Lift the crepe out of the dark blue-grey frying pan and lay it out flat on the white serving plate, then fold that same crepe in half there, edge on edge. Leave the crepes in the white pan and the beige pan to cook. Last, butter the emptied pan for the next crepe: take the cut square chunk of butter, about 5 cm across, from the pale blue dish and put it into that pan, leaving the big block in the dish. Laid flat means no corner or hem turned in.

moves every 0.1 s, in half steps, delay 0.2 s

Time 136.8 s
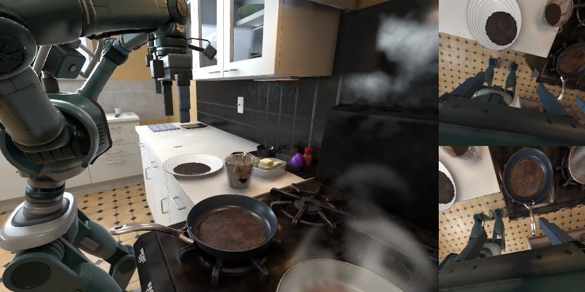C517 R473525366500600499548499412110e435491304 L449514429500600500546500411110e392473477

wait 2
R504500492500504500500
R508502485502508499500
R515506474504514499500e491514484
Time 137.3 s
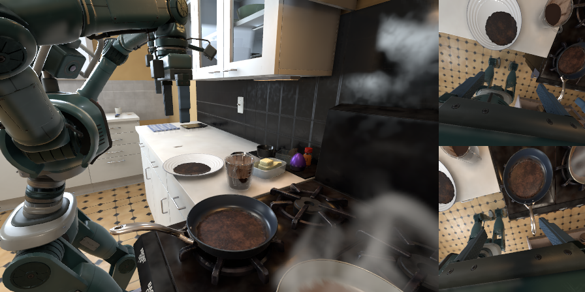C517 R473525365500600499547499412110e435492304 L449514430500600500546500411110e392473477

R520510464505518496500e487520479
R521512455505522496500e485526473
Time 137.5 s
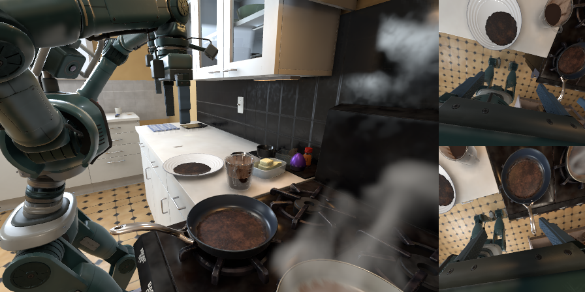C517 R475525362501600501543500410110e434493302 L449514430500600500546500411110e392473477

R524516450506526498500e486534471
R528524444506528500500e488540470
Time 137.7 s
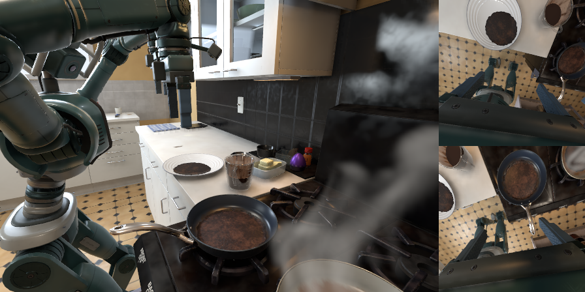C517 R477526358502600503535502406110e432496299 L449514430500600500546500411110e392473477

R529532442508530499500e490548470
R529540442508532499500e492554469
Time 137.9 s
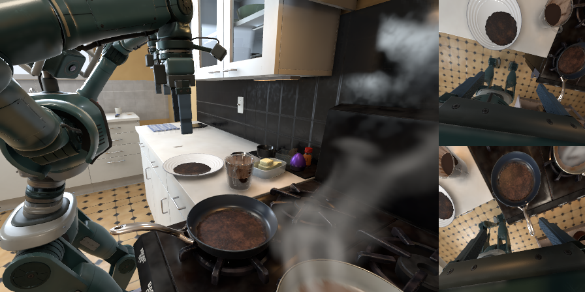C517 R480529352503600505525504403110e431500296 L449514430500600500546500411110e392473477

R529546446507530502500
R531554452506530504500
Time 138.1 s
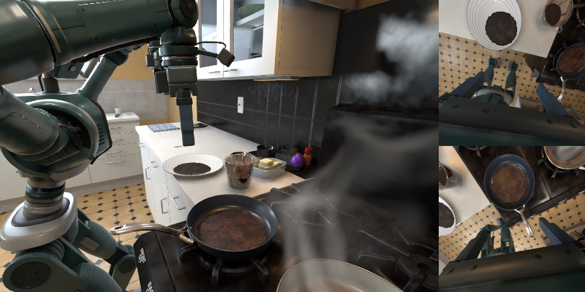C517 R483532345504600508514508401110e430506293 L449514429500600500546500411110e392473477

R530560463506528506500e510562484
R530564471504524507500e518564490
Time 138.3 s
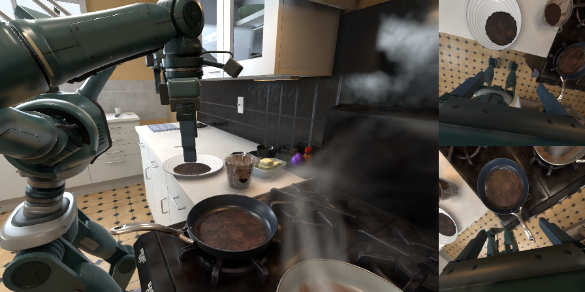C517 R486538340503599511503511401110e430512290 L449514429500600500546500411110e392473477

R530564482502520506500e524562496
R530564494500518506500e528558501
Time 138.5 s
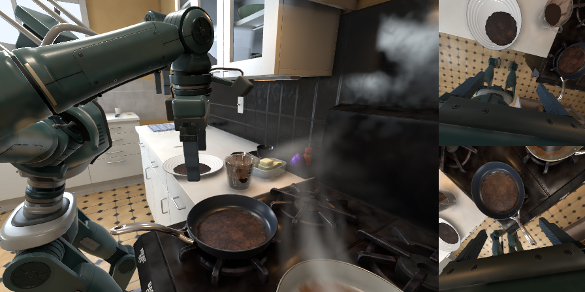C517 R489545336502599513493513401110e432519289 L449514429500600500546500411110e392473477

R529560505497516505500e534550508
R529556511495512504500e537542511
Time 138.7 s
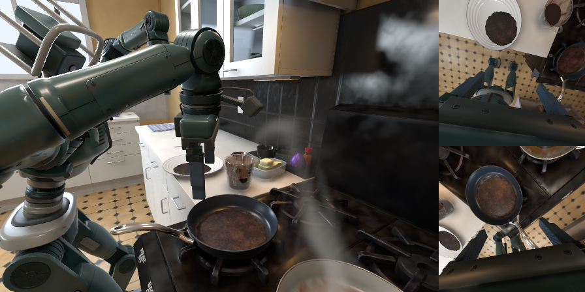C517 R493552335501599514486513402110e435526289 L449514429500600500546500411110e392473477

R529548518492510503500e539534517
R528540520492508503500
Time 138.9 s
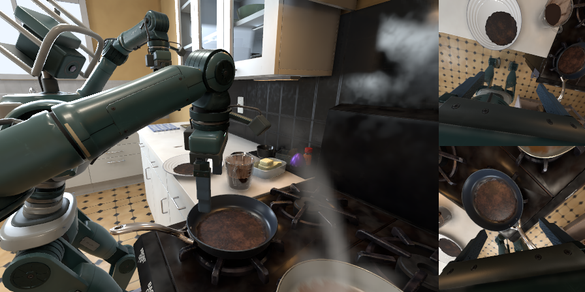C517 R496558336499599512480512403110e439530290 L449514429500600500546500411110e392473477

R526534523492506501500
R524526522491504499500e535518522
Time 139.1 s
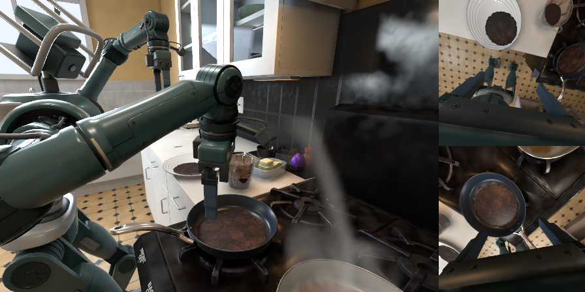C517 R499563338499600509477509403110e443534292 L449514429500600500546500411110e392473477

R521520520489502499500e530508520 Le501498502
R518514517491502499500e526502517
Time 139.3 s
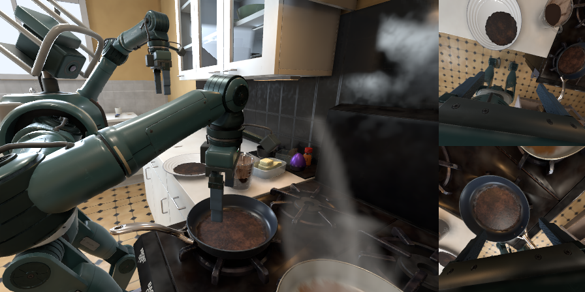C517 R501566340499600506476505403110e446536295 L449514429500600500546500411110e392473477

R516510516492502496500e521502514
R510508511e516502510
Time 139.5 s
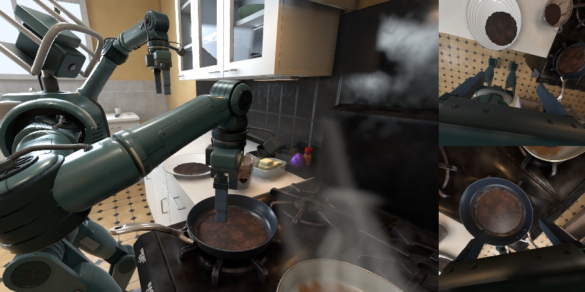C517 R503567342499600503475503403110e449536296 L449514430500600500546500411110e392473477

R506504506497500499500e510500505
R503500503497500499500e505500503
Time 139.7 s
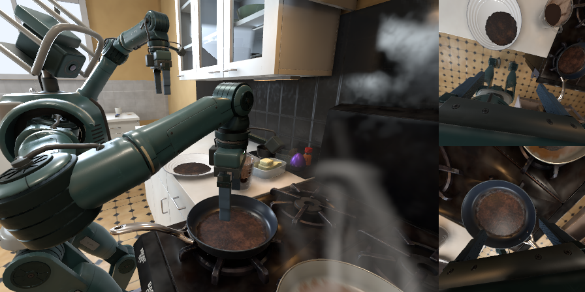C517 R504569343500600501474501403110e451536298 L449514430500600500546500411110e392473477

Re502500499
hold
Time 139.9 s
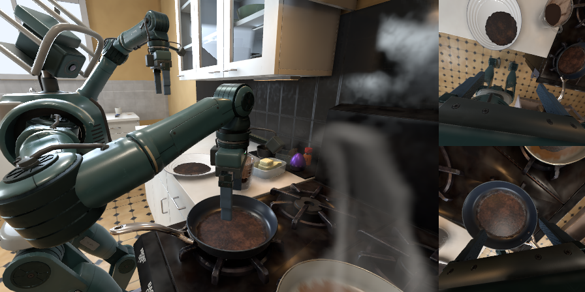C517 R505569344500600500474500403110e451536298 L449514429500600500546500411110e392473477

hold
R494514496500500500472
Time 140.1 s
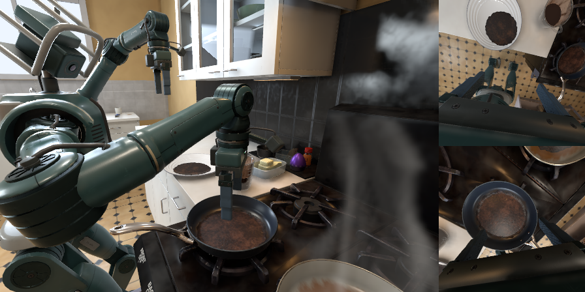C517 R505569344500600500474500403110e451536298 L449514430500600500546500411110e392473477

R489528491501500502460
R486536488501500502460
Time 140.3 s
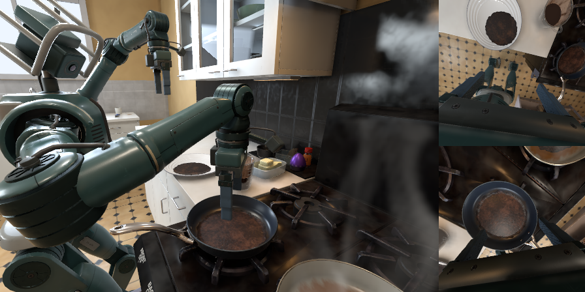C517 R505570344500600500474500403106e451536298 L449514430500600500546500411110e392473477

R486538488502500499460
R486542490502500499460
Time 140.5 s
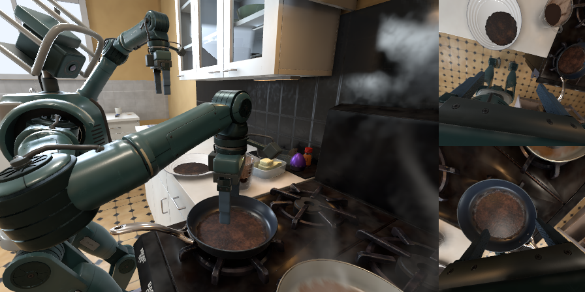C517 R503573342500600500474500403088e448536296 L449514429500600500546500411110e392473477

R489546491500500500460
R493552492500500500460
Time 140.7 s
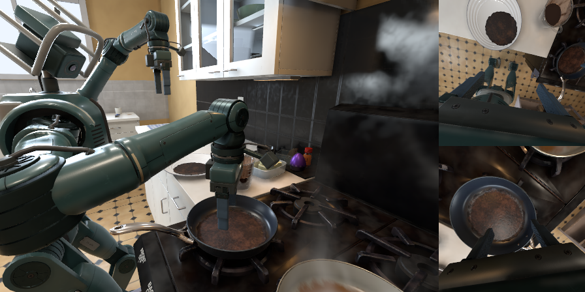C517 R501578341500600500474500403070e445535294 L449514429500600500546500411110e392473477

R495558491500500500460
R497550492
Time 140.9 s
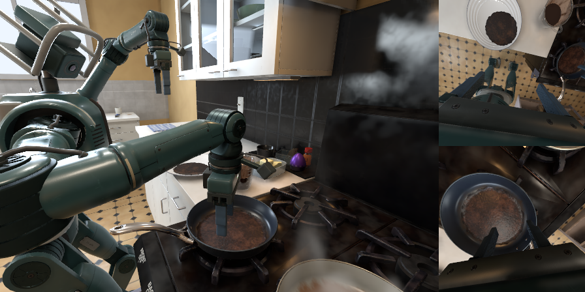C517 R501583340500600500474500403052e444535293 L449514430500600500546500411110e392473477

R499536496
R499518498
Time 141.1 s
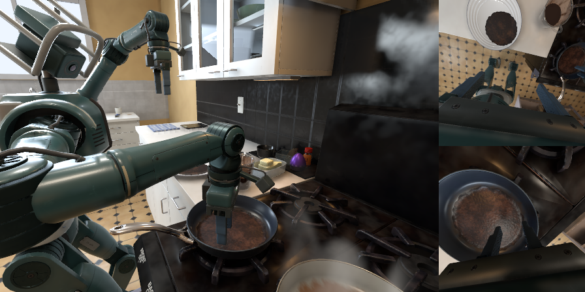C517 R500590339500600500474500403029e443535292 L449514429500600500546500411110e392473477

hold
R500502500
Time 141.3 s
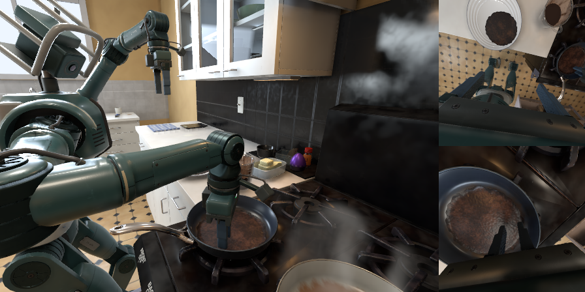C517 R500591339500600500474500403021e443535292 L449514429500600500546500411110e392473477

hold
hold
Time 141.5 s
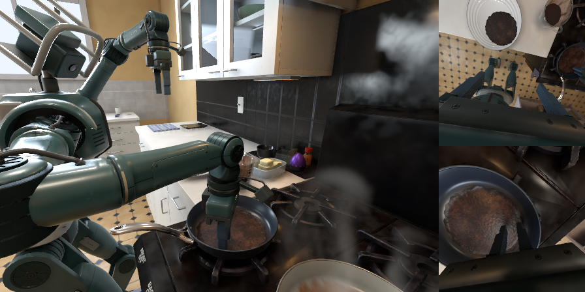C517 R500591339500600500474500403021e443535292 L449514429500600500546500411110e392473477

R500502500
R500504500
R500508500
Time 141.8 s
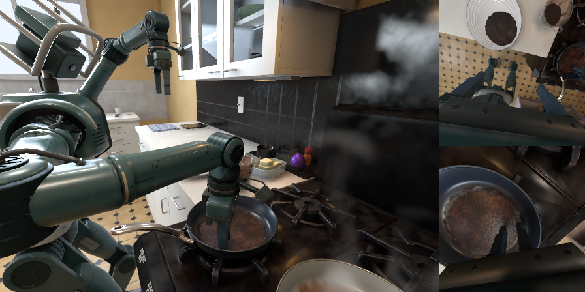C517 R500592339500600500474500403021e443535292 L449514429500600500546500411110e392473477

R500512500
R500512500
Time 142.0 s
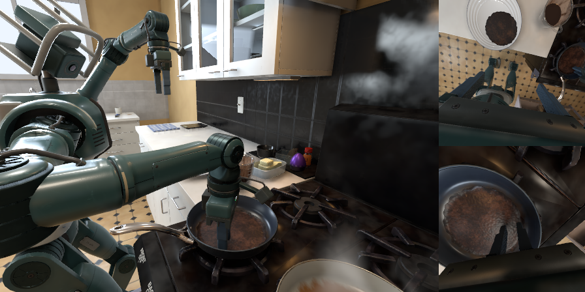C517 R500592339500600500474500403021e443535292 L449514429500600500546500411110e392473477

R500512500
R500512500
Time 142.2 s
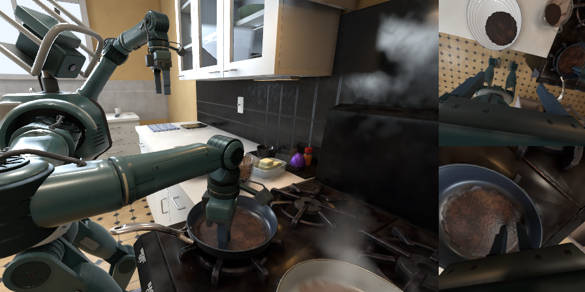C517 R500593339500600500474500403021e443535292 L449514429500600500546500411110e392473477

R500500500500500500497
R500500500501500502509
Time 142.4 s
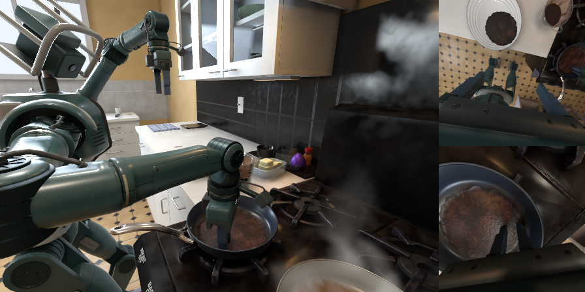C517 R500594339500600500474500403021e443535292 L449513430500600500546500411110e392473477

hold
hold
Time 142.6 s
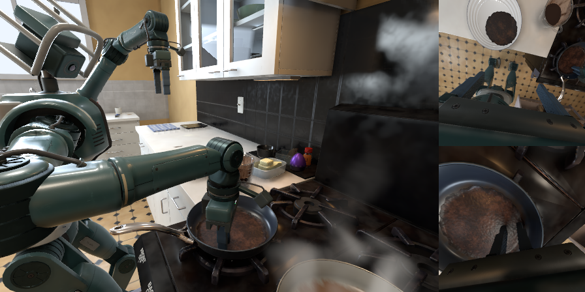C517 R500594339500600500474500403018e443535292 L449514430500600500546500411110e392473477

hold
hold
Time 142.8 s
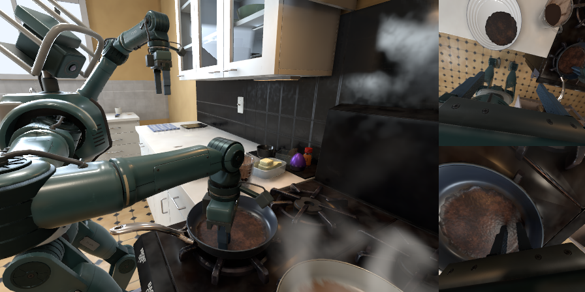C517 R500594339500600500474500403020e443535292 L449514430500600500546500411110e392473477

R502500506
R502502512
R504502518
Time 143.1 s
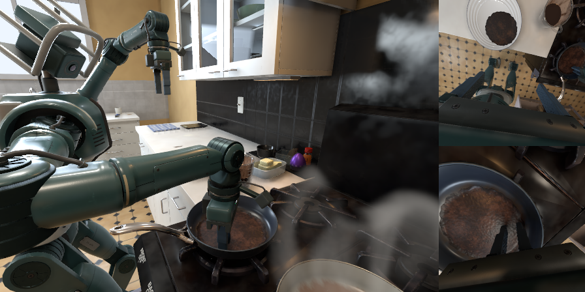C517 R500594340500600500474500403020e443535293 L449514429500600500546500411110e392473477

R504500520
R507500521
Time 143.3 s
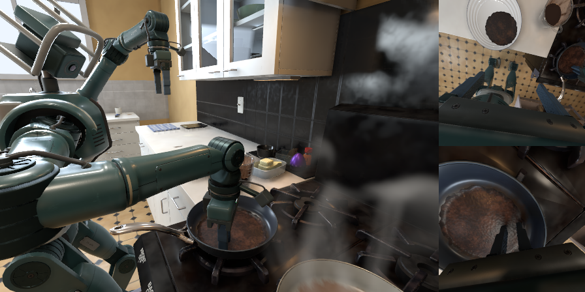C517 R501594341500600500474500403020e444536293 L449514429500600500546500411110e392473477

R506500519
R504500513
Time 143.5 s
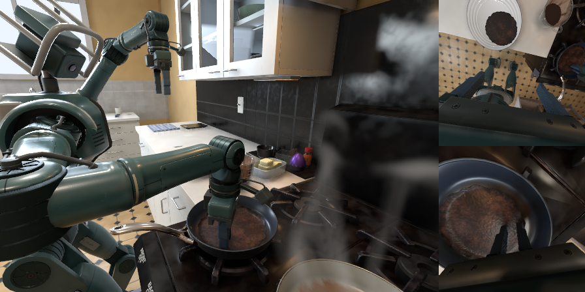C517 R501594343500600500474500403020e446537294 L449514429500600500546500411110e392473477

hold
hold
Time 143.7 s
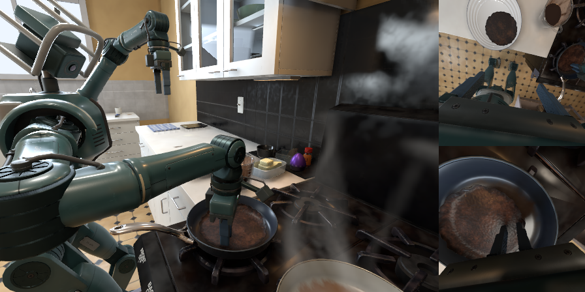C517 R502594345500600500474500403020e447538295 L449514430500600500546500411110e392473477

hold
R499494496500500500503
R497488492
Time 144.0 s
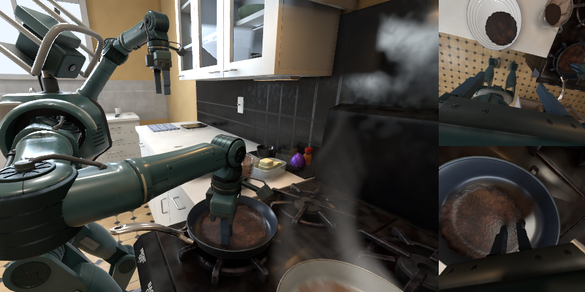C517 R502594345500600500474500403020e447538295 L449514429500600500546500411110e392473477

R494490477
R490498463
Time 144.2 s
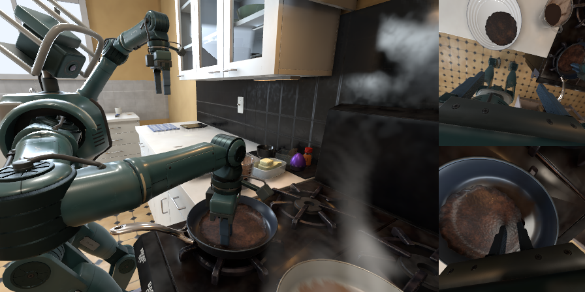C517 R502593344500600500474500403023e447537295 L449514429500600500546500411110e392473477

R492506469
R496512487
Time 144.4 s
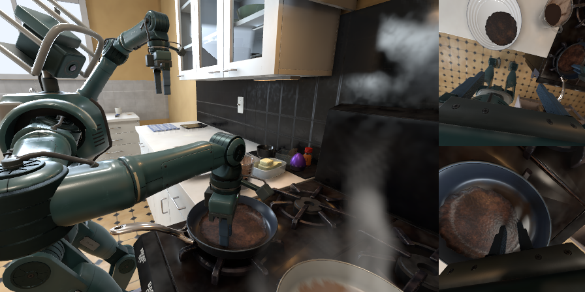C517 R501592340500600500474500403023e444536293 L449514430500600500546500411110e392473477

R499512496
R500510500
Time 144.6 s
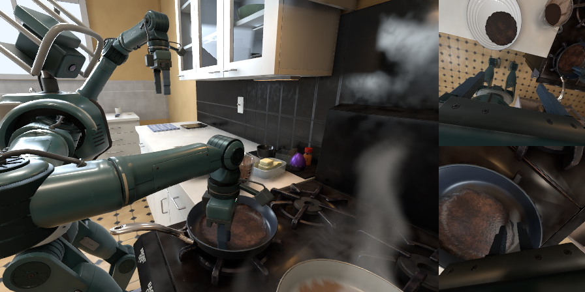C517 R500593339500600500474500403023e443535292 L449514429500600500546500411110e392473477

hold
hold
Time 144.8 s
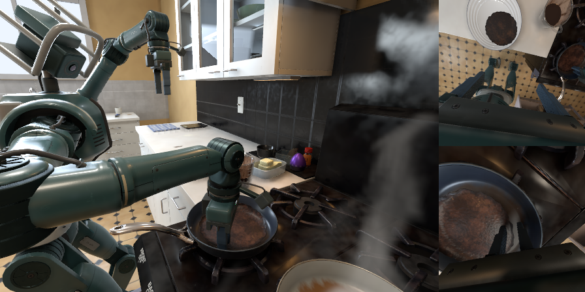C517 R500594339500600500474500403023e442535292 L449514430500600500546500411110e392473477

R500504500500500500477
hold
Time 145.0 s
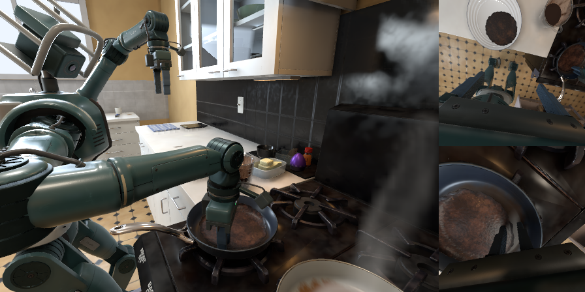C517 R500594339500600500474500403023e442535292 L449514430500600500546500411110e392473477

hold
hold
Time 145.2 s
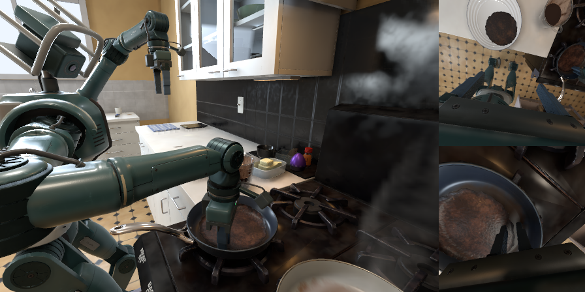C517 R500594339500600501474501403010e442535292 L449514430500600500546500411110e392473477

hold
hold
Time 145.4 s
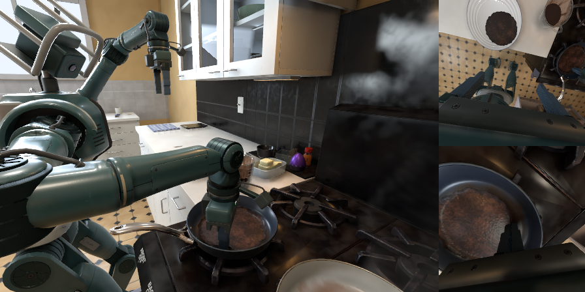C517 R500594339500600501474501403002e442535292 L449514430500600500546500411110e392473477

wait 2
R500492500 L493500511
R501478504 L481502525
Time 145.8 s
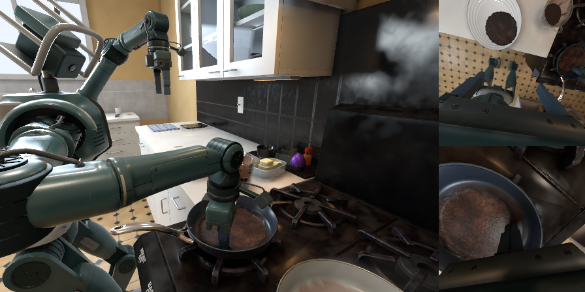C517 R500594339500600501474501403002e442535292 L449514430500600500546500411110e392473477

R503460509497500499500 L468502542
R503446516496498495500 L457502556
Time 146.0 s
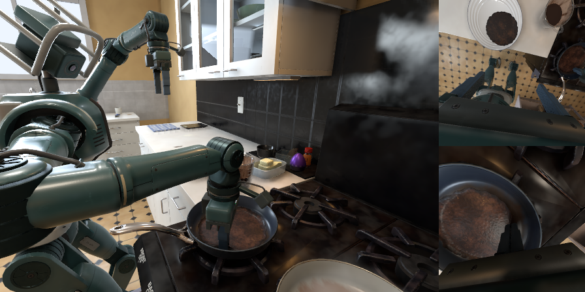C517 R500592339500600501474501403002e442535292 L447514432500600500546500411110e390473480

R503430522499498490500 L452504564e450496561
R505420528499498485500 L449504567e444498560
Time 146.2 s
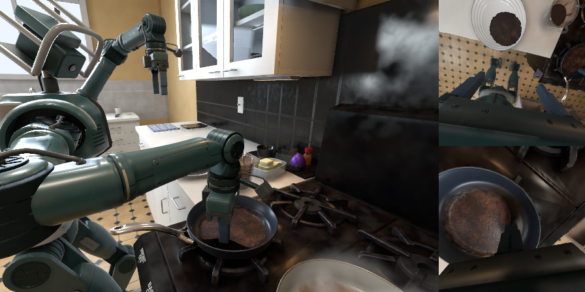C517 R500587340502600499475500403002e443535293 L443514438500600500546499411110e386473486

R504412532498498482500 L447504568e444504560
R506410536498496480500 L449504569e445510558
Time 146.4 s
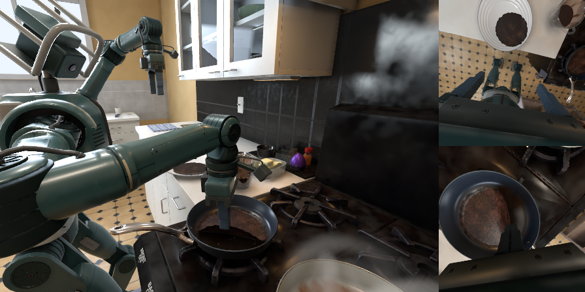C517 R501578343507600499475501403002e444535293 L437514445501600500546499411110e380472493

R503410541498496480500 L449504569e445516556
R500414551499496479500 L447504570e442520555
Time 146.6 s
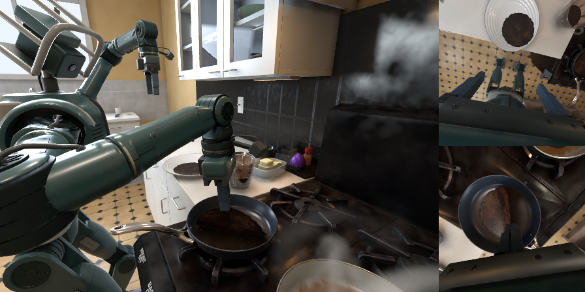C517 R502569347514599499477502403002e447535295 L432515452501600500546499411110e374473499

R493422561503494476500 L447504570e444522552
R490430571505490471500 L449502569e442524548
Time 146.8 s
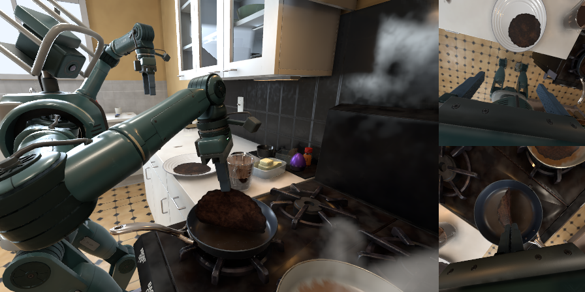C517 R502559352521598498478503402002e451536298 L426515460501600500546499411110e368475505

R485442581509486470500 L449504569e444528546
R479450591511484469500 L449504569e442532542
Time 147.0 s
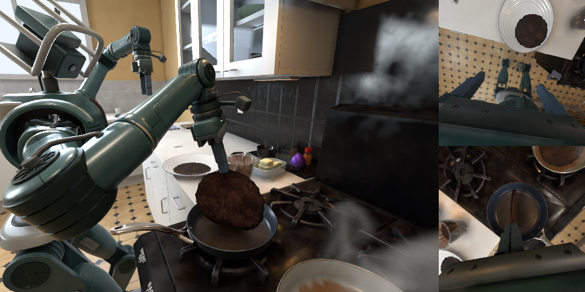C517 R501552360531595501482507402002e455536301 L421516467501600500546499411110e361478511

R477460598510484467500 L447504570501498502500e444536540
R476468600509486470500 L447504570e445540537
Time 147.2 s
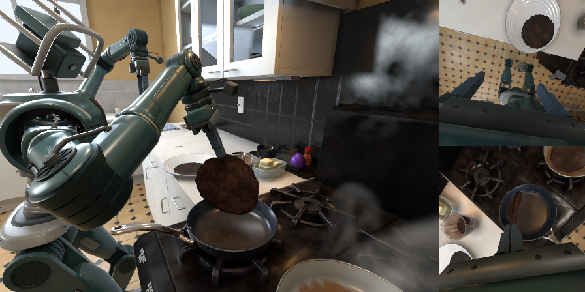C517 R498545372544589508491513401002e459535305 L414516476501600500546499411110e355482515

R472480602508486487500e545480559 L449504569e446542535
R469492603506484504500e541462560 L449504567e447542530
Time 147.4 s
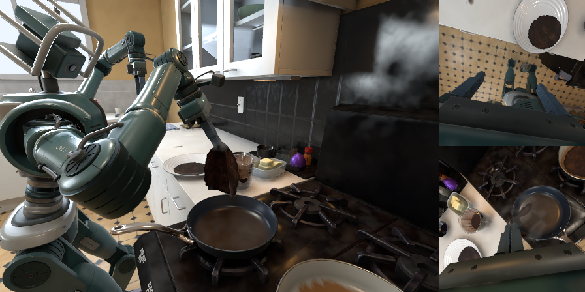C517 R496543380551585511496516401002e464535311 L410516482500600500547500412110e349486520

R468500601504484511500e535458562 L452502564e451542524
R468508601504484511500e535472568 L456504559e458540520
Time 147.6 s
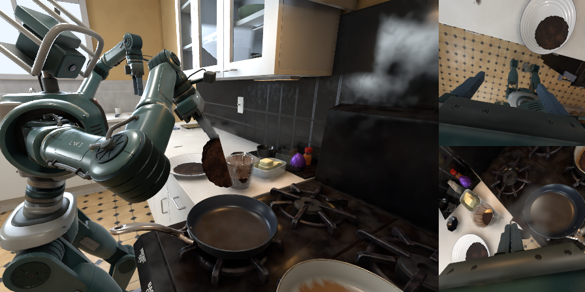C517 R493542391550585516501518402002e469531318 L404517489500600500547500412110e343491523

R468512601504484511500e531476570 L468502544
R467514604504484513500e528476571 L478502530
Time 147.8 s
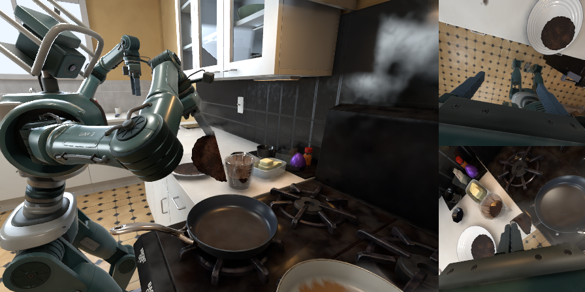C517 R490542402545587520505519402002e472528325 L400517496500600500547500412110e338495525

R468512601504484513500 L490500514
R468512601504484513500
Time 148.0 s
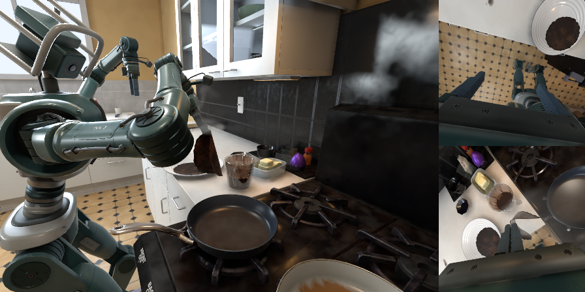C517 R486544413540589523510521403002e475525333 L397517499500600500547500412110e336497526

R470512600503488509500 L500500500
R470512600501492508500
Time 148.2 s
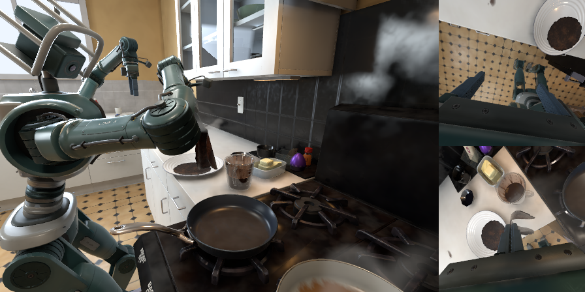C517 R483545424534590526514523404002e478524342 L397517500500600500547500412110e336498526

R467510599498492507500
R467510599498492507500
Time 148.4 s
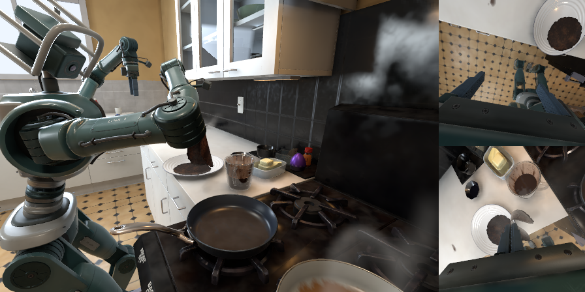C517 R480546435530591527516523404002e479523353 L397517500500600500547500412110e336498526

R469510599500494506500
R469510599500494506500
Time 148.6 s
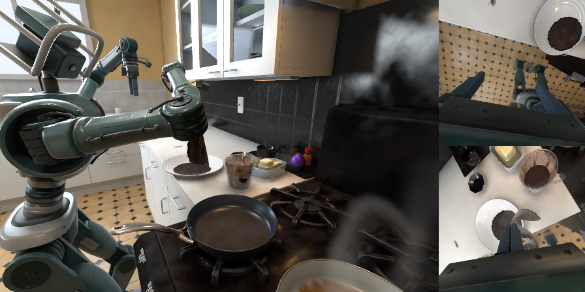C517 R477547445527592527518523404002e479523364 L397517500500600500547500412110e336498526

R469510599498494507500
R469510599498494507500
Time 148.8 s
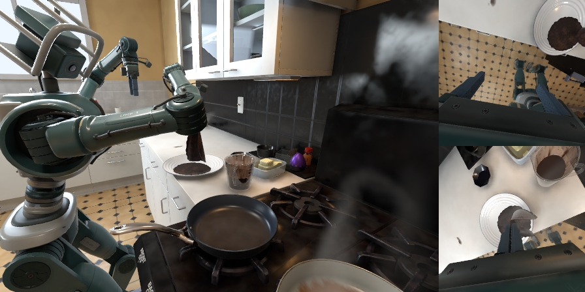C517 R474549456524593527520523405002e478522374 L397517500500600500547500412110e336498526

R467508599500494506500
R469508599500492506500
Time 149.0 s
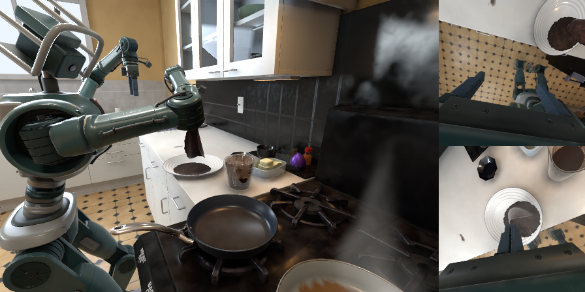C517 R470550467521594526521522405002e475521384 L397517500500600500547500412110e336498526

R469510599498492507500
R469510599498494507500
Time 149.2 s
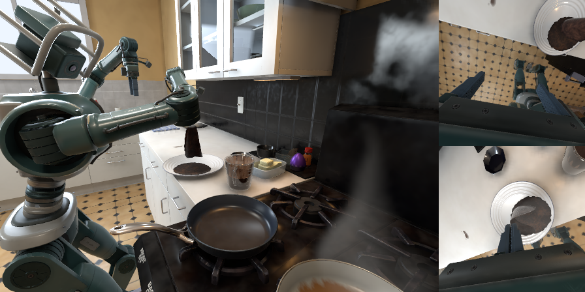C517 R467551477518595527523522405002e471521393 L397517500500600500547500412110e336498526

R470508594500494506500
R472506589499494504500
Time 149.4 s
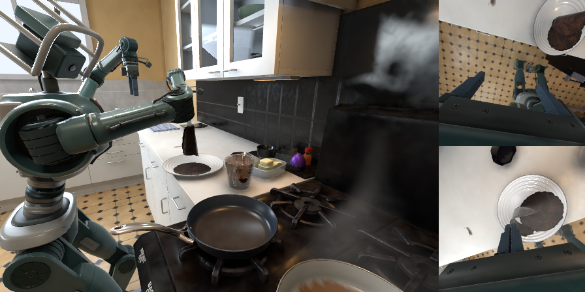C517 R464552487514596526524522405002e465521403 L397517500500600500547500412110e336498526

R478506575499496504500
R482504561499496504500
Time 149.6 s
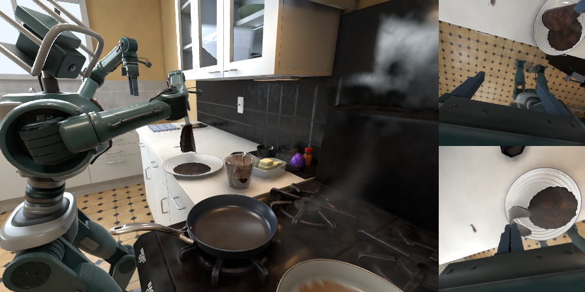C517 R461553497512596525525522406002e458520412 L397517500500600500547500412110e336498526

R487502544
R490502528501498502500
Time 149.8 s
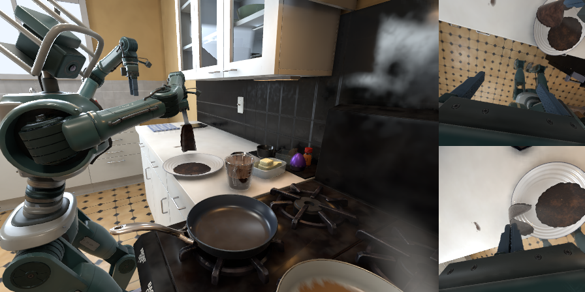C517 R459554505509596525526522406002e451520418 L397517500500600500547500412110e336498526

R498500513
R501500504
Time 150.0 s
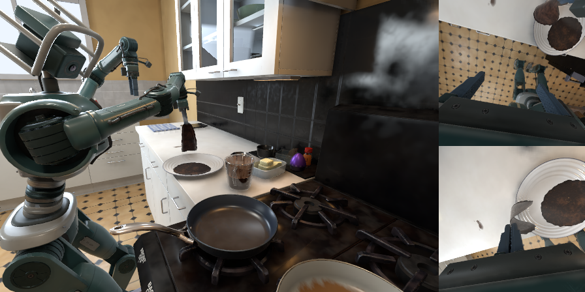C517 R458554507509596525527522406002e446519421 L397517500500600500547500412110e336498526

hold
hold
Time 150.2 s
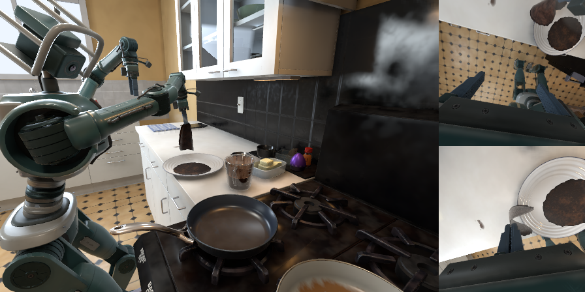C517 R458554508509596525527522406002e445519422 L397517500500600500547500412110e336498526

R500500500
hold
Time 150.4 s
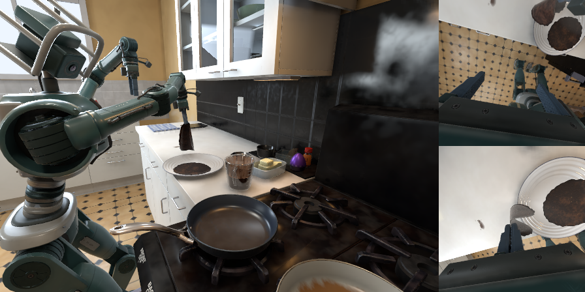C517 R458554508509596525527522406002e446519422 L397517500500600500547500412110e336498526

hold
hold
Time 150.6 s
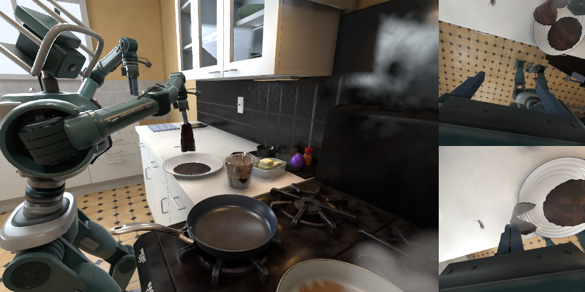C517 R458554508509596525527522406002e446519422 L397517500500600500547500412110e336498526

hold
hold
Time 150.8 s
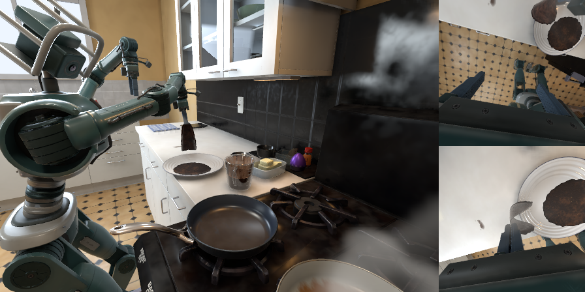C517 R458554508509596525527522406002e446519422 L397517500500600500547500412110e336498526

hold
R503508491496498501500
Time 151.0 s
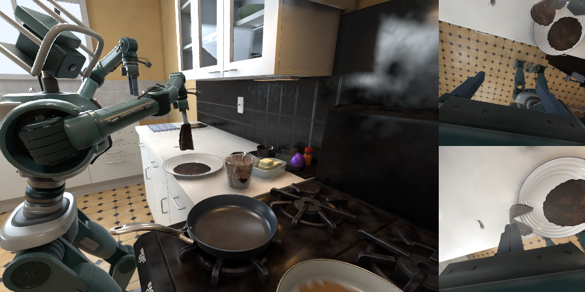C517 R458554508509596525527522406002e446519422 L397517500500600500547500412110e336498526

R508516479492498501500
R512526465488500502500
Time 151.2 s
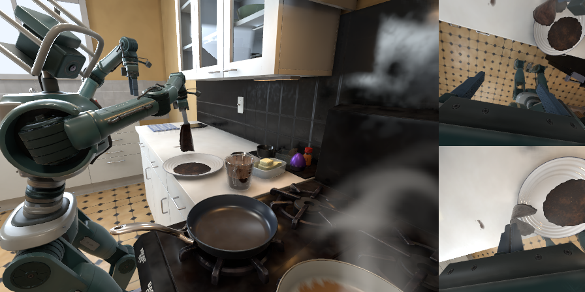C517 R458554507508597524527521406002e446520422 L397517500500600500547500412110e336498526

R513534456484500503500
R513540451483500506500
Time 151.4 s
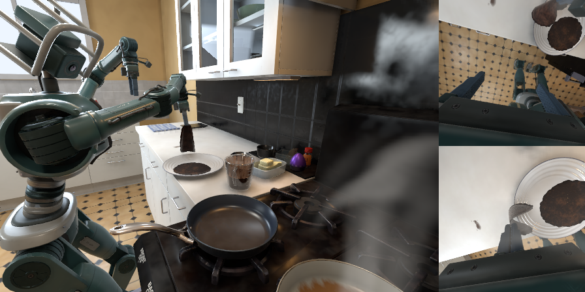C517 R459557503508598520527518405002e449521420 L397517500500600500547500412110e336498526

R515542451483500506500
R516542453485500505500
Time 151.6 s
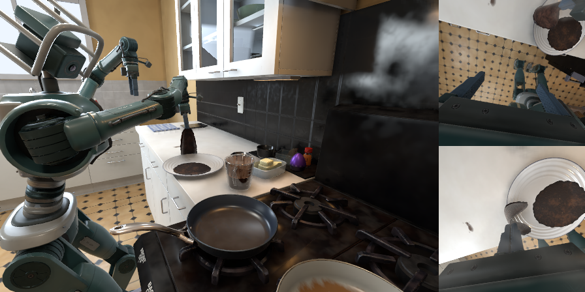C517 R461561498506599515527512404001e452523418 L397517500500600500547500412110e336498526

R514544453487500504500
R512544454487500506500
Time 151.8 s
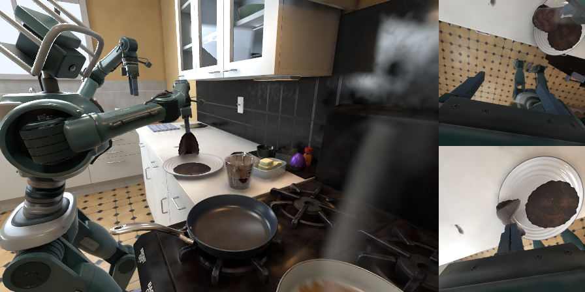C517 R462566493504600509527508404001e455525416 L397517500500600500547500412110e336498526

R514544453487500506500
R514542453491500503500
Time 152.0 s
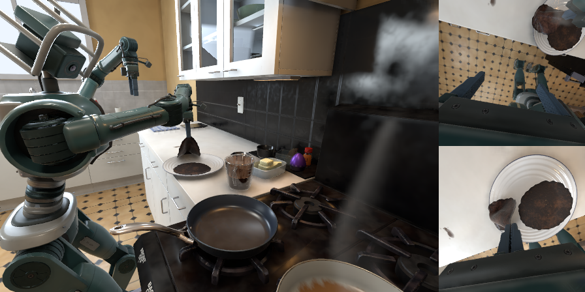C517 R463571488502600505526504404001e459528413 L397517500500600500547500412110e336498526

R515542455
R513542456498500501500
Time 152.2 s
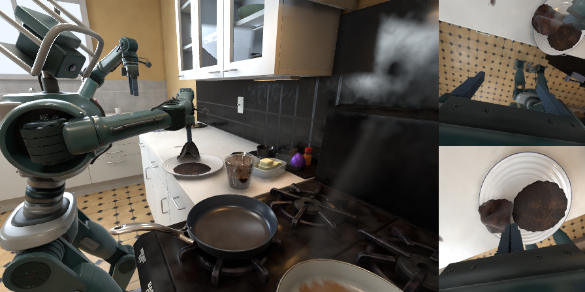C517 R465575483501600501526501404001e462531409 L397517500500600500547500412110e336498526

R513544456
R513542456
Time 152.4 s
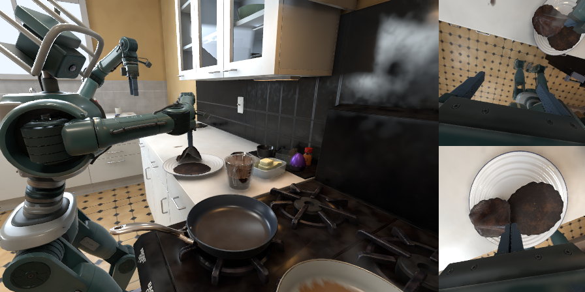C517 R466580479501600500526500404001e466534405 L397517500500600500547500412110e336498526

R513540458
R514538460
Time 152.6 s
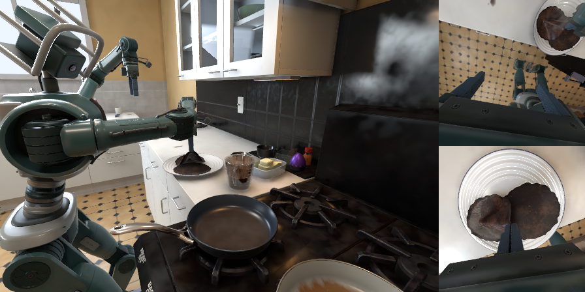C517 R467585474501600500526500403001e469537400 L397517500500600500547500412110e336498526

R511536463
R510532465
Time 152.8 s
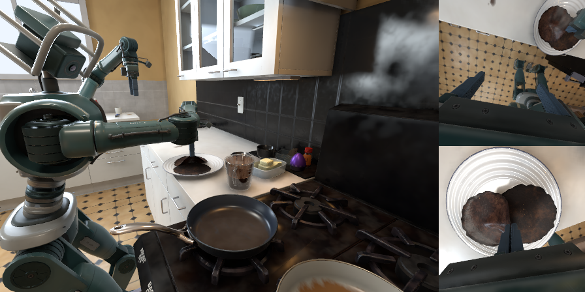C517 R469589469501600500526500404001e471539396 L397517500500600500547500412110e336498526

R510530465
R510526472e510524472
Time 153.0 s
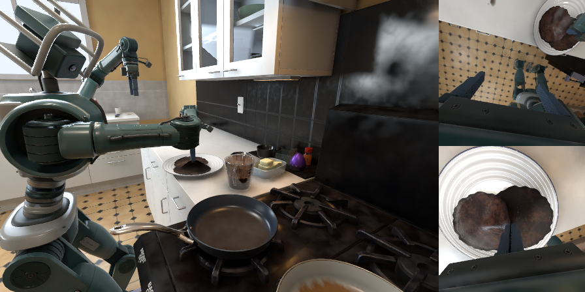C517 R470592466501600500526500404001e473541392 L397517500500600500547500412110e336498526

R508520479e506518481
hold
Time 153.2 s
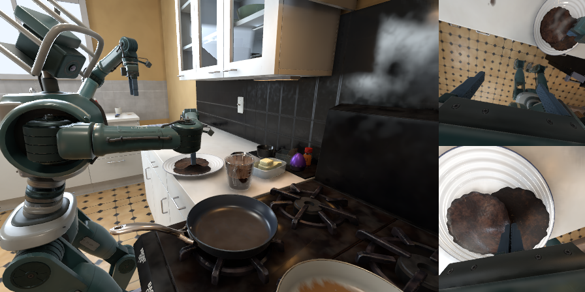C517 R471595462501600500526500403001e474543388 L397517500500600500547500412110e336498527

R501502497500500500520
hold
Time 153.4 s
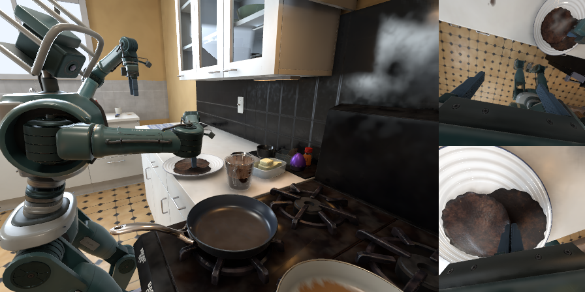C517 R471597461501600500526500403001e475544387 L397517500500600500547500412110e336498527

hold
hold
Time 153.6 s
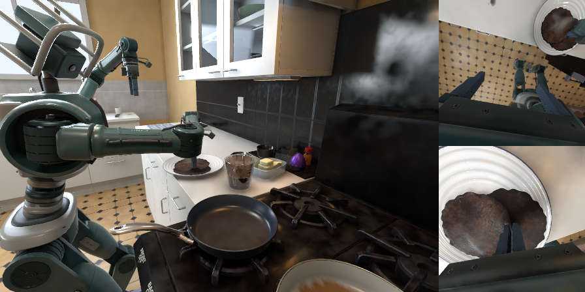C517 R471596461500600500526500403015e475544387 L397517500500600500547500412110e336498526

hold
hold
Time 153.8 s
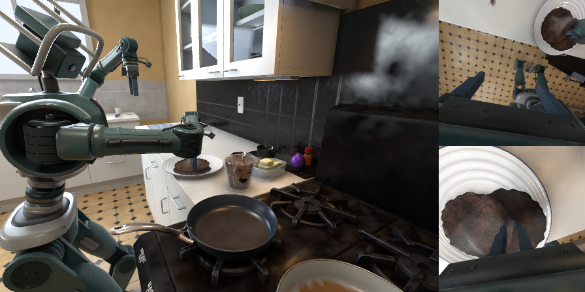C517 R471596461500600500526500404021e475544387 L397517500500600500547500412110e336498526

R501502497
R502502493
R501506491
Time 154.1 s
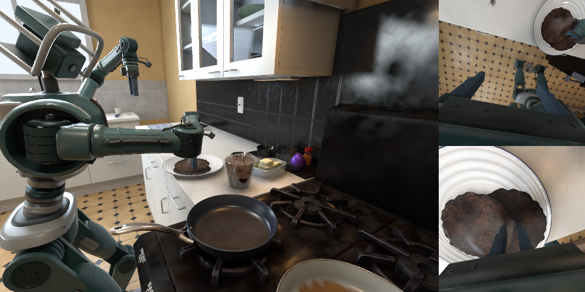C517 R471596461500600500526500404021e475544387 L397517500500600500547500412110e336498526

R501508496
R502512499
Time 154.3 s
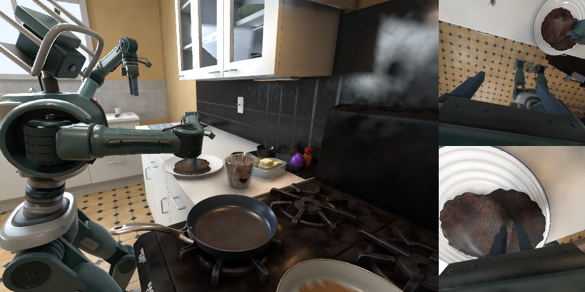C517 R471597460501600500526500404021e475545386 L397517500500600500547500412110e336498526

R502512499
R500512500
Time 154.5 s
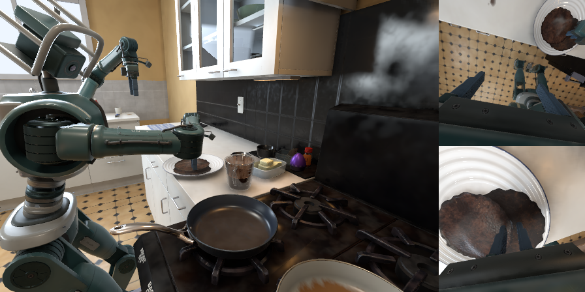C517 R471598460501600500526500404021e475545386 L397517500500600500547500412110e336498526

R500512500
R500512500
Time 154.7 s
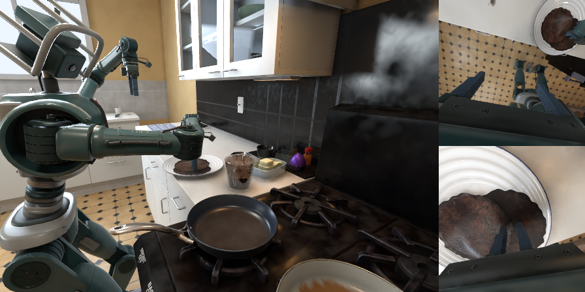C517 R471599460501600500526500404021e475546386 L397517500500600500547500412110e336498526

R500500500
hold
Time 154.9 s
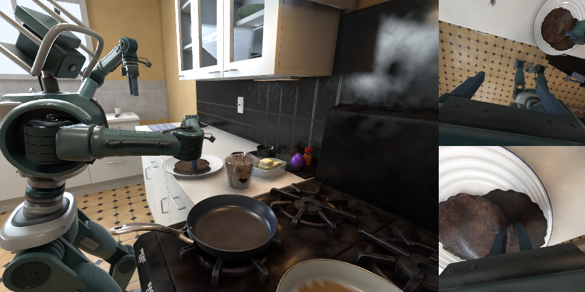C517 R471600460501600500526500404021e475546386 L397517500500600500547500412110e336498526

hold
hold
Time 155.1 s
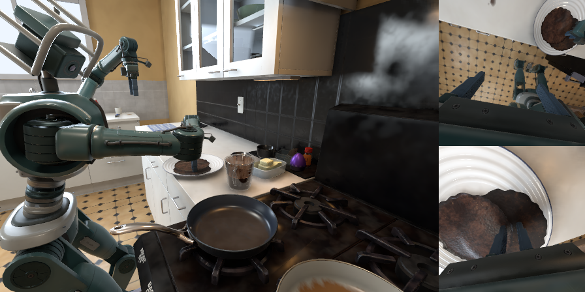C517 R471600460500600500526500404021e475546386 L397517500500600500547500412110e336498526

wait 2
R500502500
R500504500500500500478
hold
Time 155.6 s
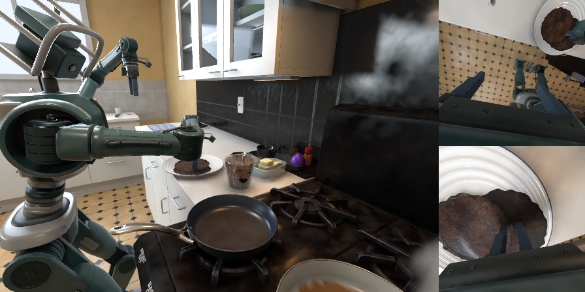C517 R471600460501600500526500404021e475546386 L397517500500600500547500412110e336498526

hold
hold
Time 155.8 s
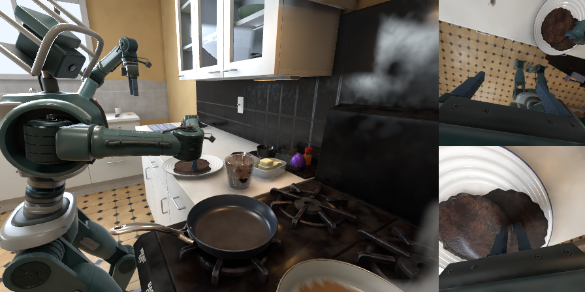C517 R471600460501600500526500404010e475546386 L397517500500600500547500412110e336498526

hold
hold
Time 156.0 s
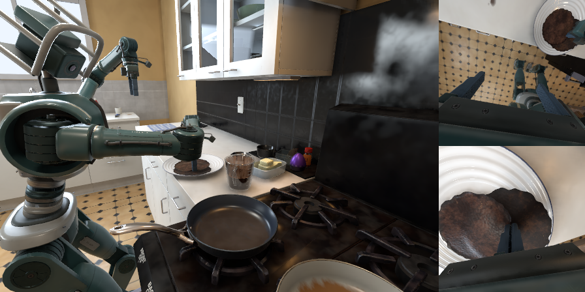C517 R471600460500600500526500404002e475546386 L397517500500600500547500412110e336498526

R500502500
R500492500
R499480503
R497468509
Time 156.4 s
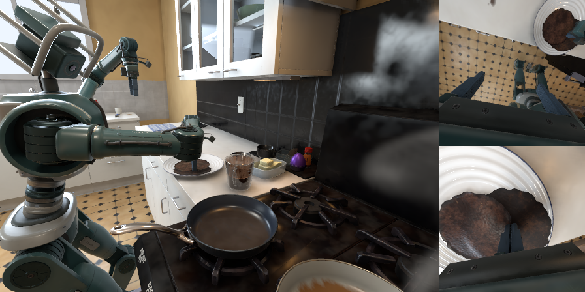C517 R471600460500600500526500404002e475546386 L397517500500600500547500412110e336498526

R496466514
R497478511
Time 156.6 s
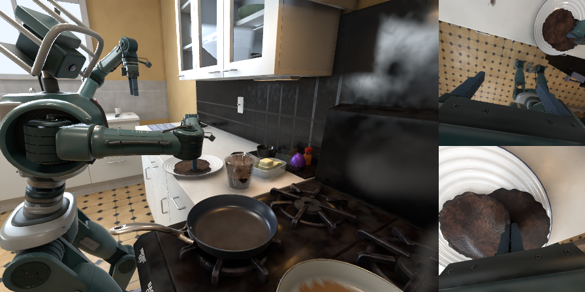C517 R471597460500600500526500404002e475544387 L397517500500600500547500412110e336498526

hold
hold
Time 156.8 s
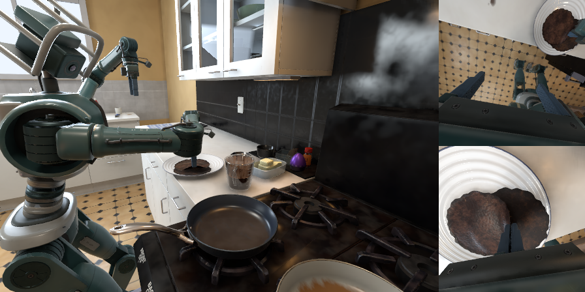C517 R471594462500600500526500404002e475543388 L397517500500600500547500412110e336498527

hold
R496488508
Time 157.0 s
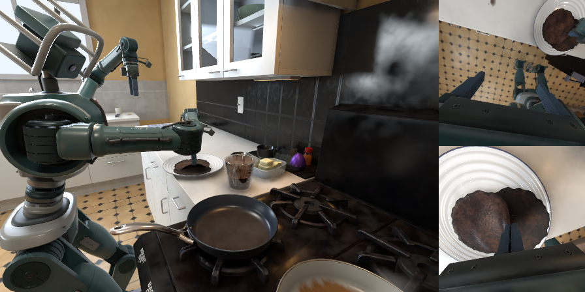C517 R471593462500600500526500404002e475543388 L397517500500600500547500412110e336498526

R493476517
R490464533
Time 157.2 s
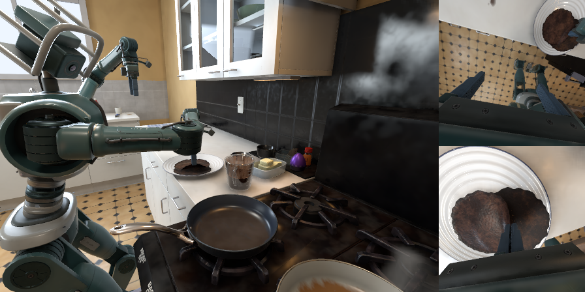C517 R471593463500600500526500404002e474542389 L397517500500600500547500412110e336498526

R485460545
R481464559
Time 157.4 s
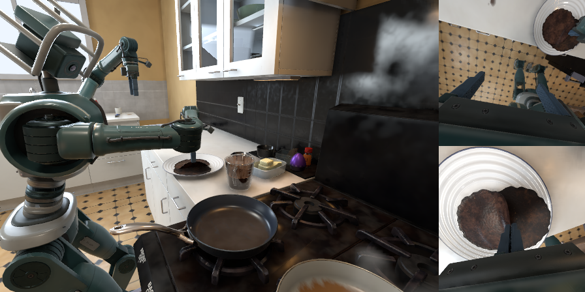C517 R469588467500600500526500404002e473540392 L397517500500600500547500412110e336498526

R478478566
R478496568500500500500
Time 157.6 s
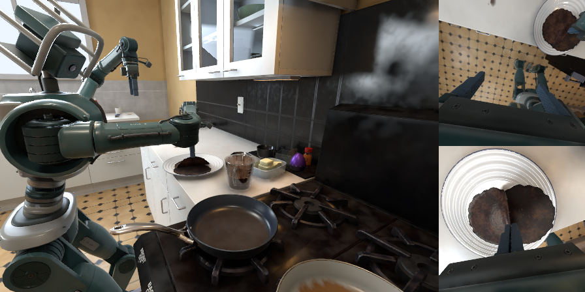C517 R468585472500600500526500403002e470538398 L397517500500600500547500412110e336498526

R479512564
R482524561
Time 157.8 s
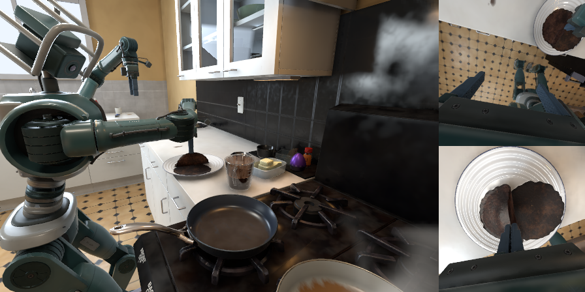C517 R466584479500600500526500403002e465536406 L397517500500600500547500412110e336498526

R482530554
R485532545502500499500
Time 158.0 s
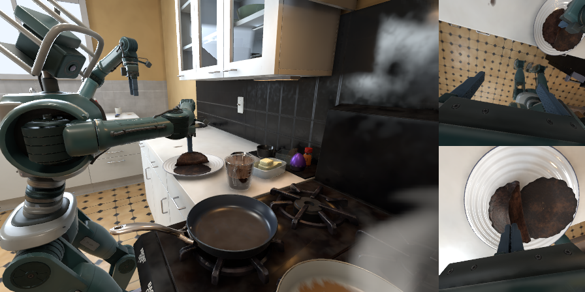C517 R464586485500600500526500403002e460537412 L397517500500600500547500412110e336498526

R490530535504500499500
R493528530508500497500
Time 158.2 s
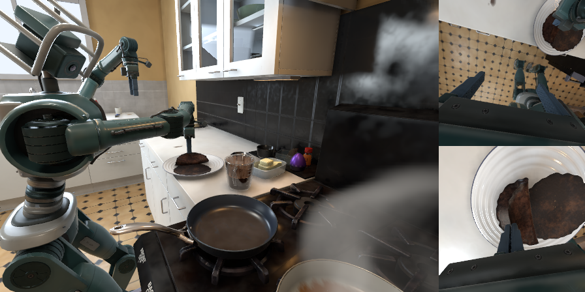C517 R462590490500600500526500403002e455538417 L397517500500600500547500412110e336498526

R494528525509500497500
R492526521508500497500
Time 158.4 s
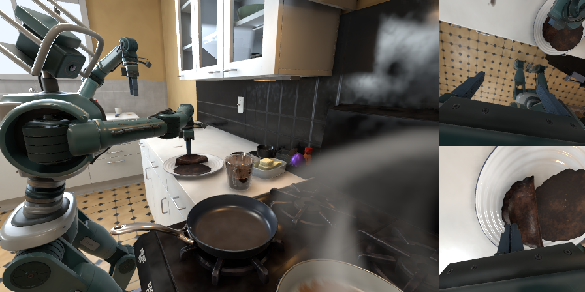C517 R461593494501600502526502403002e453539419 L397517500500600500547500412110e336498526

R495522516506500498500
R497514511
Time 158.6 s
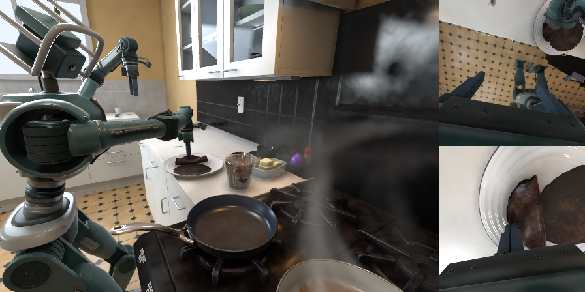C517 R461596496502600505526504404002e452541419 L397517500500600500547500412110e336498526

hold
hold
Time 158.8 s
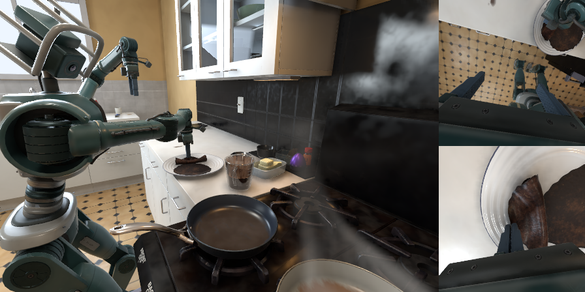C517 R460597497503600506526505404002e451541420 L397517500500600500547500412110e336498526

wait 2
R501500496
R500502494500500500520
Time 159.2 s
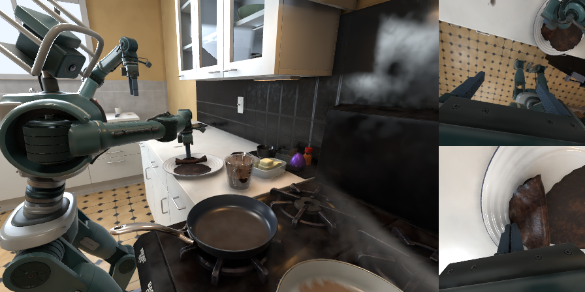C517 R460598497503600506526505404002e451541420 L397517500500600500547500412110e336498527

hold
R501502497
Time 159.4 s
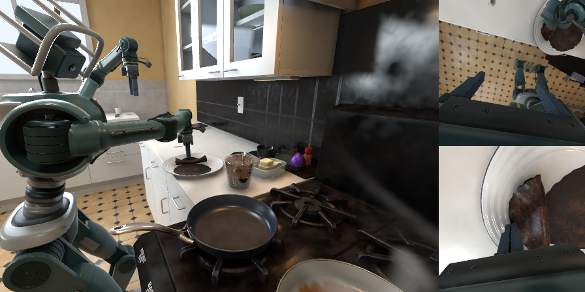C517 R460598497503600506526505404004e452542419 L397517500500600500547500412110e336498527

hold
R502498499
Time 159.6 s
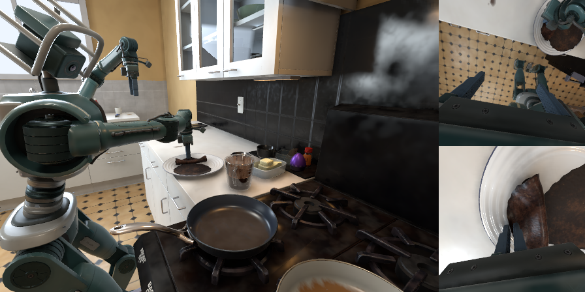C517 R460598496503600506526505404017e452542419 L397517500500600500547500412110e336498527

R500488500
R499474498
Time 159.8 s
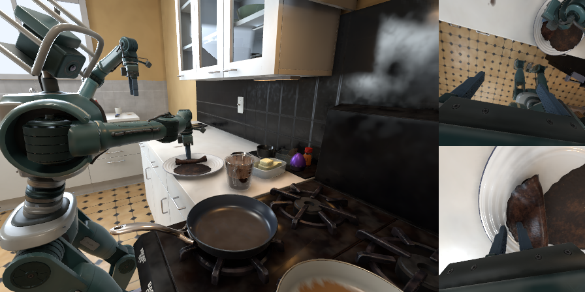C517 R461598496503600506526505404022e452542419 L397517500500600500547500412110e336498527

R500460494
R502450493
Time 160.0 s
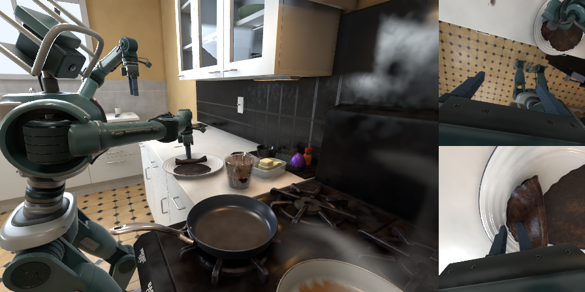C517 R460596496502600506526505404022e453540419 L397517500500600500547500412110e336498527

R503458495
R503470495
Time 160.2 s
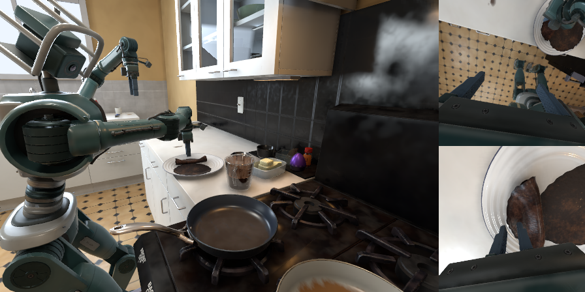C517 R461590495502600506526506404022e454538418 L397517500500600500547500412110e336498526

R501484497
hold
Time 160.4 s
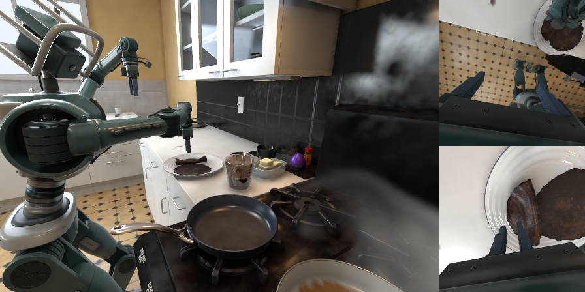C517 R461587495503600506526505404022e454536417 L397517500500600500547500412110e336498527

hold
hold
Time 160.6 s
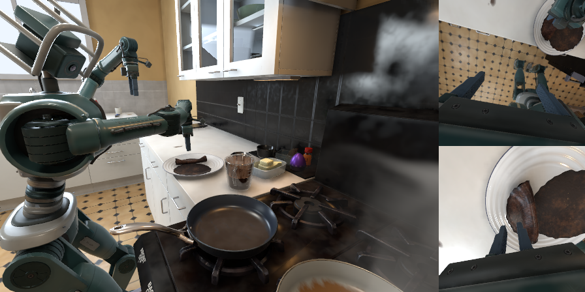C517 R461586495502600506526506404022e454536417 L397517500500600500547500412110e336498527

R506498494503508501500
R517494488503518503505
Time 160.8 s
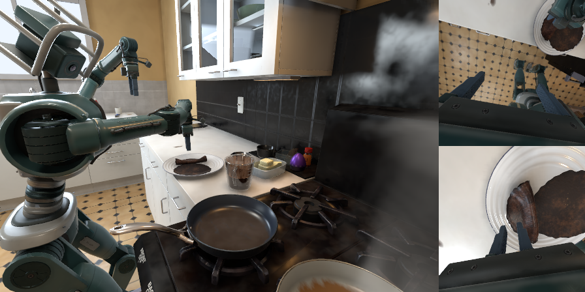C517 R461586495502600506526506404022e454536418 L397517500500600500547500412110e336498527

R531490479506530504500
R540486474508540506506
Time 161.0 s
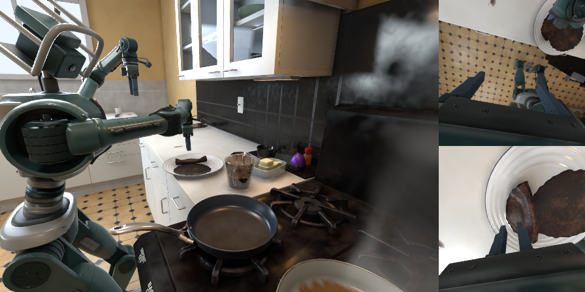C517 R462585494502600507520507402025e456536416 L397517500500600500547500412110e336498527

R547484470511548507500
R553482468511554507504
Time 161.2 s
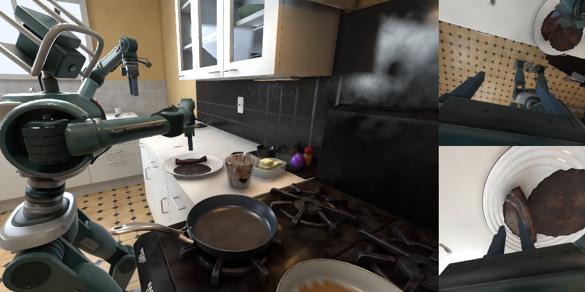C517 R466584491501599510506510401031e460536412 L397517500500600500547500412110e336498527

R554482465511554507500
R554480465511554507504
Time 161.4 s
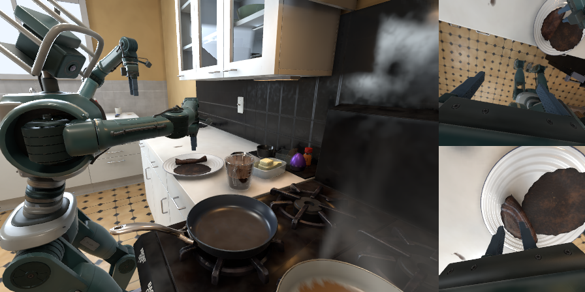C517 R472582488501599514486514402035e464536407 L397517500500600500547500412110e336498527

R554482465511554507500
R555482467511554507504e527508455
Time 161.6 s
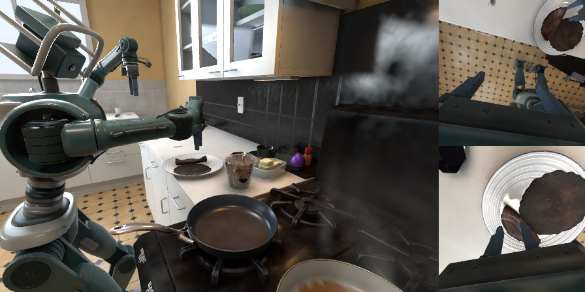C517 R478580484501598517466517407039e468536401 L397517500500600500547500412110e336498527

R554482465511554507500
R554482465511554509504
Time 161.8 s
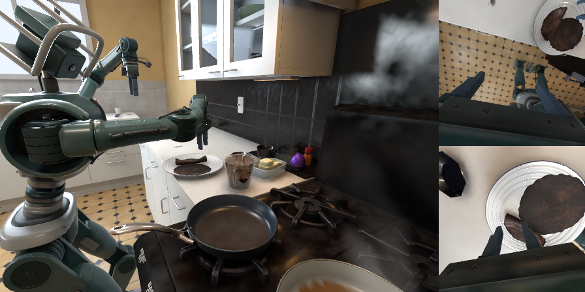C517 R485578479503598522444520420043e471536396 L397517500500600500547500412110e336498526

R554480465513554506500
R556482465511554507505
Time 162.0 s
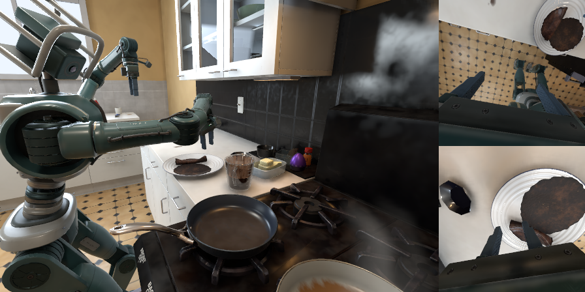C517 R489576476504597524432521429047e474537392 L397517500500600500547500412110e336498526

R556482465511554507500
R556480465511556509504
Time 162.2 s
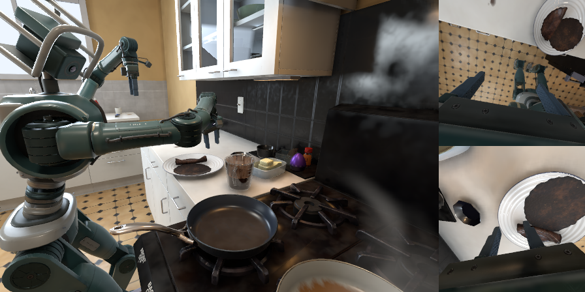C517 R495574472507596527419521445052e475536387 L397517500500600500547500412110e336498526

R556480465511554507500
R558482464511554507504
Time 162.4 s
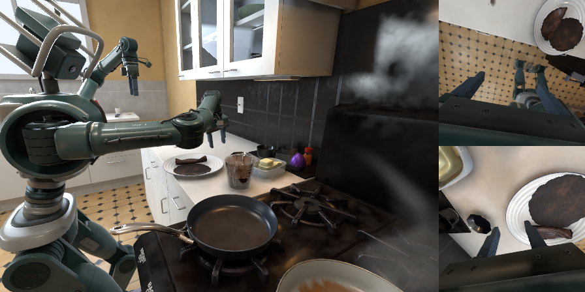C517 R501572469510595529409521463056e477536383 L397517500500600500547500412110e336498526

R554484465511554507500
R554484465511554507504
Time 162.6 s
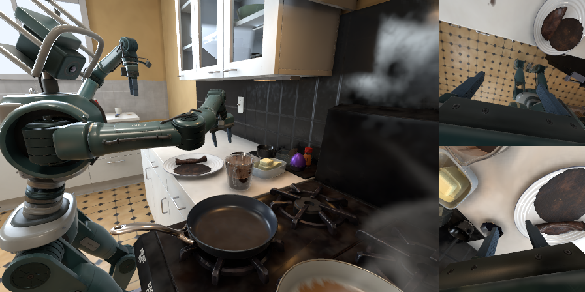C517 R507570465513594530403519483060e478536379 L397517500500600500547500412110e336498526

R555486469511554507500
R554490472511554507504
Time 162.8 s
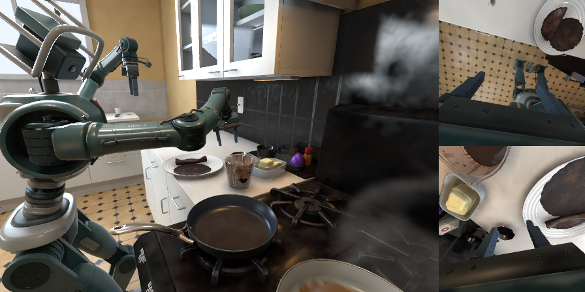C517 R514568460518593531402516508064e479535377 L397517500500600500547500412110e336498526

R551494475511556507500
R556498477513554506500
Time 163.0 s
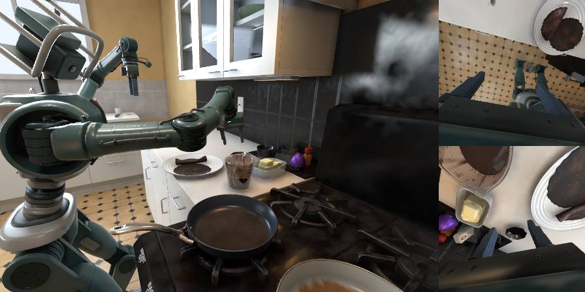C517 R518567458520593531404513523068e479535375 L397517500500600500547500412110e336498526

R571510479511552507500
R588526479509548508500
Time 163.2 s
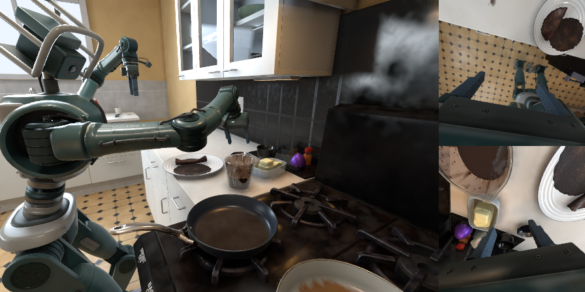C517 R524567455524592531410510543068e479535374 L397517500500600500547500412110e336498526

R585538491508544506500
R576540500508540504500
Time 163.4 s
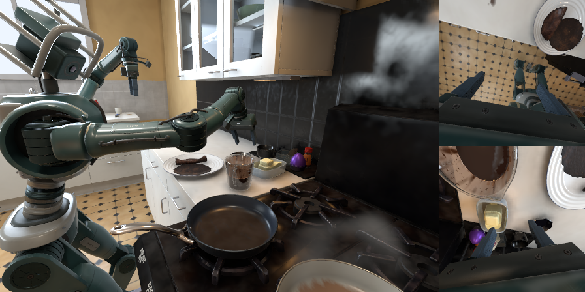C517 R533569453527592529419505559068e479535377 L397517500500600500547500412110e336498526

R556534503507530502500
R535522503505518503500
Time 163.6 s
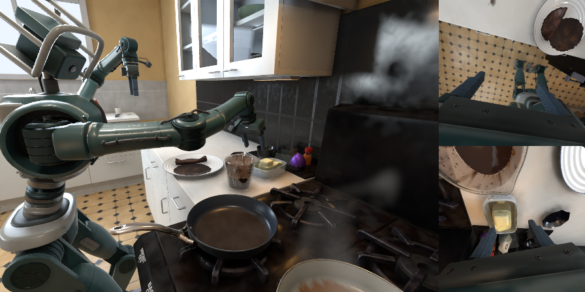C517 R541574452529592527429502571068e477536382 L397517500500600500547500412110e336498526

R517512501503510501500
hold
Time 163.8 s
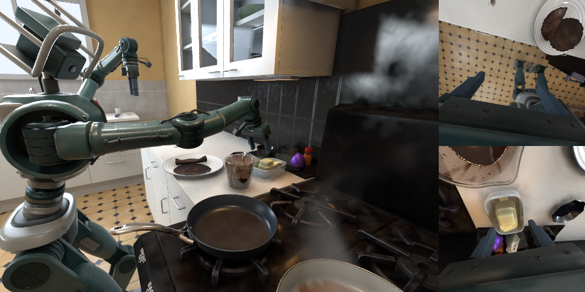C517 R545577452530592526435500576068e476536386 L397517500500600500547500412110e336498526

hold
hold
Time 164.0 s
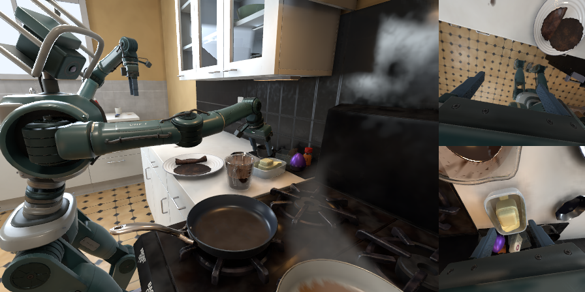C517 R546577452531591526436499577068e476536387 L397517500500600500547500412110e336498526

R508512504501500497500
R513526506501500497497
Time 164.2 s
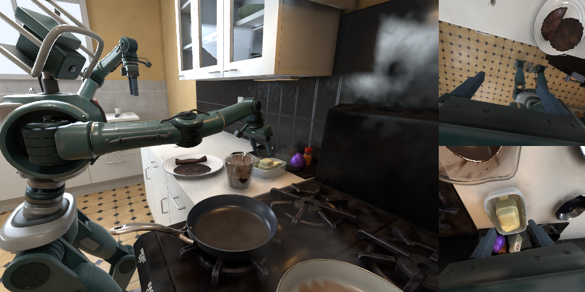C517 R546577452531591526436500577068e476536387 L397517500500600500547500412110e336498526

R517540507503500495500
R520546508503502495500
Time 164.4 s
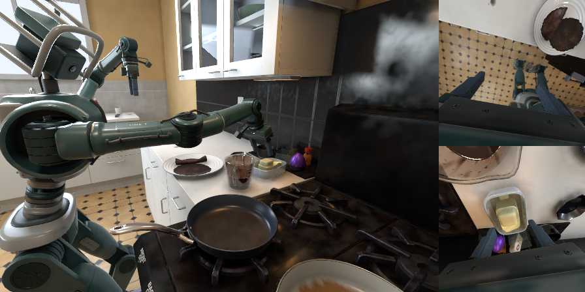C517 R547579453532591527436500577065e475537388 L397517500500600500547500412110e336498526

R519542506503502497500
R513528506503502497500
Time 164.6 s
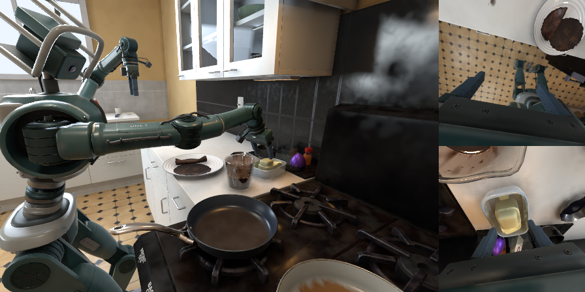C517 R550584453534590527437500577065e474539390 L397517500500600500547500412110e336498526

R508516504
R503506501501500497497
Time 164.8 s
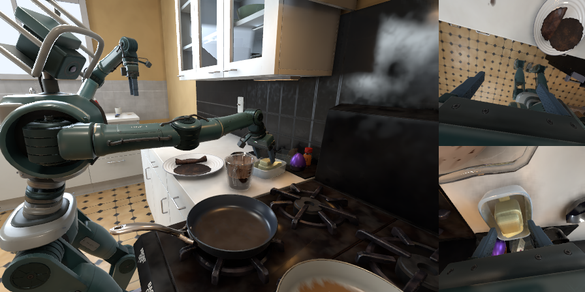C517 R551588454535589528437500578065e473540392 L397517500500600500547500412110e336498526

R500500500500500500500
R499500498500500500497
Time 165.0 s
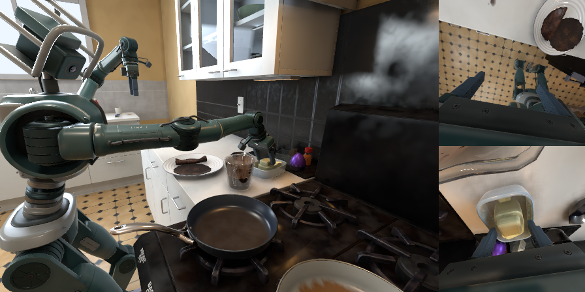C517 R551588454536589528437500578062e473540392 L397517500500600500547500412110e336498526

hold
R500500500500500500497
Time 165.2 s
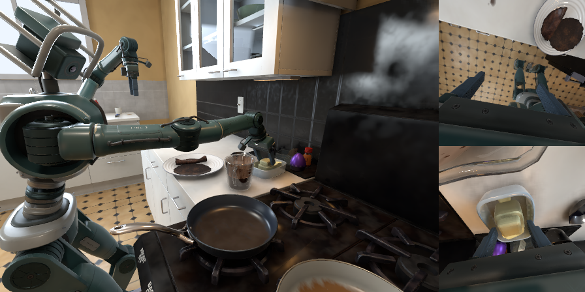C517 R551588454536589528437500578059e473540392 L397517500500600500547500412110e336498526

hold
R500498500500500500497
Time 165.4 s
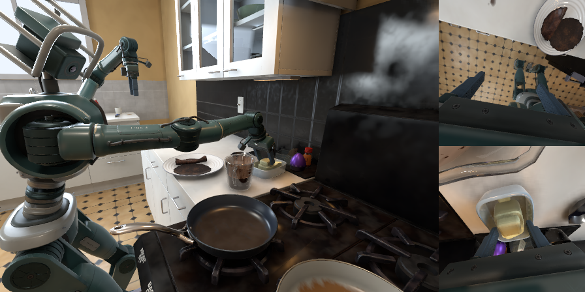C517 R551589454536589528437500578056e473541392 L397517500500600500547500412110e336498526

hold
R502500499500500500497
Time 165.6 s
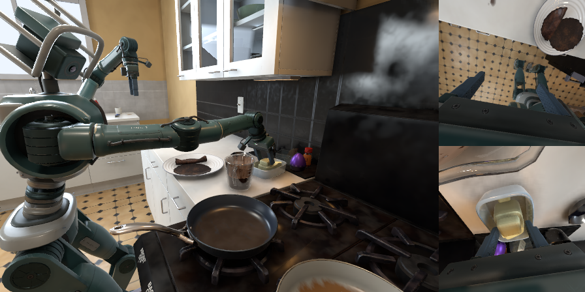C517 R551588454536589528437500578053e473540392 L397517500500600500547500412110e336498526

hold
R498500501500500500497
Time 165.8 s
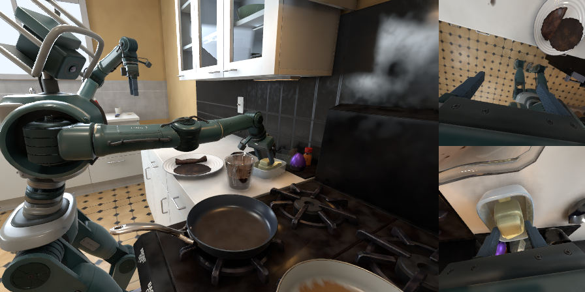C517 R551588454536589528437500578050e473540392 L397517500500600500547500412110e336498526

hold
R500500500500500500497
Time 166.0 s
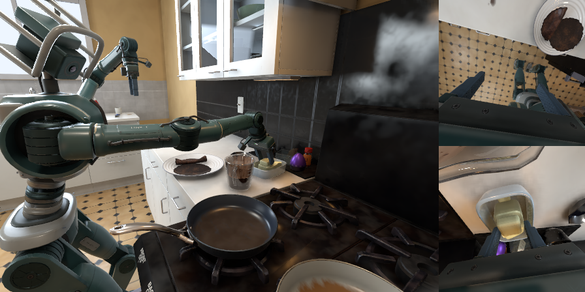C517 R551588454536589528437500578047e473540392 L397517500500600500547500412110e336498526

hold
R501500502500500500497
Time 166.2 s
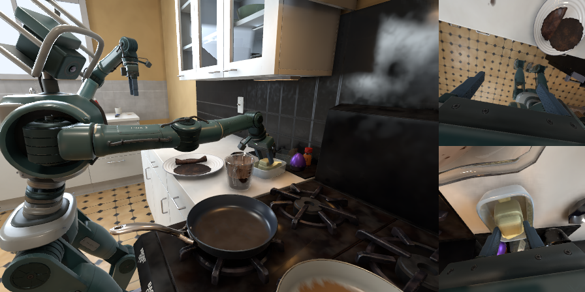C517 R551588454536589528437500578044e473540392 L397517500500600500547500412110e336498526

hold
R500500500500500500497
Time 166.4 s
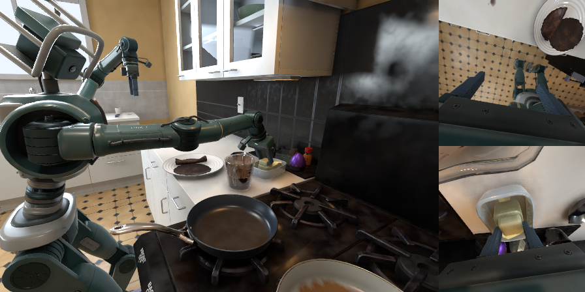C517 R551588454536589528437500578042e473540392 L397517500500600500547500412110e336498526

hold
hold
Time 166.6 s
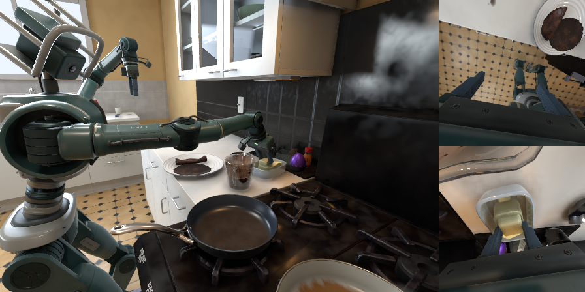C517 R551588454536589528437500578041e473540392 L397517500500600500547500412110e336498526

R499488498
R497472497
R494452496
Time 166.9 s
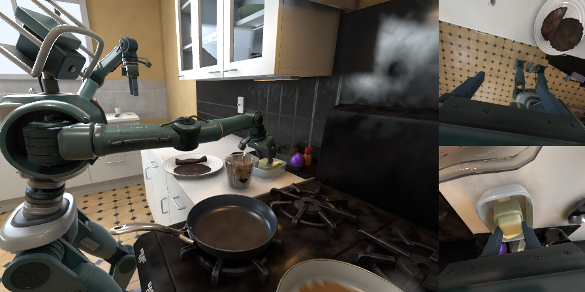C517 R551588454536589528437500578040e473540392 L397517500500600500547500412110e336498526

R492440494
R491430492
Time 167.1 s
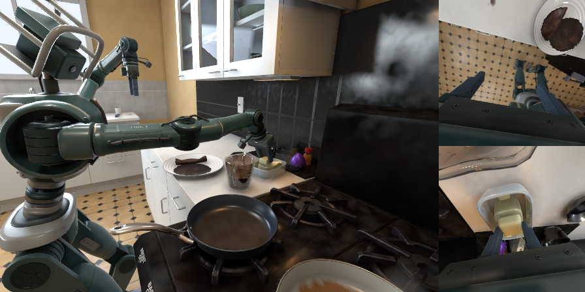C517 R551584454536589528437500578040e474538390 L397517500500600500547500412110e336498526

R490428489
R484432478500502500500
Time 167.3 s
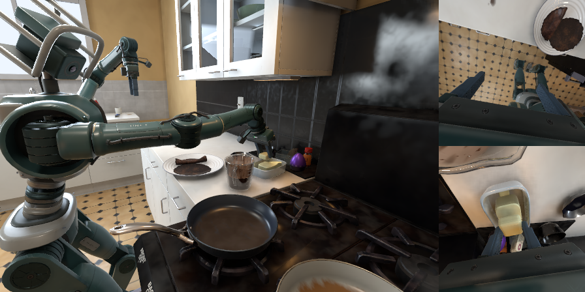C517 R550578453536589528437500578040e475535388 L397517500500600500547500412110e336498526

R479442463500506500500
R474464439500512500497
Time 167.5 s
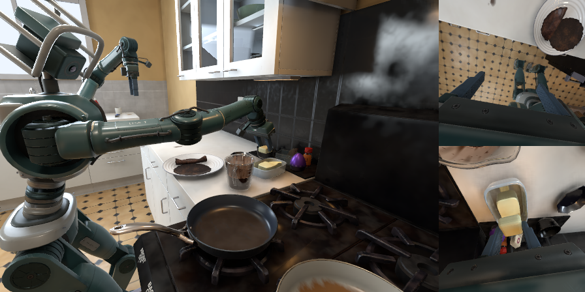C517 R549570452536589529437500578040e476532384 L397517500500600500547500412110e336498526

R466482421500516500496
R461498408500518500508
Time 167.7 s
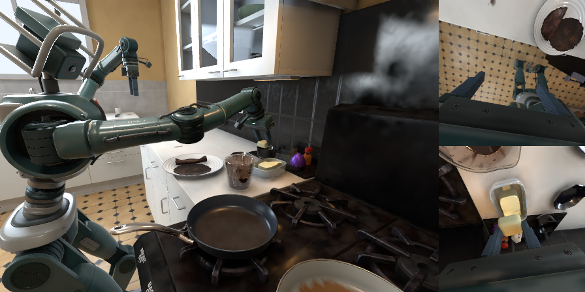C517 R546564448537589528439500579040e479532375 L397517500500600500547500412110e336498526

R460504404499520503508
R460506404499520503508e499520401
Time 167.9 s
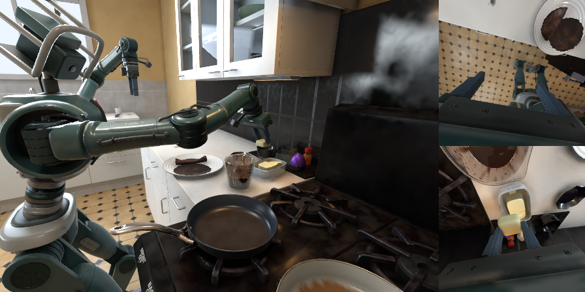C517 R542563439539589525444501583039e481533363 L397517500500600500547500412110e336498526

R460506404501518502500
R461508406501518502500
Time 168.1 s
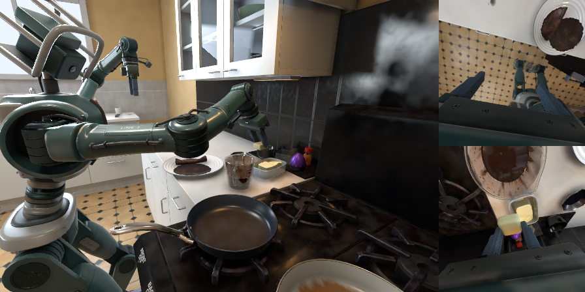C517 R538563429540589522451501587038e480535352 L397517500500600500547500412110e336498526

R461508406501520502500
R460508404500520500500
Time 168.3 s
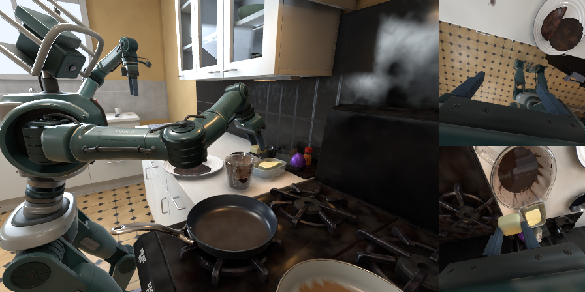C517 R534563419541589520456500590038e479537342 L397517500500600500547500412110e336498527

R461508406498518501500
R460508404499518503500
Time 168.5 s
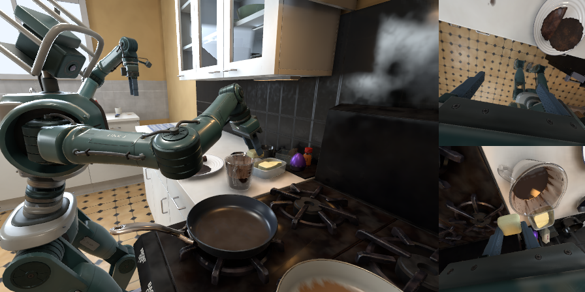C517 R529564409543589517463500593038e476538333 L397517500500600500547500412110e336498527

R461508406501518502500
R461512406501520502500
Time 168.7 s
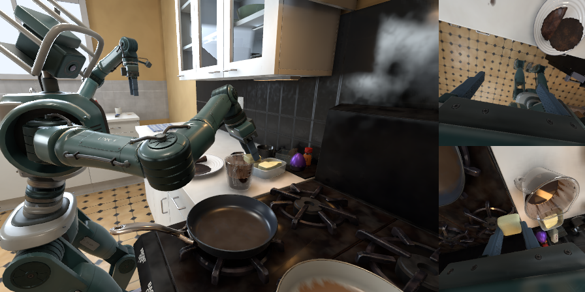C517 R525565399544589514469501595038e472538324 L397517500500600500547500412110e336498527

R461516406498520501500
R459524408498516501500
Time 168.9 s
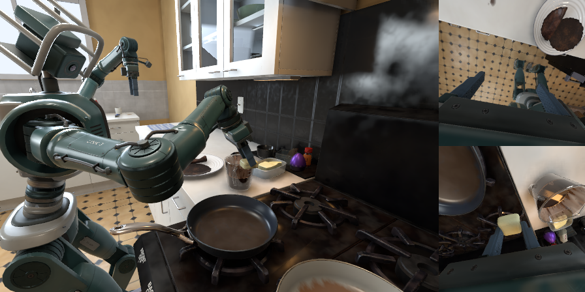C517 R520565389544589511476500597038e467538315 L397517500500600500547500412110e336498527

R460530410501514502500
R461536414501512502500
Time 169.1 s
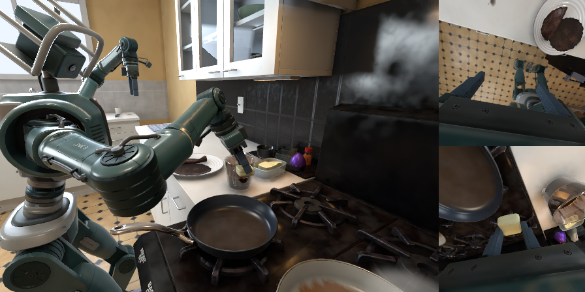C517 R516567379545589507483501598038e461538307 L397517500500600500547500412110e336498527

R465538419500512500500
R469536430500510500500
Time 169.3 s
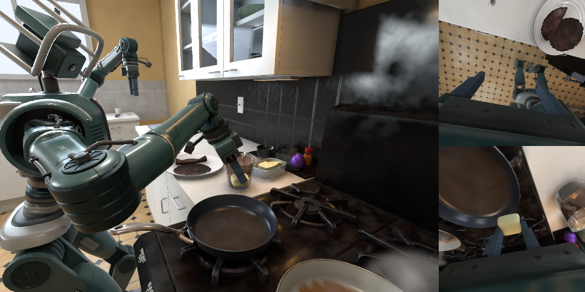C517 R512571369545589505488500599038e453537300 L397517500500600500547500412110e336498527

R475530443500508500500
R481522460
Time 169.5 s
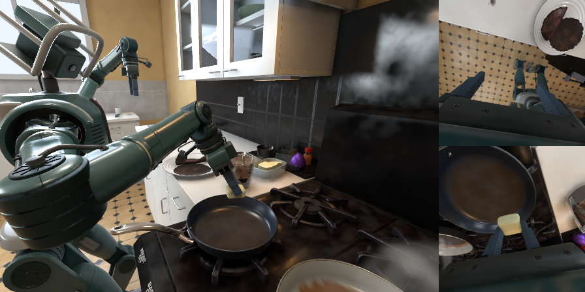C517 R508575361546589503492500600038e445535294 L397517500500600500547500412110e336498527

R487514473501504502500
R493506485
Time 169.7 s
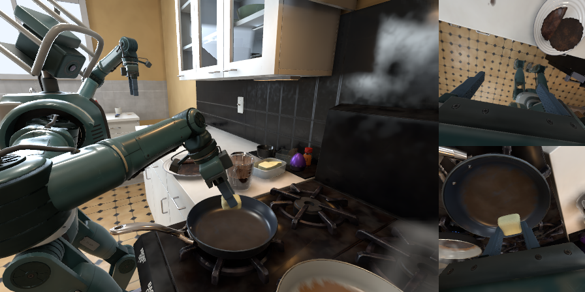C517 R505577356546589502494500600038e440534291 L397517500500600500547500412110e336498527

hold
hold
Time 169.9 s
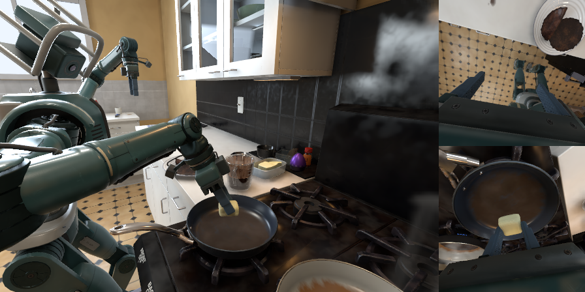C517 R504579353545589502495500600038e438533290 L397517500500600500547500412110e336498527

hold
R503514501
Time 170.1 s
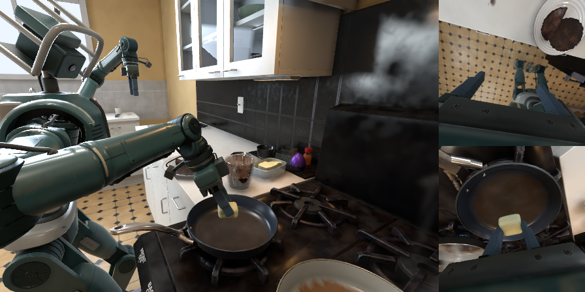C517 R504579353545589502496500600038e438533290 L397517500500600500547500412110e336498527

R505530503499500498500
R506544504
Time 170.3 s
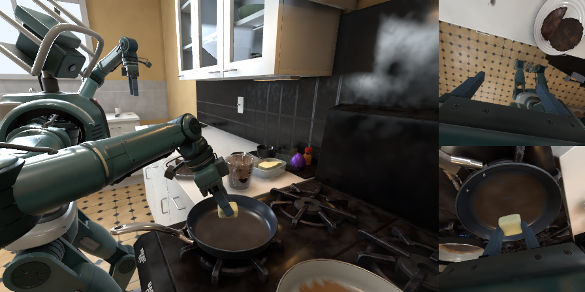C517 R504581353545589502495500600038e438533290 L397517500500600500547500412110e336498527

R508548504
R507544502
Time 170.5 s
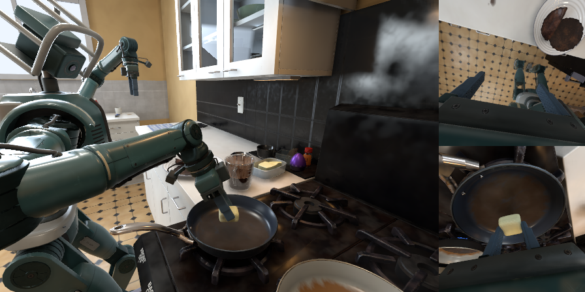C517 R505584353546589502495500600038e439534290 L397517500500600500547500412110e336498527

R505534503
R501518502
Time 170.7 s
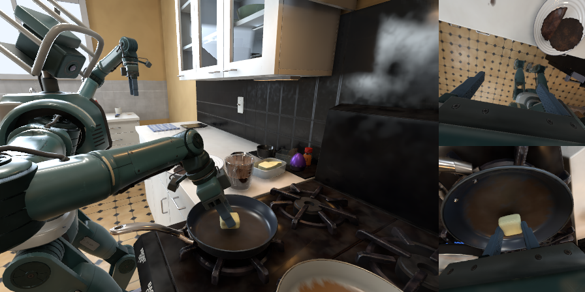C517 R505589354546589501496501600038e440534291 L397517500500600500547500412110e336498527

R500506500
hold
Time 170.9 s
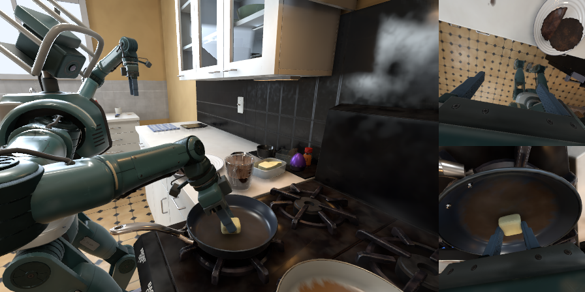C517 R506591354546589501495501600038e440535291 L397517500500600500547500412110e336498527

hold
R500500500500500500500
hold
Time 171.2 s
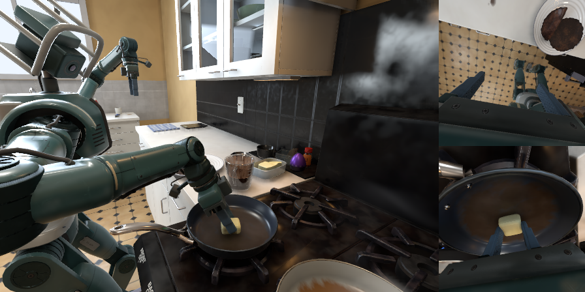C517 R506591354546589502495501600038e440535291 L397517500500600500547500412110e336498527

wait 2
R500502500501500502522
R500502500499498503500
R498490501
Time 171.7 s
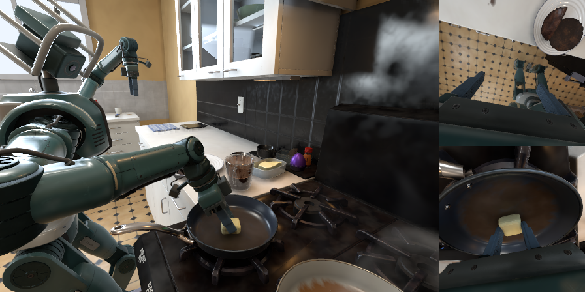C517 R506591354546589502495500600039e440535291 L397517500500600500547500412110e336498527

R496474501
R496456499
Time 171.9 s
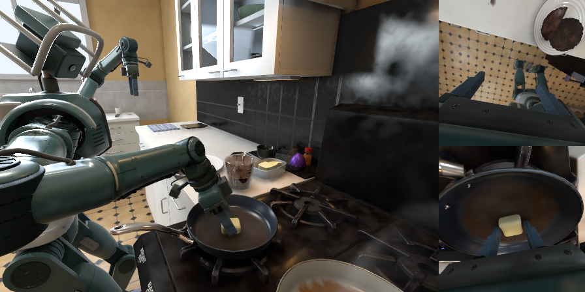C517 R505591354545589502495501600057e440535291 L397517500500600500547500412110e336498527

R496440499
R497426499
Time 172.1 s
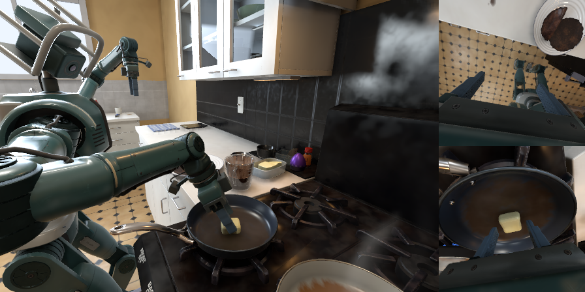C517 R505586354545589502495501600060e440534291 L397517500500600500547500412110e336498527

R499418498
R504422499
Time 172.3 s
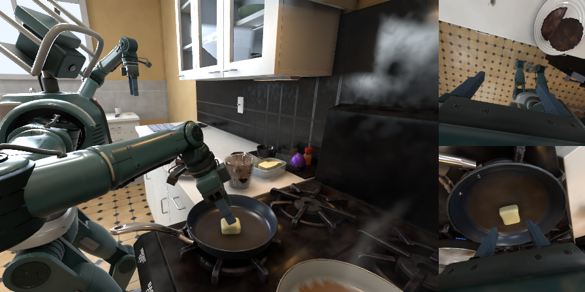C517 R505579354545589502495501600060e440534291 L397517500500600500547500412110e336498527

R504436501
R504454501
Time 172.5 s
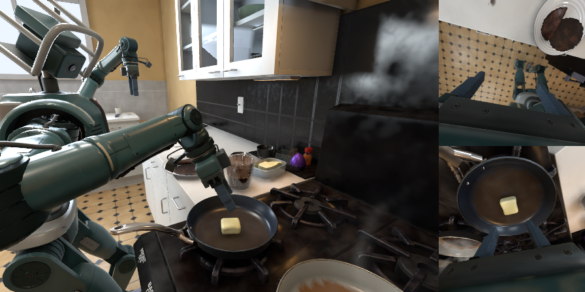C517 R505570354545589502495501600060e441534291 L397517500500600500547500412110e336498527

R504470499
R502484499
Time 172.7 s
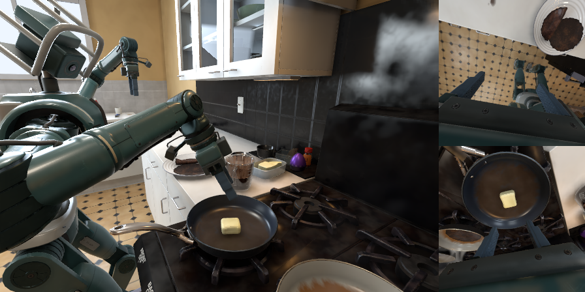C517 R505565354545589502495501600060e442534292 L397517500500600500547500412110e336498527

hold
hold
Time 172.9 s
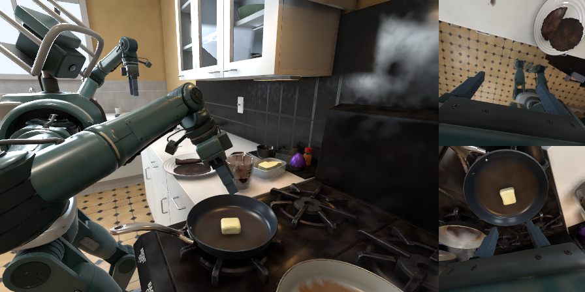C517 R505563354545589502494501600060e443534292 L397517500500600500547500412110e336498527

hold
hold
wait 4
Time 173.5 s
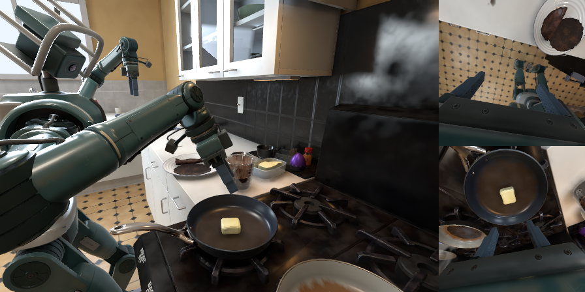C517 R506563354545589502495501600060e443534292 L397517500500600500547500412110e336498527

hold
hold
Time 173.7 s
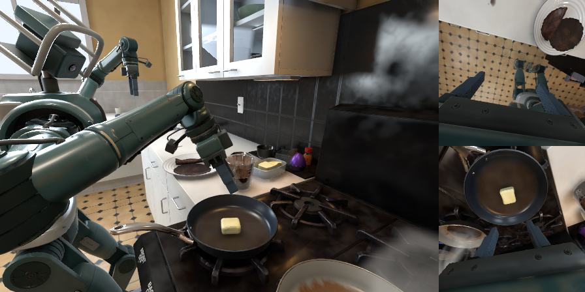C517 R505563354545589502495501600060e443534292 L397517500500600500547500412110e336498527

hold
hold
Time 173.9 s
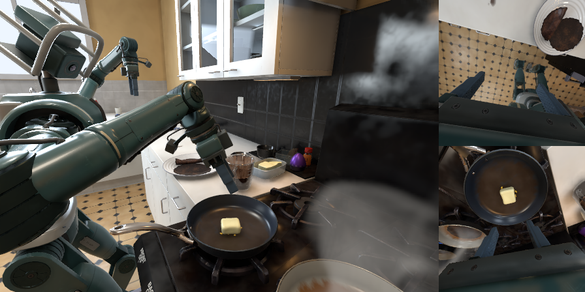C517 R505563354545589502495501600060e443534292 L397517500500600500547500412110e336498527

hold
hold
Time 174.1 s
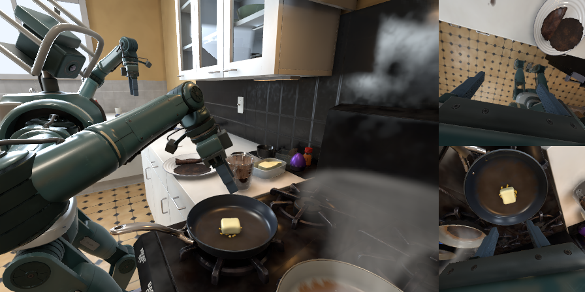C517 R505563354545589502495501600060e443534292 L397517500500600500547500412110e336498527

hold
hold
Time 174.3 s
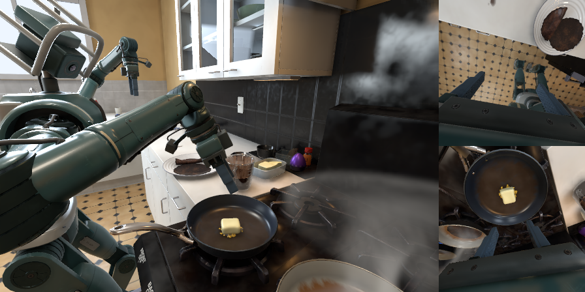C517 R505563354545589502495501600060e443534292 L397517500500600500547500412110e336498527

done
